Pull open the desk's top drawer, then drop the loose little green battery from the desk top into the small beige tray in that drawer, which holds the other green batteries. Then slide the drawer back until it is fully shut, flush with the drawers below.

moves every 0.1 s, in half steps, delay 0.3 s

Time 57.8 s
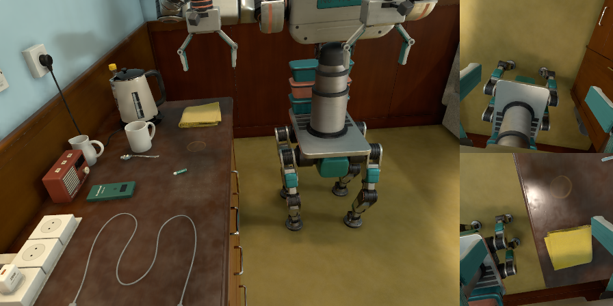C534 R477588499500600500400500501144e439550569 L598587471500600500400500501144e680526490

hold
R500506500 L500508500e499494501
R500522500503500500500e499528493 L500524500503500500500e500494503
R500544497e499550490 L500546497e499502499
R500564497e497570486 L500564497503500500500e500516492
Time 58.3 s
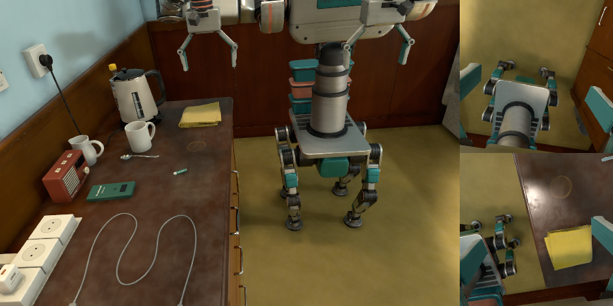C534 R477588499500600500400500501144e439550569 L598588471500600500400500501144e680526490

R499574496503500500500e497580489 L499574496e502528484
R500576500e497580491 L500576500e502534482
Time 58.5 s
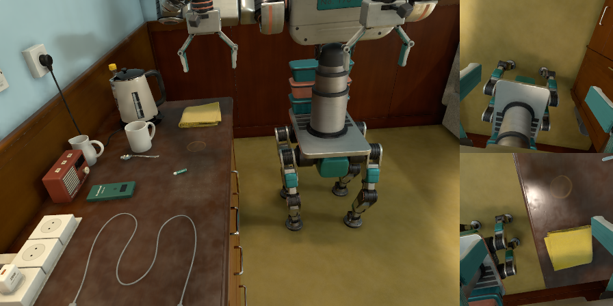C534 R477591499500600501400500501144e439553568 L598591471500600501400500501144e680526490

R500566500e497574494 L500566500e503532480
R500554500e499566496 L500554500e503526483
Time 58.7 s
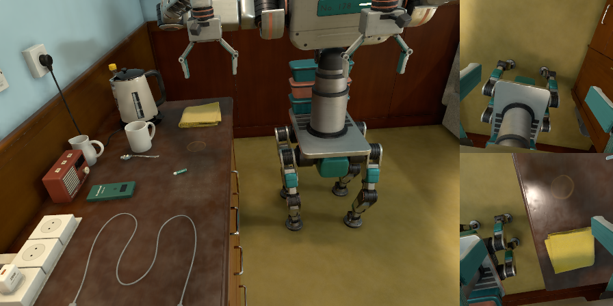C534 R477597498500600501400500501144e439560567 L598597471500600502400500501144e680528489

R500538500497500500500e499558496 L500536500e502516487
R500520503e499550496 L500516503497500500500e502502493
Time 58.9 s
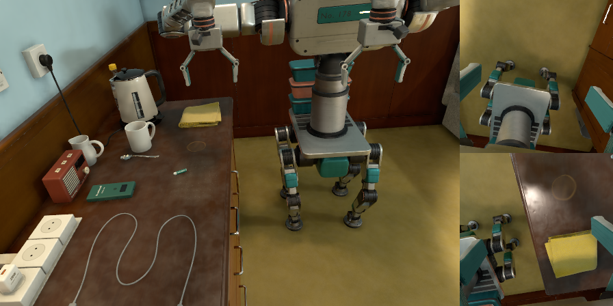C534 R477603498500600502400500501144e439566566 L598604471500600501400500501144e680531487

R500506503497500500500 L501502501e501494501
Re499514499 Le500490503
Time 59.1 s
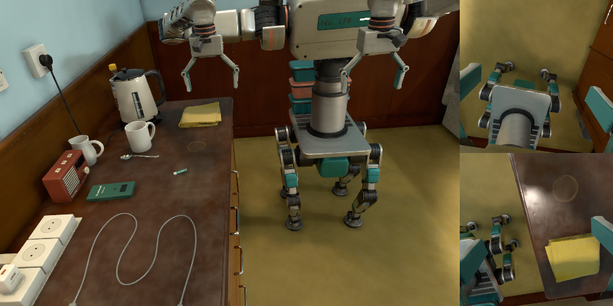C534 R477607498500600501400500501144e439572566 L598607471500600501400500501144e680533486

Re500504500
Re500502497
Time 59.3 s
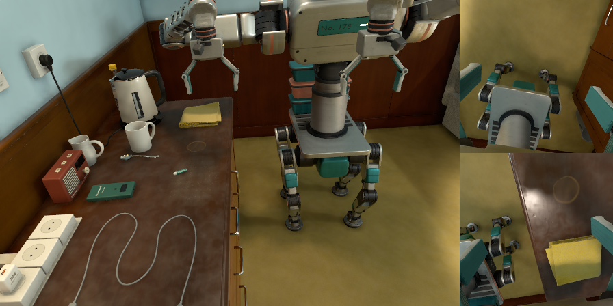C534 R477608498500600500400500501144e439575566 L598608471500600500400500501144e680533486

Re499502501
Re500500503
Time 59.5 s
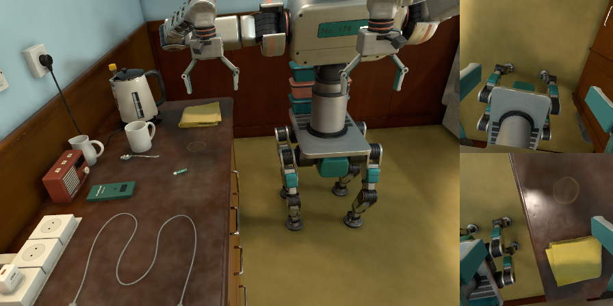C534 R477607499500600500400500501144e439575566 L598607471500600500400500501144e680532487

hold
hold
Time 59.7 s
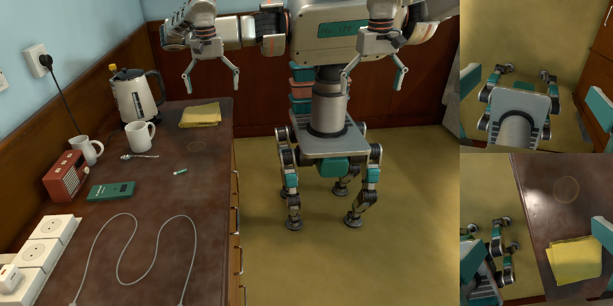C534 R477608499500600500400500501144e439576566 L598607471500600500400500501144e680532486

R510516479499500504490
R520532455497500508474 L500502500
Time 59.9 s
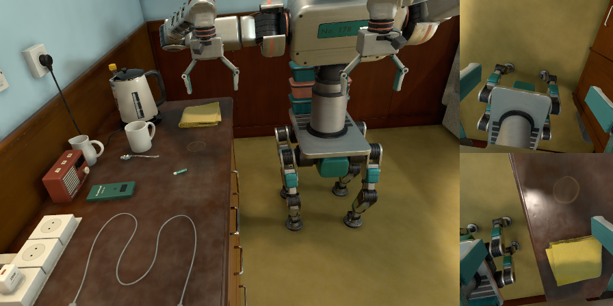C534 R477607499500600500400500501144e439576566 L598607471500600500400500501144e680532486

R535550430497498514500
R541562410497498517476
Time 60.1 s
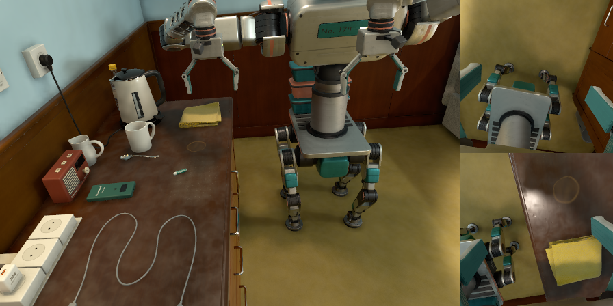C534 R478608498500600500400500501143e439575565 L598607471500600500400500501144e680532486

R547570399495498518500e522482387
R550574393494498520481e527490379
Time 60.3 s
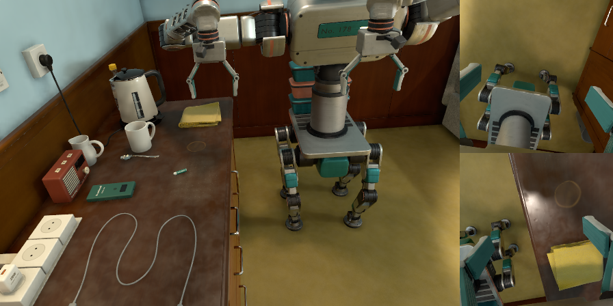C534 R480611493496600499400496501118e439573560 L598607471500600500400500501144e680532486

R553574393493498518500
R554574392493498518481
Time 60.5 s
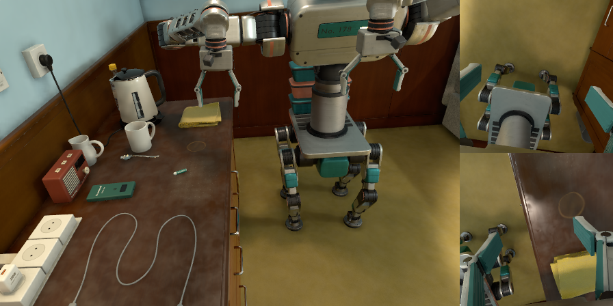C534 R483617485490600499400490501103e440571551 L598607471500600500400500501144e680532486

R551574392493500518500
R551574392491500520481
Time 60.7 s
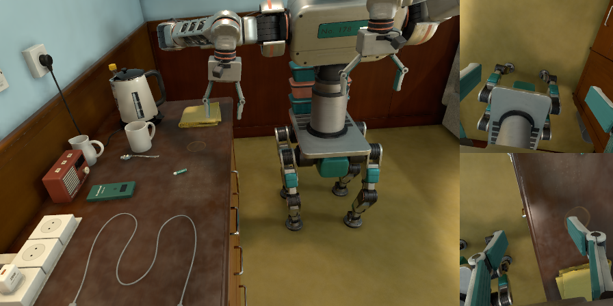C534 R488623476485599498401485501086e443570540 L598607471500600500400500501144e680532486

R551576392493498521500
R551576392493498521473
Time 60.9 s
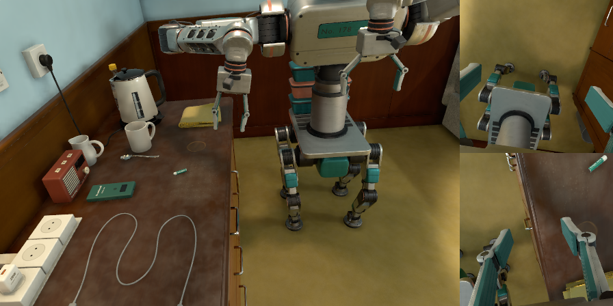C534 R492629467479598497402479501071e447571530 L598607471500600500400500501144e680532486

R547578393493498524500
R541582396491498525479
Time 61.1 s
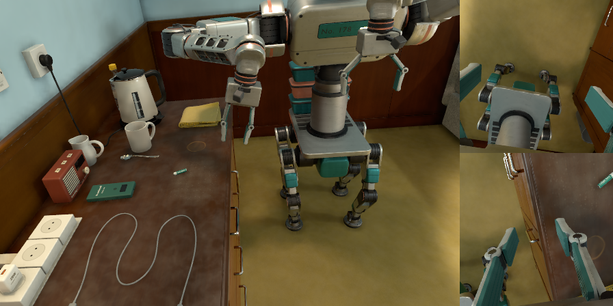C534 R496635458474596495404474501055e452572520 L598607471500600500400500501144e680532486

R531590400491498522500
R518598407493498518500
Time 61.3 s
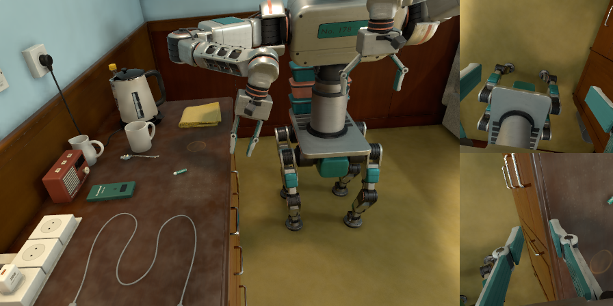C534 R500642449467594494405467501031e459574510 L598607471500600500400500501144e680532486

R497608419494498511500
R481610435
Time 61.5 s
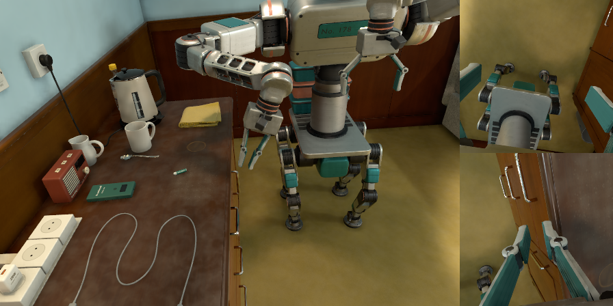C534 R503649441461592493408461501020e467578502 L598607471500600500400500501144e680532486

R468596456
R466574474
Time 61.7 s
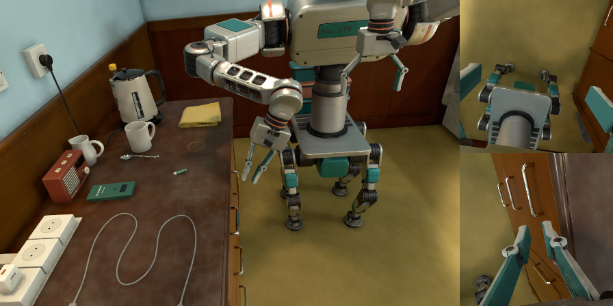C534 R504657434457590492410457501020e472583497 L598607471500600500400500501144e680532486

R476546487
R486522494
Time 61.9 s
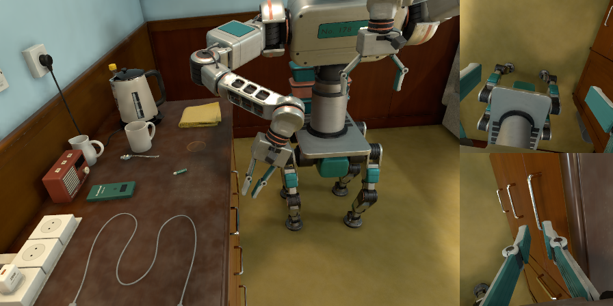C534 R501666429456589492410456501020e475589496 L598608471500600500400500501144e680532486

hold
hold
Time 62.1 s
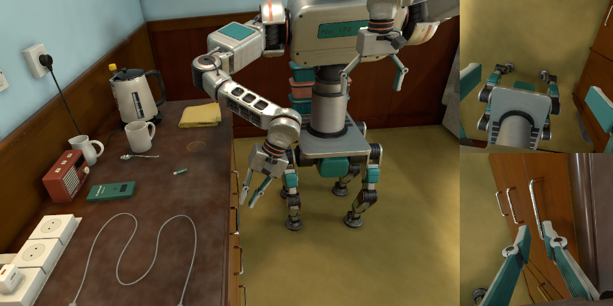C534 R499671428456589491410456501020e475592496 L598607471500600500400500501144e680532486

hold
hold
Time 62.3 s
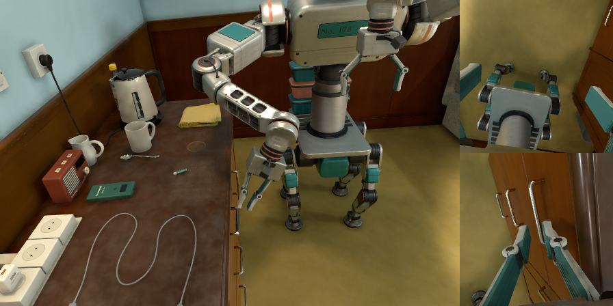C534 R498672427456589490410456501020e475592496 L598607471500600500400500501144e680532486

R490518496
R480536488
R473550487
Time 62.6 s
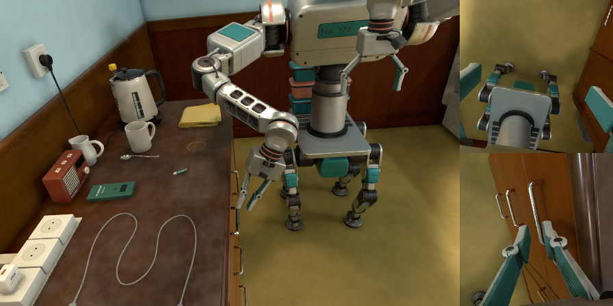C534 R498672427456589490410456501020e474592497 L598607471500600500400500501144e680532486

R475550488
R479544493
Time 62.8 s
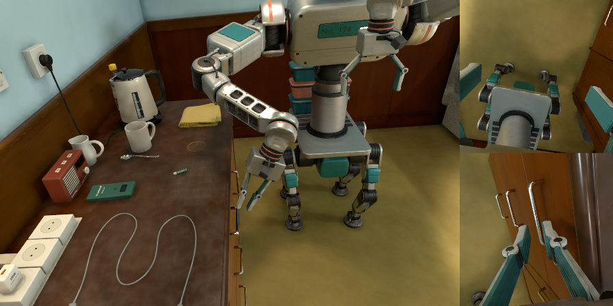C534 R498673427456589490410456501020e475593497 L598607471500600500400500501144e680532486

R480538494
R486528497
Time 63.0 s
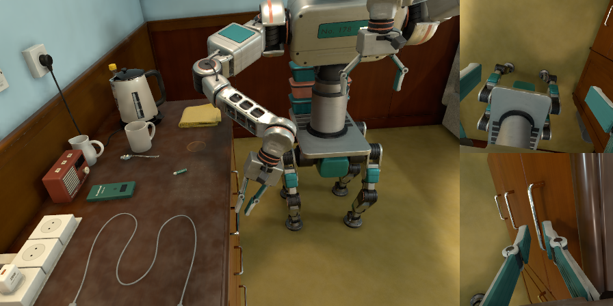C534 R495678426456589491410456501020e475596497 L598608471500600500400500501144e680532486

hold
hold
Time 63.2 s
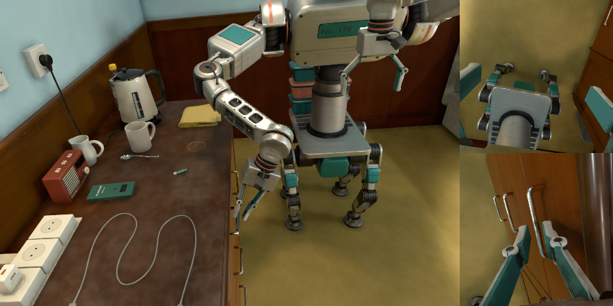C534 R494681425456589490410456501020e476598497 L598607471500600500400500501144e680532486

R500500500500500500480
hold
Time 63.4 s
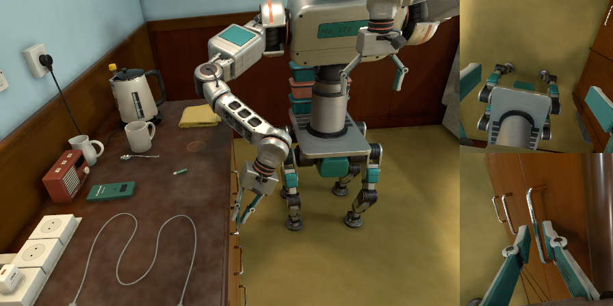C534 R492684425456589490410456501020e476598497 L598608471500600500400500501144e680532486

hold
hold
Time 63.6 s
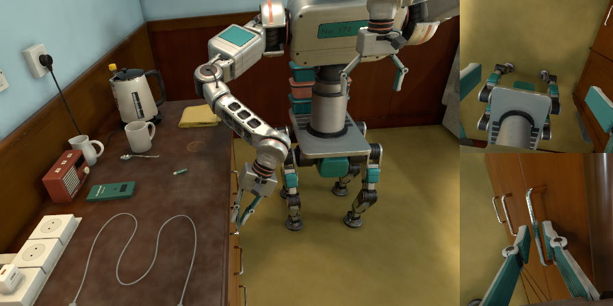C534 R492684425456589490410456501020e476598497 L598607471500600500400500501144e680532486

hold
hold
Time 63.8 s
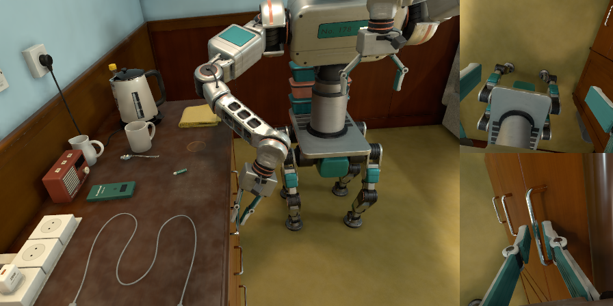C534 R492684425456589490410456501009e476598497 L598607471500600500400500501144e680532486

hold
R508500500
R517500500
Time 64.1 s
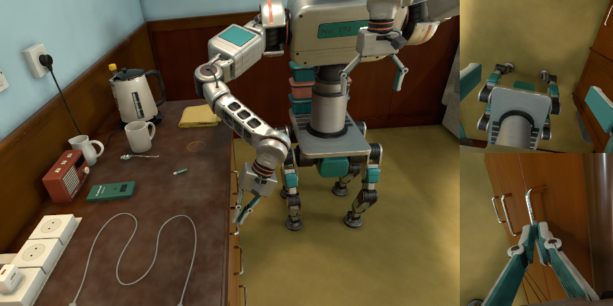C534 R492684425456589490410456501009e476598497 L598608471500600500400500501144e680532486

R534500501
R554500501
R578500500
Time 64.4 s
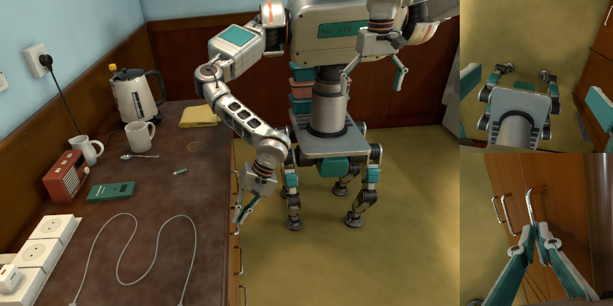C534 R492684425456589490410456501009e476599497 L598608471500600500400500501144e680532486

R598500500
R619500499499500496500
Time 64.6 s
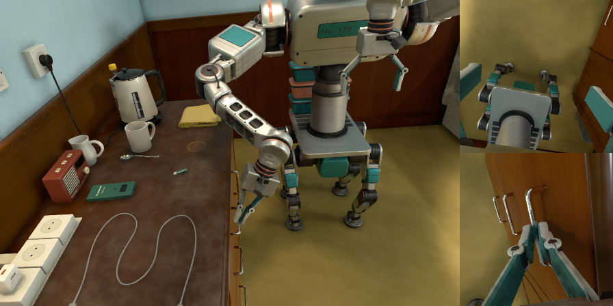C534 R495684425456589490410456501009e477599496 L598608471500600500400500501144e680532486

R633500499499500493500e568502461
R643500498499500490500e576500460
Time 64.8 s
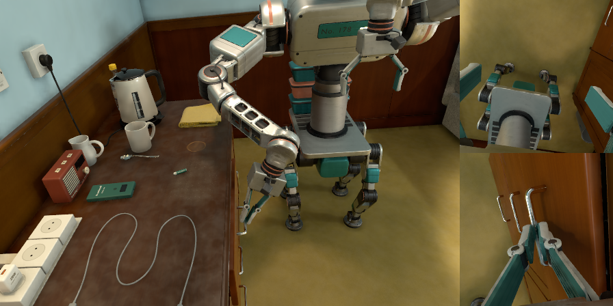C534 R502684425455589490411455501009e481599494 L598608471500600500400500501144e680532486

R647500499499500490500
R647500499499500490500
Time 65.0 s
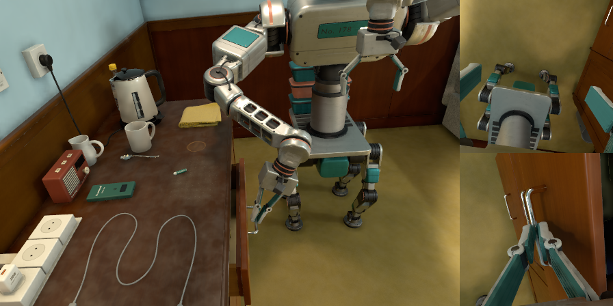C534 R512684424456589490410456501009e487600490 L598607471500600500400500501144e680532486

R649500498497500489500
R649500498497500489500
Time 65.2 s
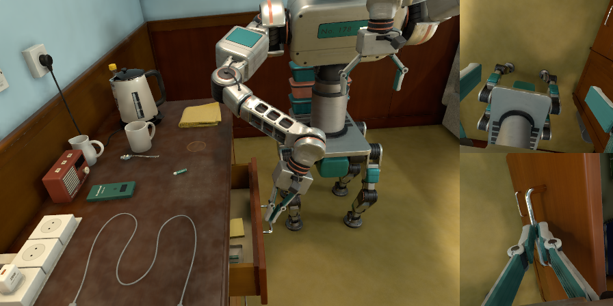C534 R523684424458590491409458501009e493600487 L598607471500600500400500501144e680532486

R649502498497500489500
R647502499499500490500 L500500500
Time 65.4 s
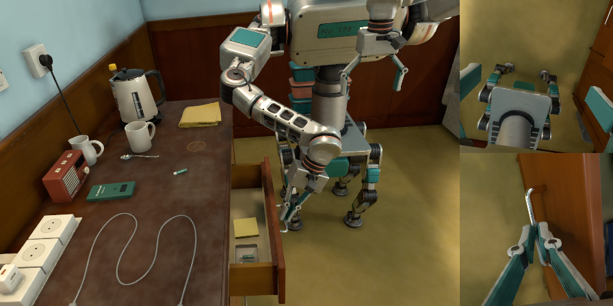C534 R534684424460591490409460501009e500600484 L598608471500600500400500501144e680532486

R646502498499500490500
R636502499499500490500
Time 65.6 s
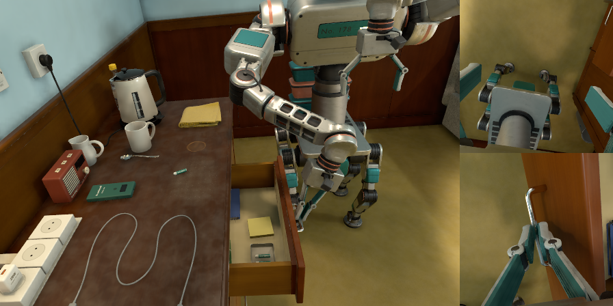C534 R546684424462592490408462501009e508601482 L598607471500600500400500501144e680532486

R622502499499500490500
R602502499
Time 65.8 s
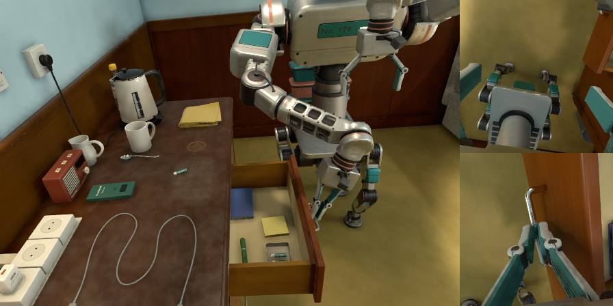C534 R557684424464593491407464501009e517602481 L598607471500600500400500501144e680532486

R583502500499500493500
R561502500
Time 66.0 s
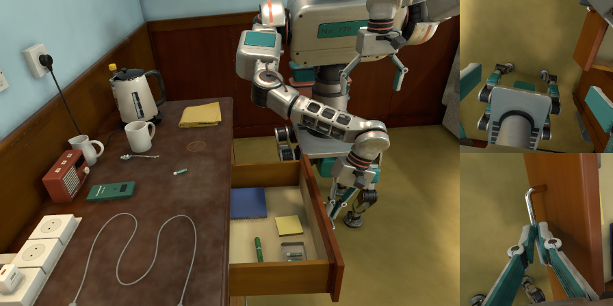C534 R568684424466593491406466501009e525602480 L598608471500600500400500501144e680532486

R542502501
R523502500499502496500
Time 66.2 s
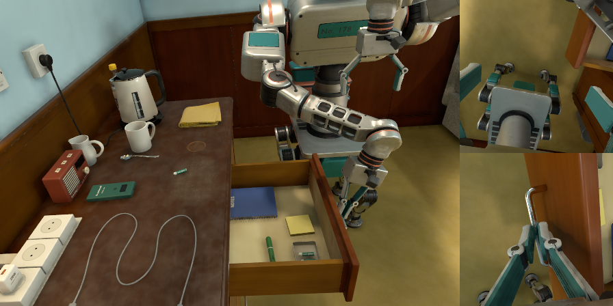C534 R575684424467594491406467501009e532603480 L598608471500600500400500501144e680532486

R514502500
hold
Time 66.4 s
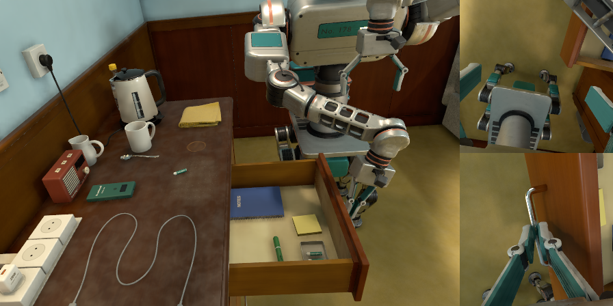C534 R578684424468594490405467501009e535603480 L598608471500600500400500501144e680532486

hold
hold
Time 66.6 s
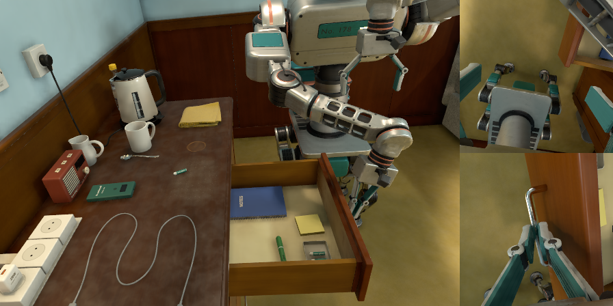C534 R579684424468594490405468501009e535603480 L598608471500600500400500501144e680532486

R504502501499500499511
hold
hold
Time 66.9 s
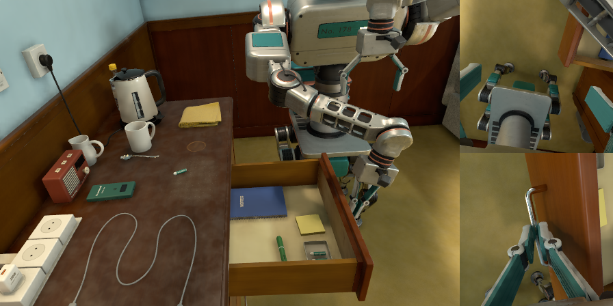C534 R580684424468594490405468501009e535603480 L598607471500600500400500501144e680532486

R499500499
R503484500
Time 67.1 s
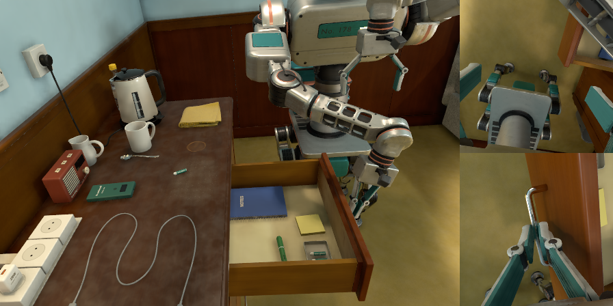C534 R580684424469594490405469501020e535603480 L598608471500600500400500501144e680532486

R511458503
R518424505500508497500
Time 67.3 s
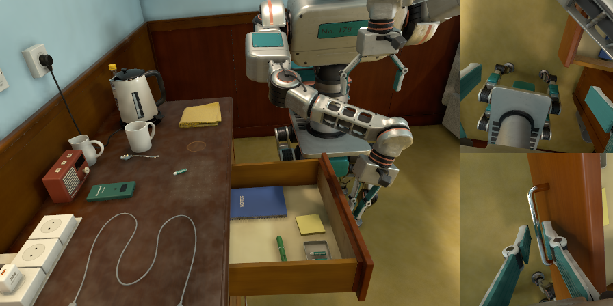C534 R580684424469594490405469501020e535603480 L598607471500600500400500501144e680532486

R515394504497520494500
R501376504497530491500e476420484
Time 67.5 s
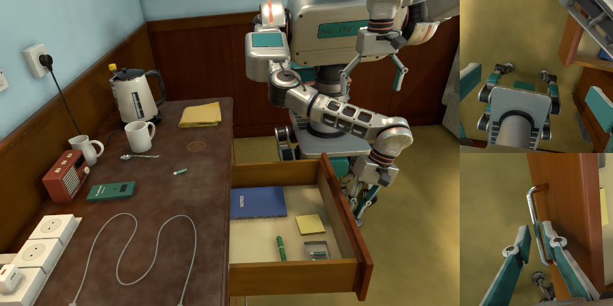C534 R581682424469595490405469501020e535602480 L598607471500600500400500501144e680532486

R479372510499536490500e452412485
R447388515500538489503
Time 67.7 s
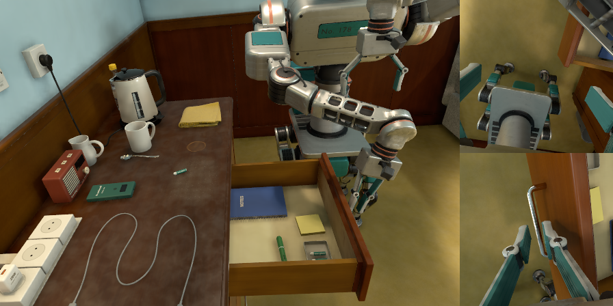C534 R582674424470595490405470505020e534597479 L598607471500600500400500501144e680532486

R413416520500538489500
R385446525500536489500
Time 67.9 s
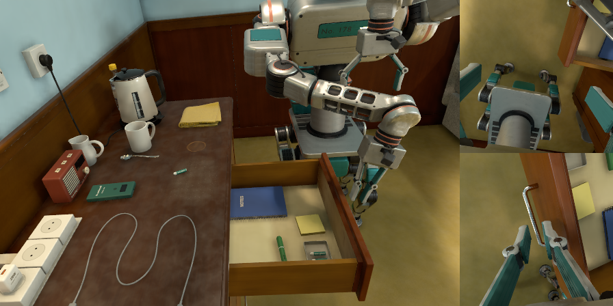C534 R582663425472596492405473515020e531590477 L598607471500600500400500501144e680532486

R368466531499534490500
R361478532500530492500
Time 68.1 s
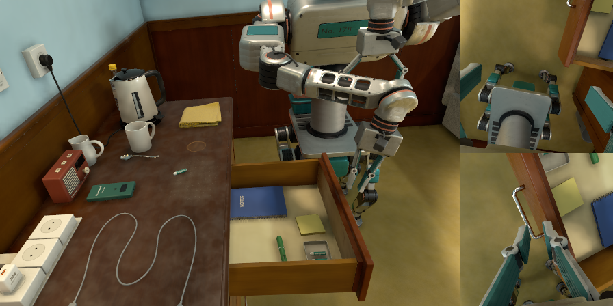C534 R576655426474596494406477525023e523584477 L598608471500600500400500501144e680532486

R358482532500528492500
R355484532502526493500
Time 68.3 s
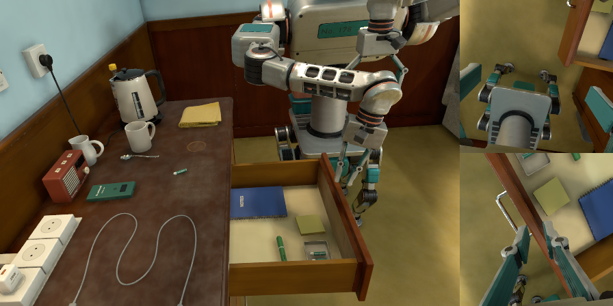C534 R565651428477597496408480534023e511581478 L598608471500600500400500501144e680532486

R355484532502526493503e370494562
R355484532500526494500
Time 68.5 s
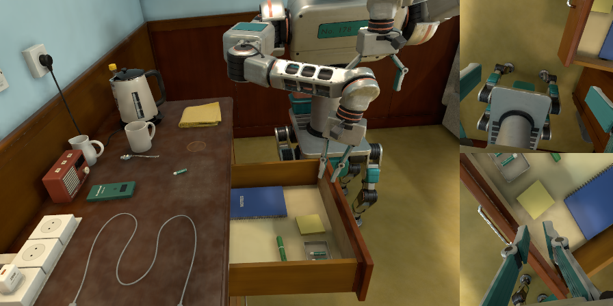C534 R554649431479598497411482541023e499580482 L598607471500600500400500501144e680532486

R355484532499526493500
R355484532499526493500
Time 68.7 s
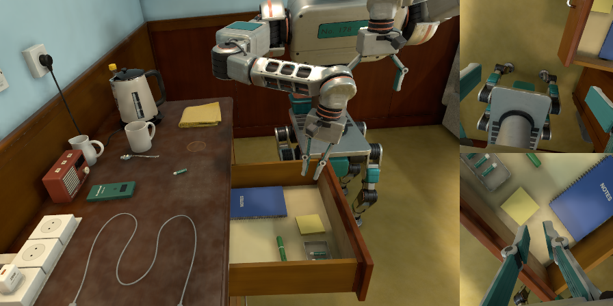C534 R542648434481598498414485548023e488579487 L598608471500600500400500501144e680532486

R357482533500526492500
R358482532502526493500
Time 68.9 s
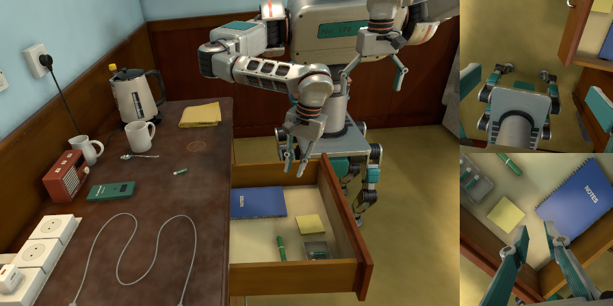C534 R530647436483599499417487554026e478579493 L598608471500600500400500501144e680532486

R360482530500526494500
R360484530500526494503
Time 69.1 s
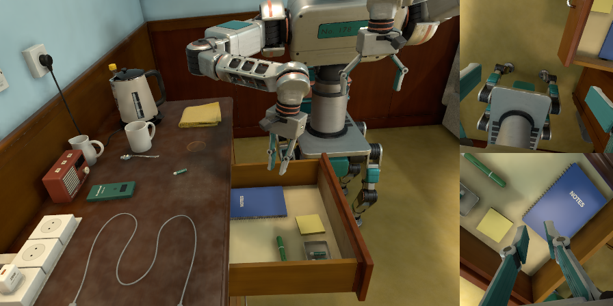C534 R518645439486599499421489560026e468578500 L598607471500600500400500501144e680532486

R358484532499526493500
R357484530499526493500
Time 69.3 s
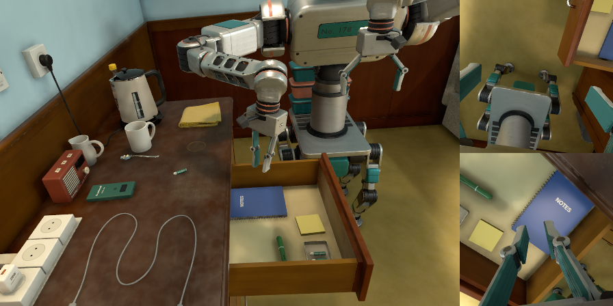C534 R506644442488599500425491566026e461577507 L598607471500600500400500501144e680532486

R357484530499524493500
R361484532499526493504
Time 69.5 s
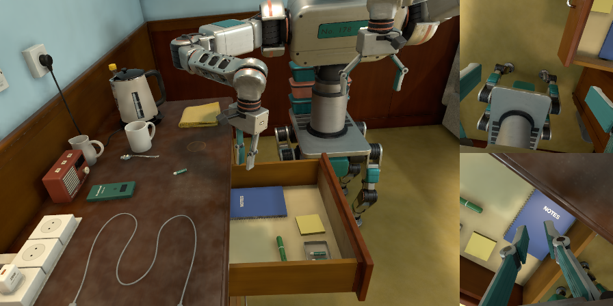C534 R495642444490600500431493572026e455577515 L598607471500600500400500501144e680532486

R365488530497530491500
R368496531497530491500
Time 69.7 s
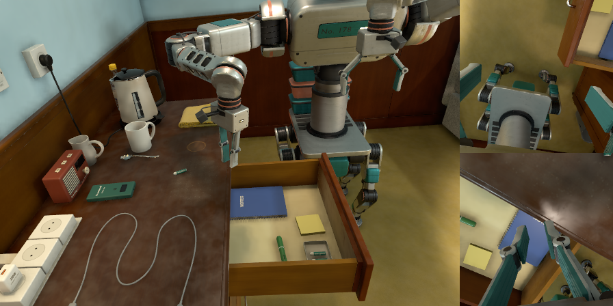C534 R483641447492600500436495576026e451577522 L598607471500600500400500501144e680532486

R367506529499526493500
R378516526500520494500
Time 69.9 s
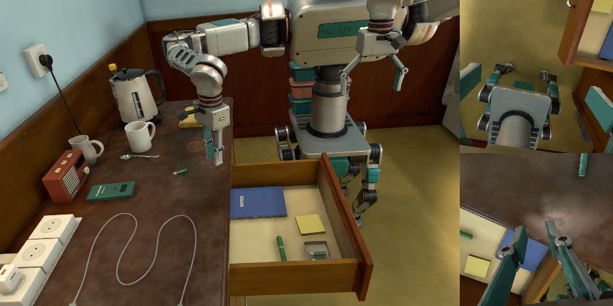C534 R471640449495600500442497581030e447577529 L598607471500600500400500501144e680532486

R398522521500516497500
R429522516499512499500
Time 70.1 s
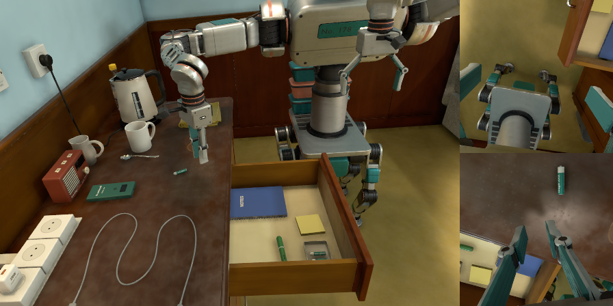C534 R460640452498600500449499586030e445577534 L598607471500600500400500501144e680532486

hold
hold
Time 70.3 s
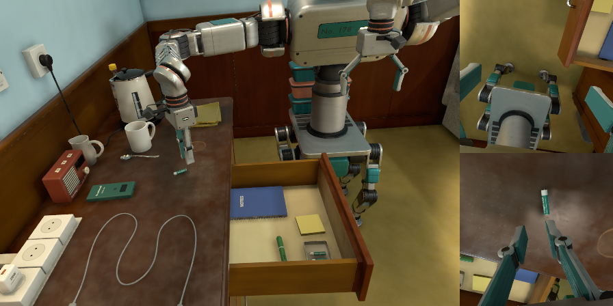C534 R451642454500600500453499588030e444578537 L598607471500600500400500501144e680532486

hold
hold
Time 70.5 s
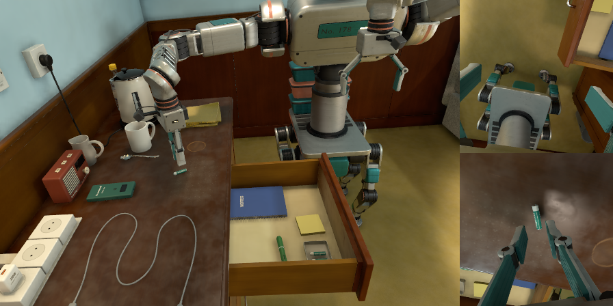C534 R446643455500600500456500590030e443578539 L598608471500600500400500501144e680532486

R499516499
R499530499
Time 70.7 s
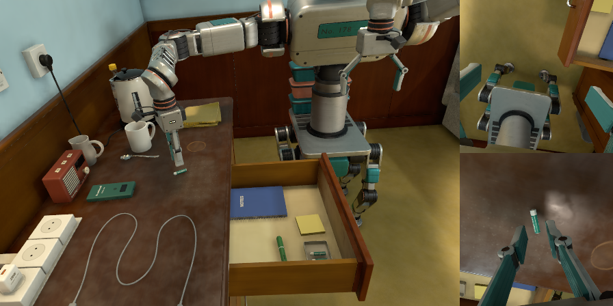C534 R446643455500600500456500590030e443578539 L598607471500600500400500501144e680532486

R497544497500502500500
R497548497
R497546497
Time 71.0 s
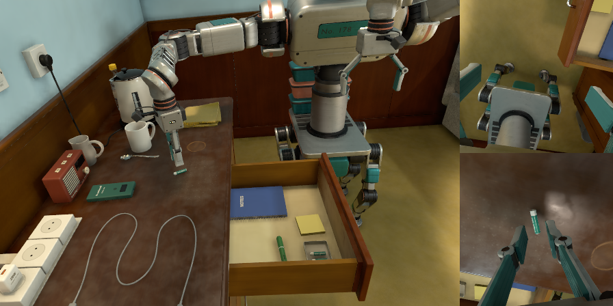C534 R446644455500600500456500590030e443579539 L598607471500600500400500501144e680532486

R500540497
R499528499500500500500
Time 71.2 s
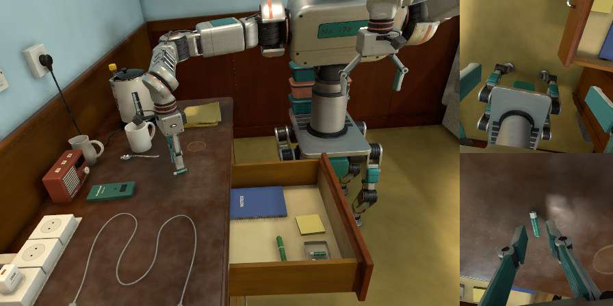C534 R446648454500600500456500590030e443580539 L598608471500600500400500501144e680532486

hold
hold
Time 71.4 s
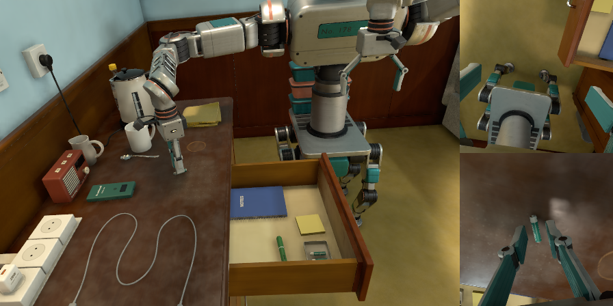C534 R446652454500600500457500590030e443581538 L598607471500600500400500501144e680532486

R500504500500500500490
R500504500500500500490
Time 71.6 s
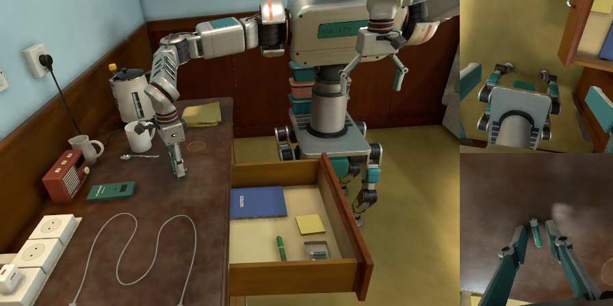C534 R446654454500600500457500590030e444581538 L598607471500600500400500501144e680532486

R500504500500500500490
R500502500500500500479
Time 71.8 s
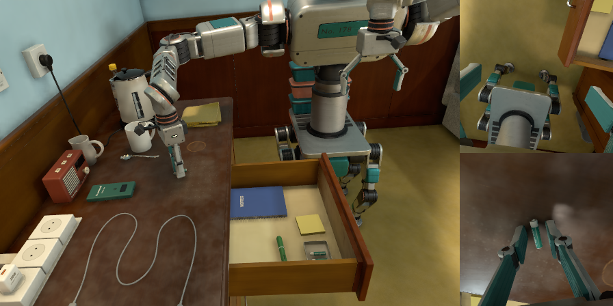C534 R446654454500600500457500590030e444581538 L598607471500600500400500501144e680532486

hold
hold
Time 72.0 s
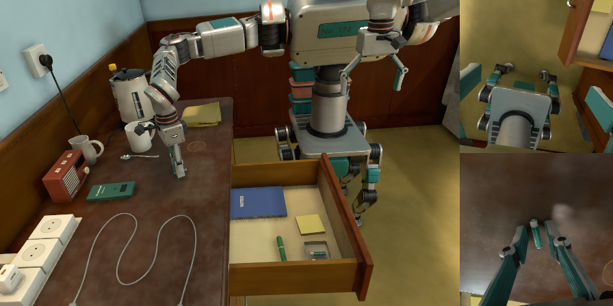C534 R446654454500600500457500590020e444581538 L598608471500600500400500501144e680532486

R500496500
R506474497500504500500
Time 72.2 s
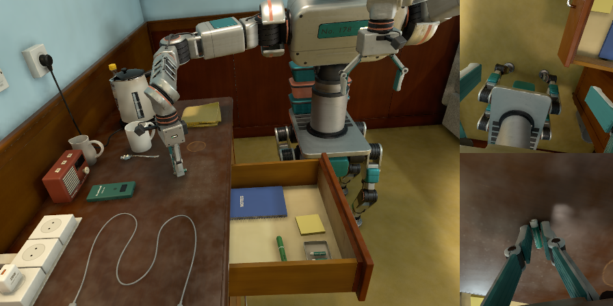C534 R446655454500600500457500590009e444581538 L598608471500600500400500501144e680532486

R514450492500508500500
R548446475500512500500
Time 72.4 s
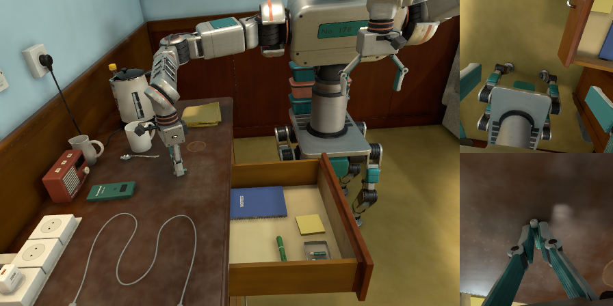C534 R446655454500600500457500590009e444581538 L598608471500600500400500501144e680532486

R584460457500514500500
R613482444500514500500
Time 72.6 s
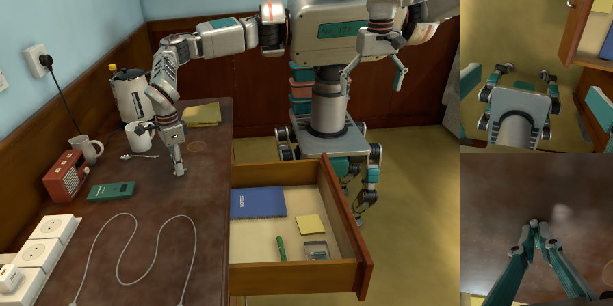C534 R446653454500600500458500591009e444581538 L598608471500600500400500501144e680532486

R624494435500512500500e535494421
R627498435500512500500
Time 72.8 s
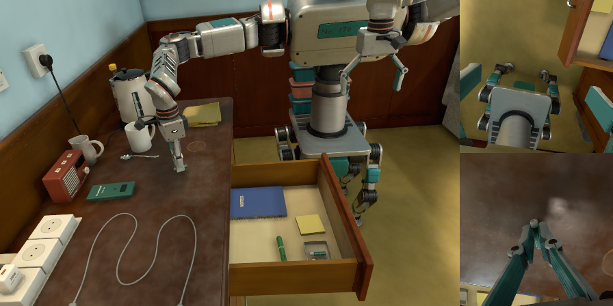C534 R450648452500600499461500592009e445580535 L598607472500600500400500501144e680532486

R628498437499512499500
R628500437499512499500
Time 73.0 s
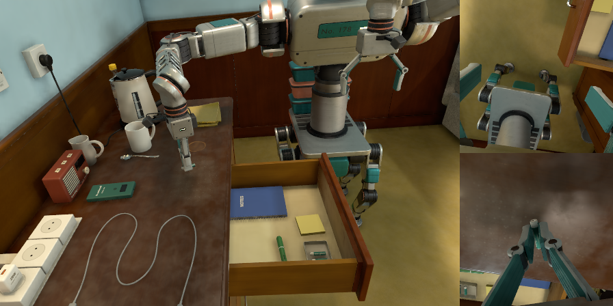C534 R459647447500600500465500594009e447580529 L598608471500600500400500501144e680532486

R628502437499512499500
R628502434500512500500
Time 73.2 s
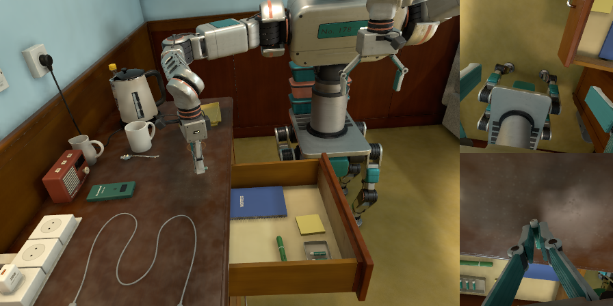C534 R470646442499600500468500595009e451579522 L598607471500600500400500501144e680532486

R630502435500512500500
R630502436500510500500
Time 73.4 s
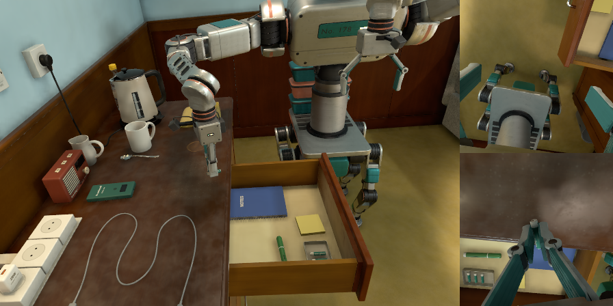C534 R480647436500600500471500596009e455579515 L598607471500600500400500501144e680532486

R628502437499510499500
R628500437499510499500
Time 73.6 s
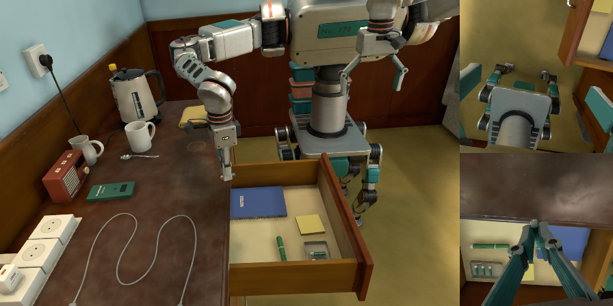C534 R491647431500600500475500597009e462579507 L598607471500600500400500501144e680532486

R628500437497512500500
R628500437497512500500
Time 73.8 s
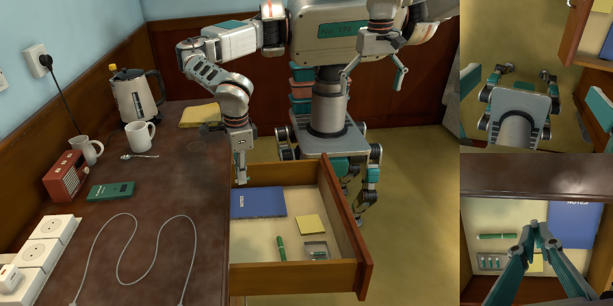C534 R502647425500600501478499598009e469579500 L598607471500600500400500501144e680532486

R627502435497512500500
R627512435497514500500
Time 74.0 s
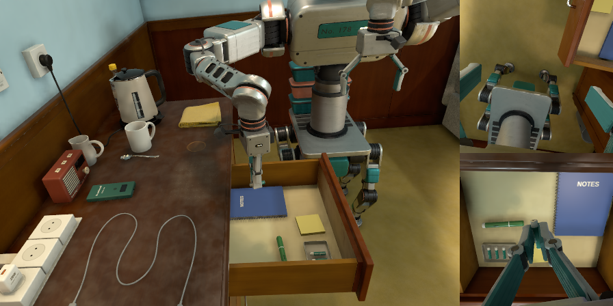C534 R513647420500600501481499598009e477579493 L598607471500600500400500501144e680532486

R621526438497516500500
R605558448497516500500
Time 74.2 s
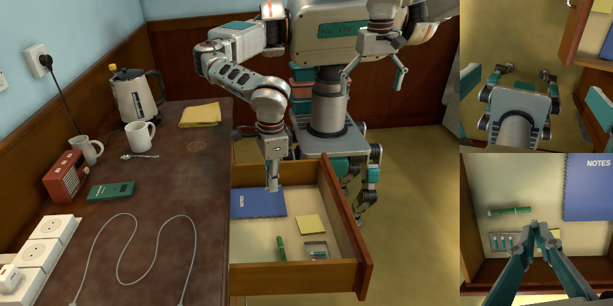C534 R523647415500600501485499599009e486579487 L598607471500600500400500501144e680532486

R583588459497514500500
R553616474497512500500
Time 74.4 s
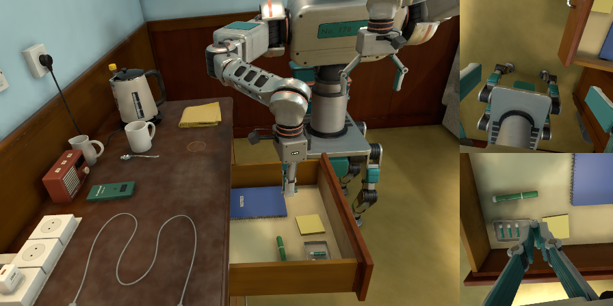C534 R534648409500600501488499599009e497579482 L598607471500600500400500501144e680532486

R527626485497512500500
R510614493497510500500
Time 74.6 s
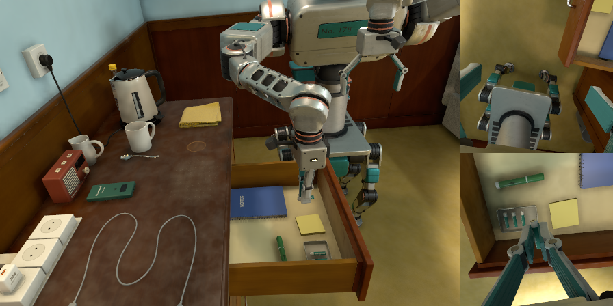C534 R542652405500600501493499600009e507583479 L598607471500600500400500501144e680532486

R500592497497508500500
R497558500
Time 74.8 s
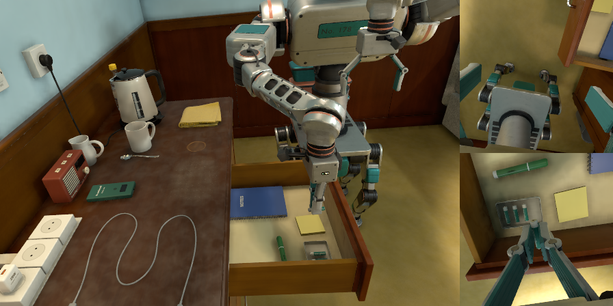C534 R547662403500600501497499600009e513588479 L598608471500600500400500501144e680532486

hold
hold
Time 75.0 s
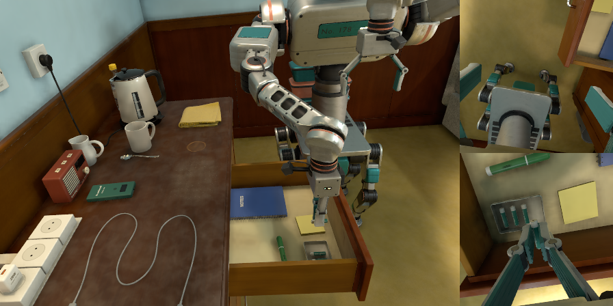C534 R548672402500600500500500600009e515593479 L598608471500600500400500501144e680532486

hold
hold
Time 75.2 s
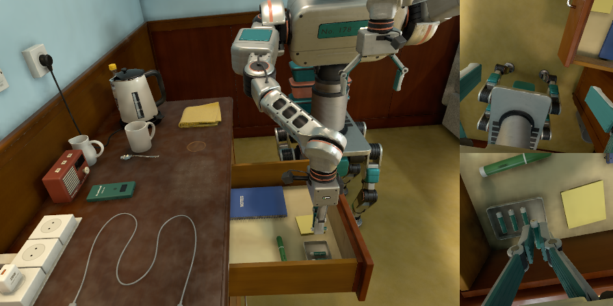C534 R548676402500600500501500600009e516595479 L598607471500600500400500501144e680532486

R500516500
R501534499
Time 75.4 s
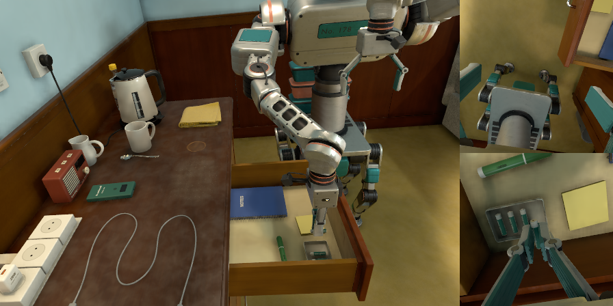C534 R547677402500600499501501600009e515595479 L598607471500600500400500501144e680532486

R503548500
R503554500
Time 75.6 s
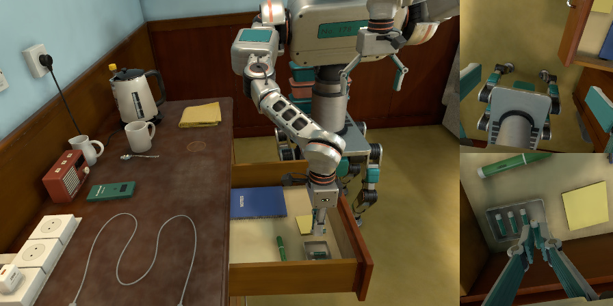C534 R547677402500600499501501600009e516595479 L598607471500600500400500501144e680532486

R501552501
R501544499500500500510
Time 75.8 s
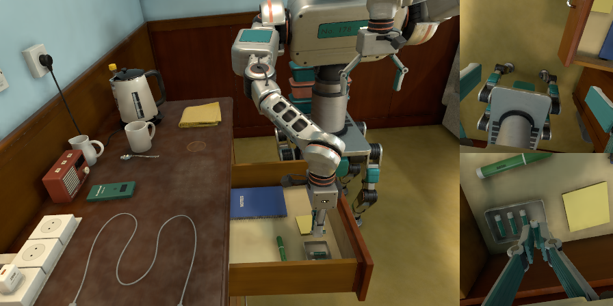C534 R547680402500600500501500600009e518597479 L598607471500600500400500501144e680532486

R503530500500500500509
hold
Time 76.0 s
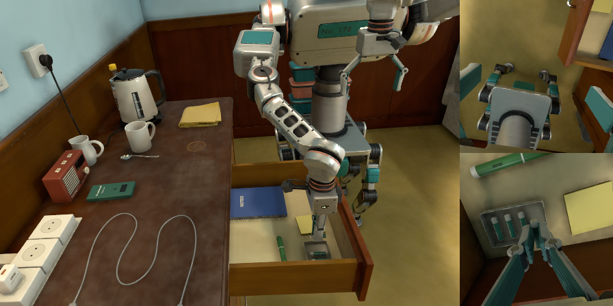C534 R548685402500600500501500600009e520600480 L598608471500600500400500501144e680532486

hold
hold
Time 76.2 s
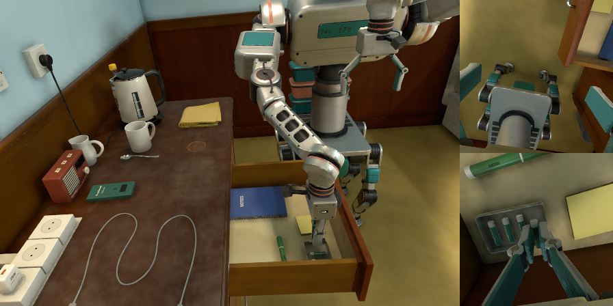C534 R548688403500600500501500600009e522602480 L598607471500600500400500501144e680532486

hold
R500476500e487480496
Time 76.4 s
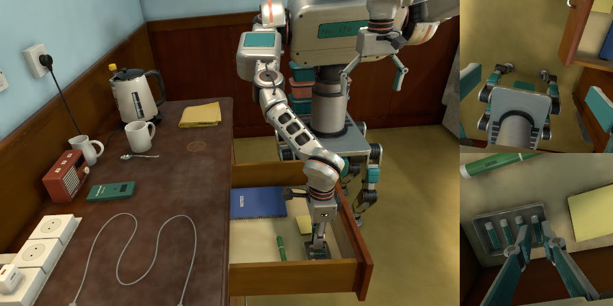C534 R548689402500600500501500600018e522602480 L598607471500600500400500501144e680532486

R503446503500500500495
R514410506500500503500
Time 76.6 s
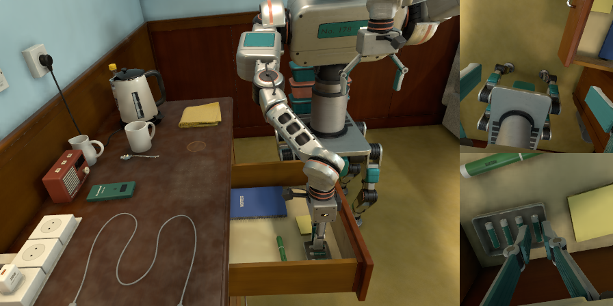C534 R548689402500600500501500600018e522602480 L598607471500600500400500501144e680532486

R525390515501500504491
R542384523501500507500
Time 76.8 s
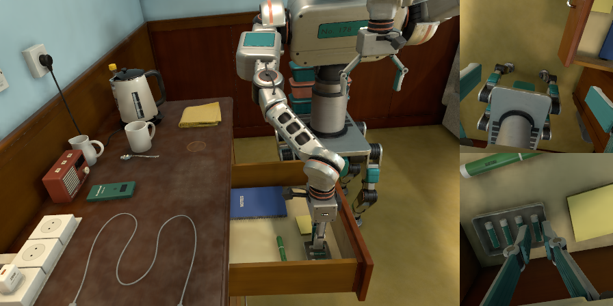C534 R548686402500600499501501600018e520599480 L598608471500600500400500501144e680532486

R553386529503500509500
R573402541501500510500e510436490
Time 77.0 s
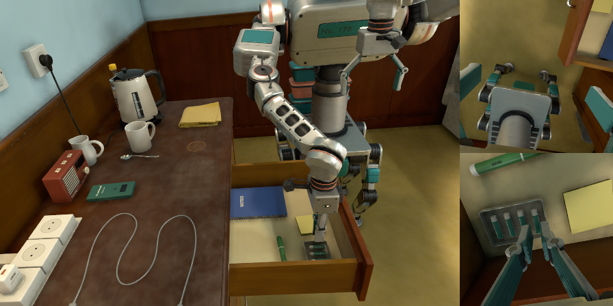C534 R550678403499600499501501600009e517595479 L598607471500600500400500501144e680532486

R590422547501500513500e533442491
R602450554501500513500
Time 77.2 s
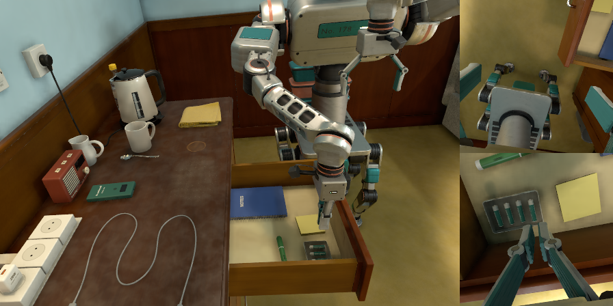C534 R554668405497600499501501600008e515589478 L598608471500600500400500501144e680532486

R609472558503500511492e568450490
R609498558503500514500e589436494
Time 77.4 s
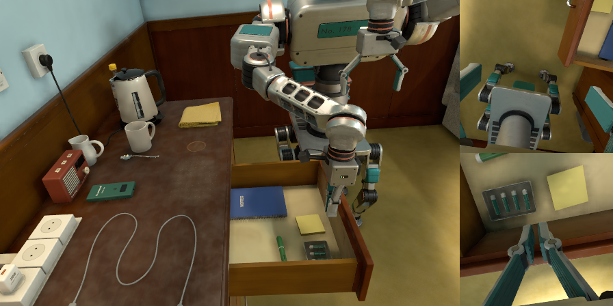C534 R561660409493600499501501600008e516584478 L598607471500600500400500501144e680532486

R605522557503500514500e610430499
R581560549501502513500e603468503
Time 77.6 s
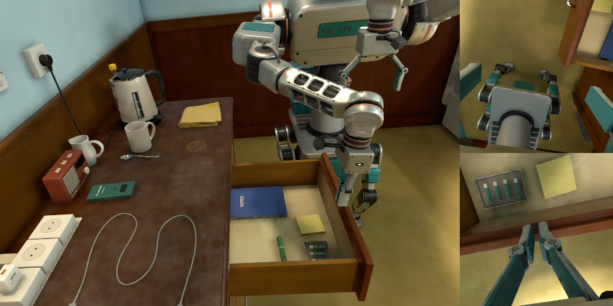C534 R570658414490599499501501600009e521581477 L598608471500600500400500501144e680532486

R550592535501502510500e578518505
R518616519500502506500e549558505
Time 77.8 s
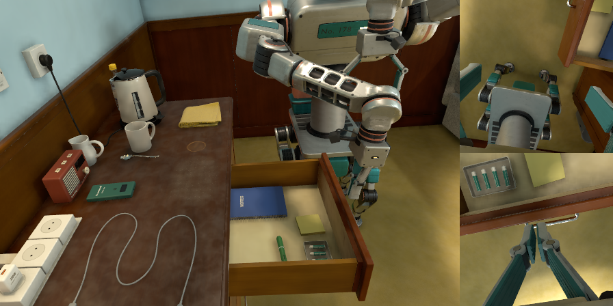C534 R579659419486599500501500600000e530574476 L598607471500600500400500501144e680532486

R500626508500500506500
R491612503
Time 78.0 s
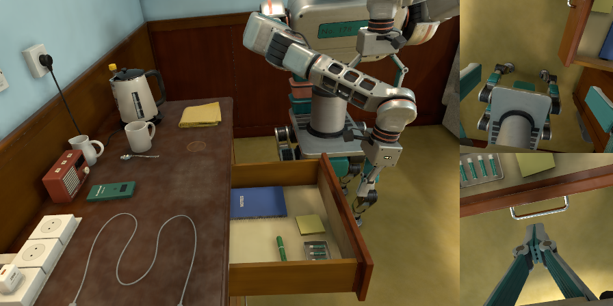C534 R584665422482598500502500600000e538574477 L598607471500600500400500501144e680532486

R490588501
R492556500
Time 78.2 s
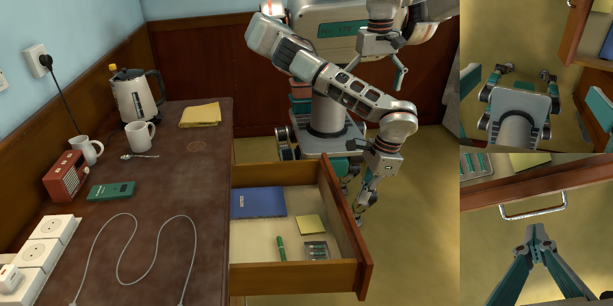C534 R585676423480598501502500600000e541581477 L598608471500600500400500501144e680532486

hold
hold
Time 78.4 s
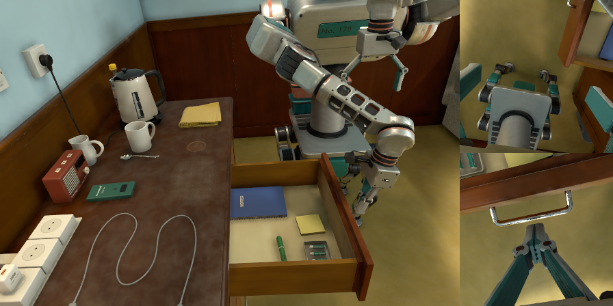C534 R584684423479598501502500600000e543586478 L598608471500600500400500501144e680532486

hold
hold
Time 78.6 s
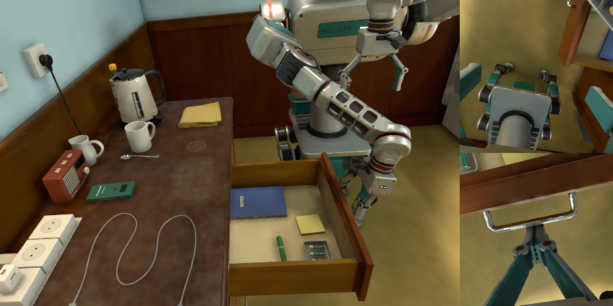C534 R584687423479598501502500600000e543589478 L598607471500600500400500501144e680532486

R494502500
R492500500
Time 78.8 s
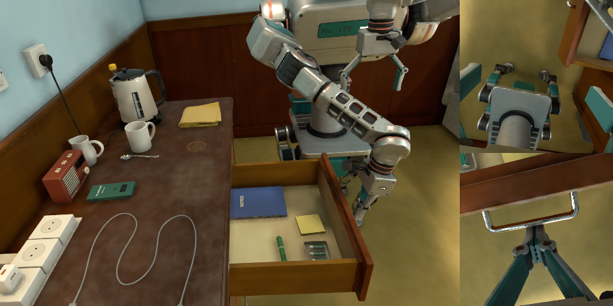C534 R584687423479598500502500600000e543589478 L598607471500600500400500501144e680532486

R489500500
R486500500
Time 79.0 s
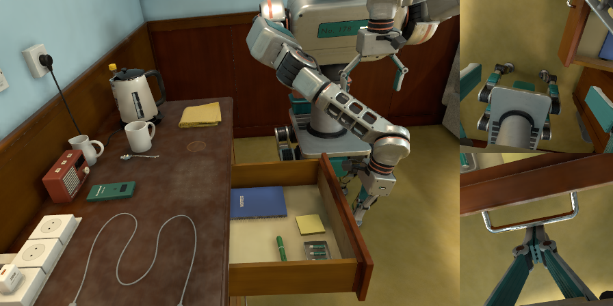C534 R583688423479598500502500600000e543589478 L598608471500600500400500501144e680532486

R472500500500500503500
R452500499
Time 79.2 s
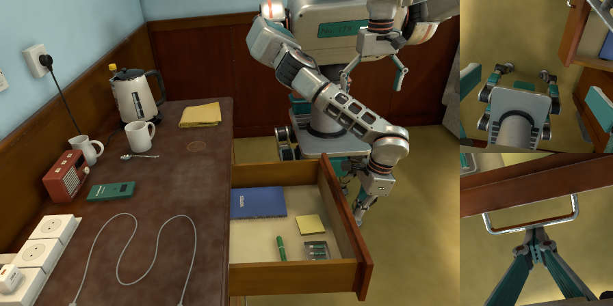C534 R583688423480598500502500600000e542589478 L598608471500600500400500501144e680532486

R425500500501500507500
R405502500501500510500
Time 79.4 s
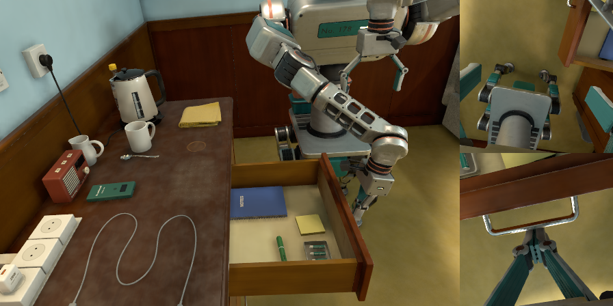C534 R582688423480598500501500600000e541588478 L598608471500600500400500501144e680532486

R381502501501500513500e428476495
R364502501500500514500
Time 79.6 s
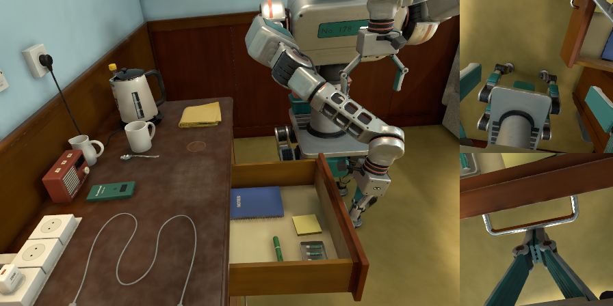C534 R577688423479598500501500600000e538587477 L598608471500600500400500501144e680532486

R353502501500500514500
R347502501501500516500
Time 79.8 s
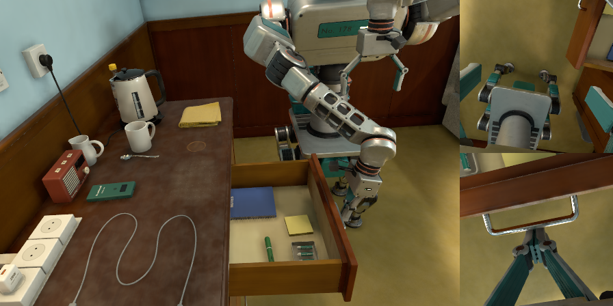C534 R569688424476597500501500600000e532586477 L598608471500600500400500501144e680532486

R347502500501500516500
R347502500501502516500
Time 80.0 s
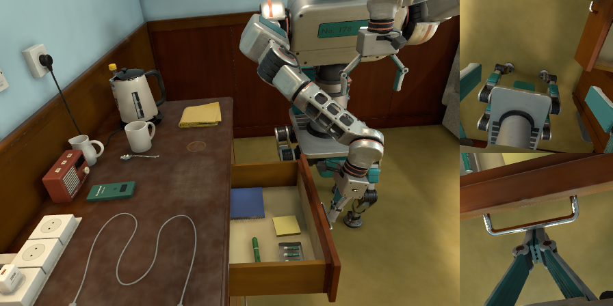C534 R558688424472596500501501600000e525583477 L598608471500600500400500501144e680532486

R347502501500502517500
R347502500501502516500e430488514
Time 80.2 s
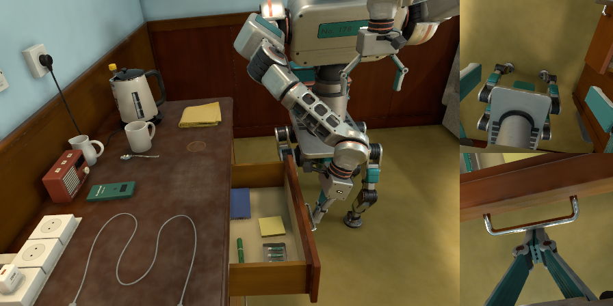C534 R546688424468595500501500600000e518582477 L598607471500600500400500501144e680532486

R349502502501500516500e430492517
R350500501501500516500e422506523
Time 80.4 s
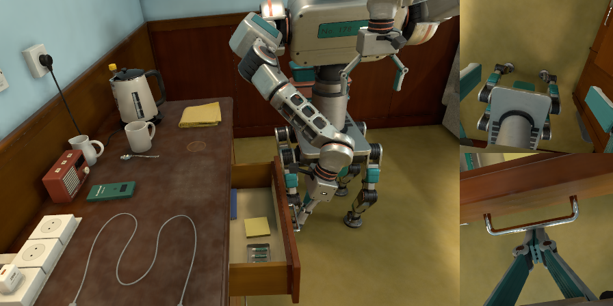C534 R534688424464593500501500600000e512582478 L598607471500600500400500501144e680532486

R360500502e420512527
R376500501
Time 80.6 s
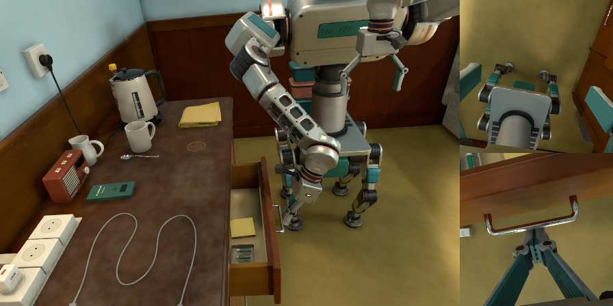C534 R522689424460592500501500600000e506581479 L598607471500600500400500501144e680532486

R398498501
R421498502
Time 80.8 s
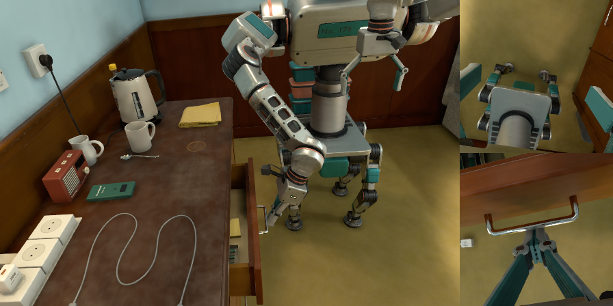C534 R511689424457590500501500600000e500582481 L598608471500600500400500501144e680532486

R441498502
R456498501e473508512
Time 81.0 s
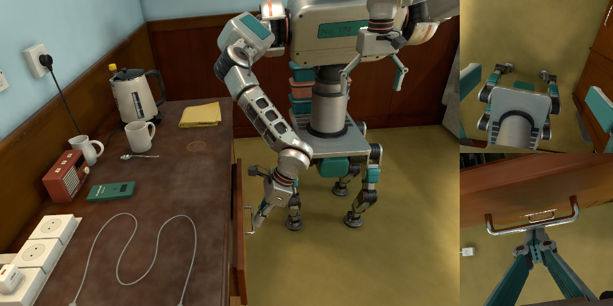C534 R502689424457590500501500600000e494582484 L598607471500600500400500501144e680532486

R467498501e476512512
R473498501e479514512
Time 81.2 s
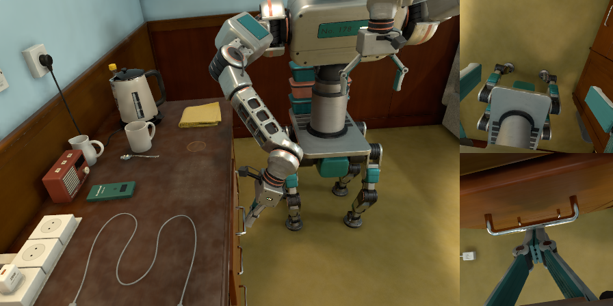C534 R497689424457590500501500600000e491582485 L598608471500600500400500501144e680532486

R480498500
hold
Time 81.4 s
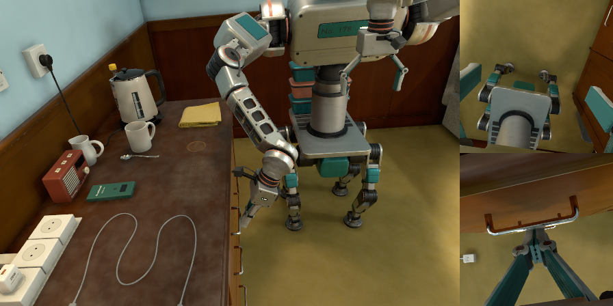C534 R495689425457590501501500600000e489583486 L598608471500600500400500501144e680532486

hold
hold
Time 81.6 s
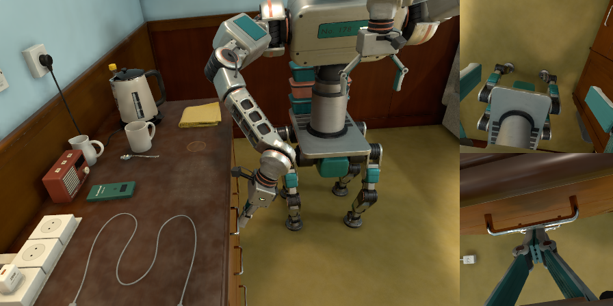C534 R494689425457590501501500600000e488584487 L598607471500600500400500501144e680532486

R511496500
R537492501500500503524
R571472498
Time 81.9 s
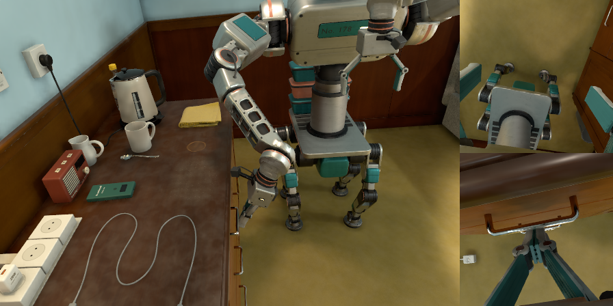C534 R494689425457590501501500600000e488584487 L598607471500600500400500501144e680532486

R593450499500500500540
R598430497500500500540
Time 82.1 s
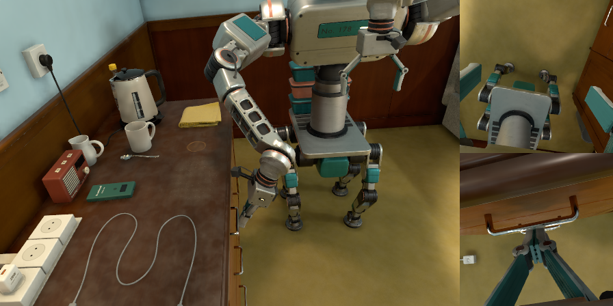C534 R495688425456590501501500600000e489584486 L598607471500600500400500501144e680532486

R592422500500500500540
R578428500500500500538
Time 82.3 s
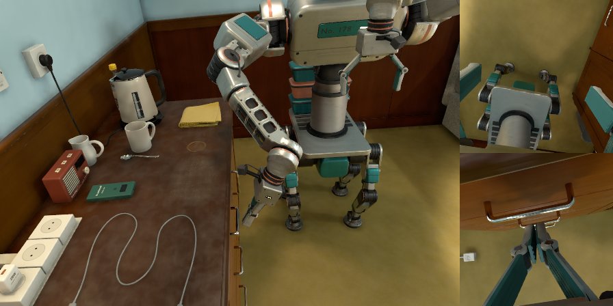C534 R503685424456590500501500600024e492582485 L598608471500600500400500501144e680532486

R559442501
R535466499
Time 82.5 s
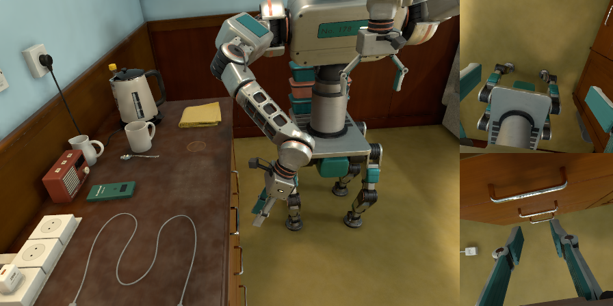C534 R511679424456590500501501600056e495578483 L598608471500600500400500501144e680532486

hold
R506494500
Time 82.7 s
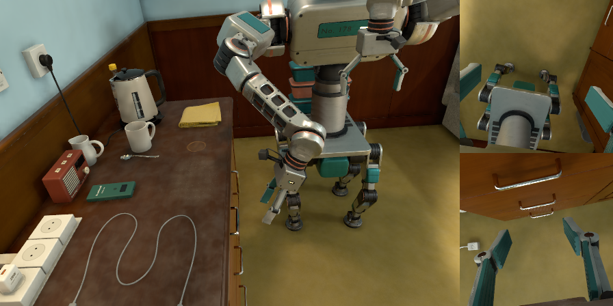C534 R516673424456590500501501600080e498575482 L598608471500600500400500501144e680532486

hold
hold
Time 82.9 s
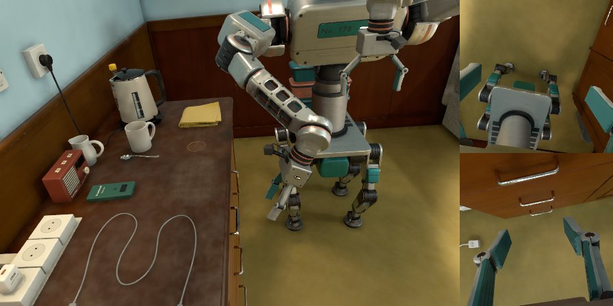C534 R518671424456590500501501600080e499574482 L598608471500600500400500501144e680532486

hold
hold
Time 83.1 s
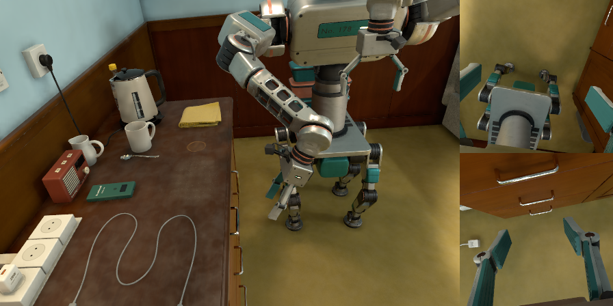C534 R519671424456590500501500600080e499574482 L598608471500600500400500501144e680532486

hold
hold
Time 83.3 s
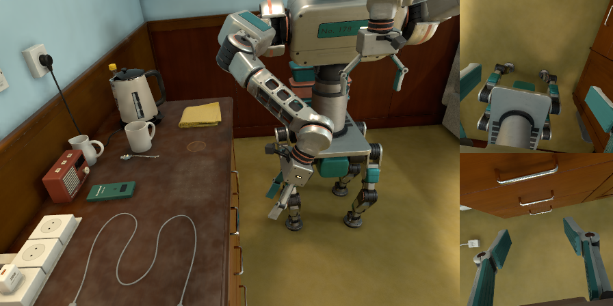C534 R519671424456590500501500600080e499574482 L598607471500600500400500501144e680532486

hold
hold
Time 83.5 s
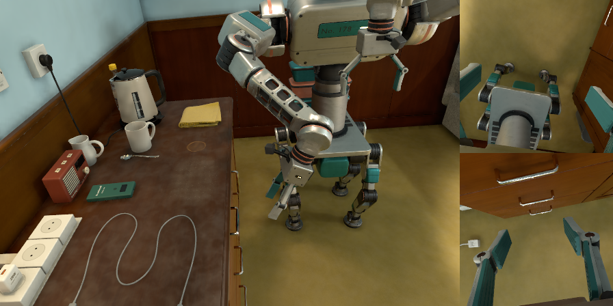C534 R519671424456590500501500600080e499574482 L598608471500600500400500501144e680532486

hold
hold
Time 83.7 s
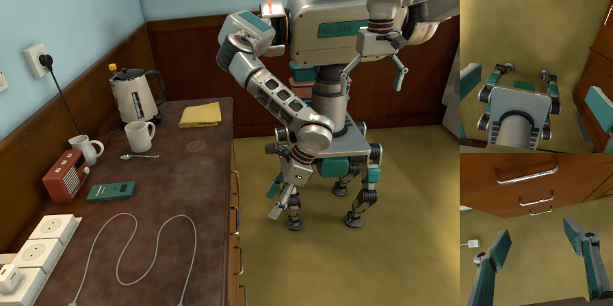C534 R519671424456590500501500600080e499574482 L598607471500600500400500501144e680532486

hold
hold
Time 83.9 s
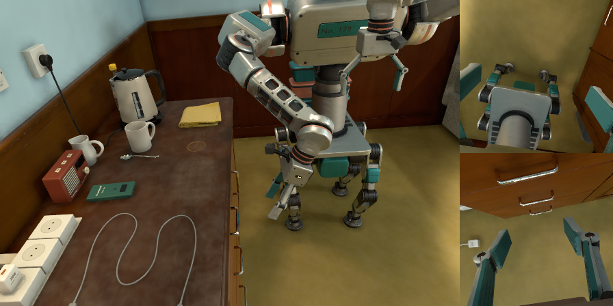C534 R519671424456590500501500600080e499574482 L598608471500600500400500501144e680532486

done
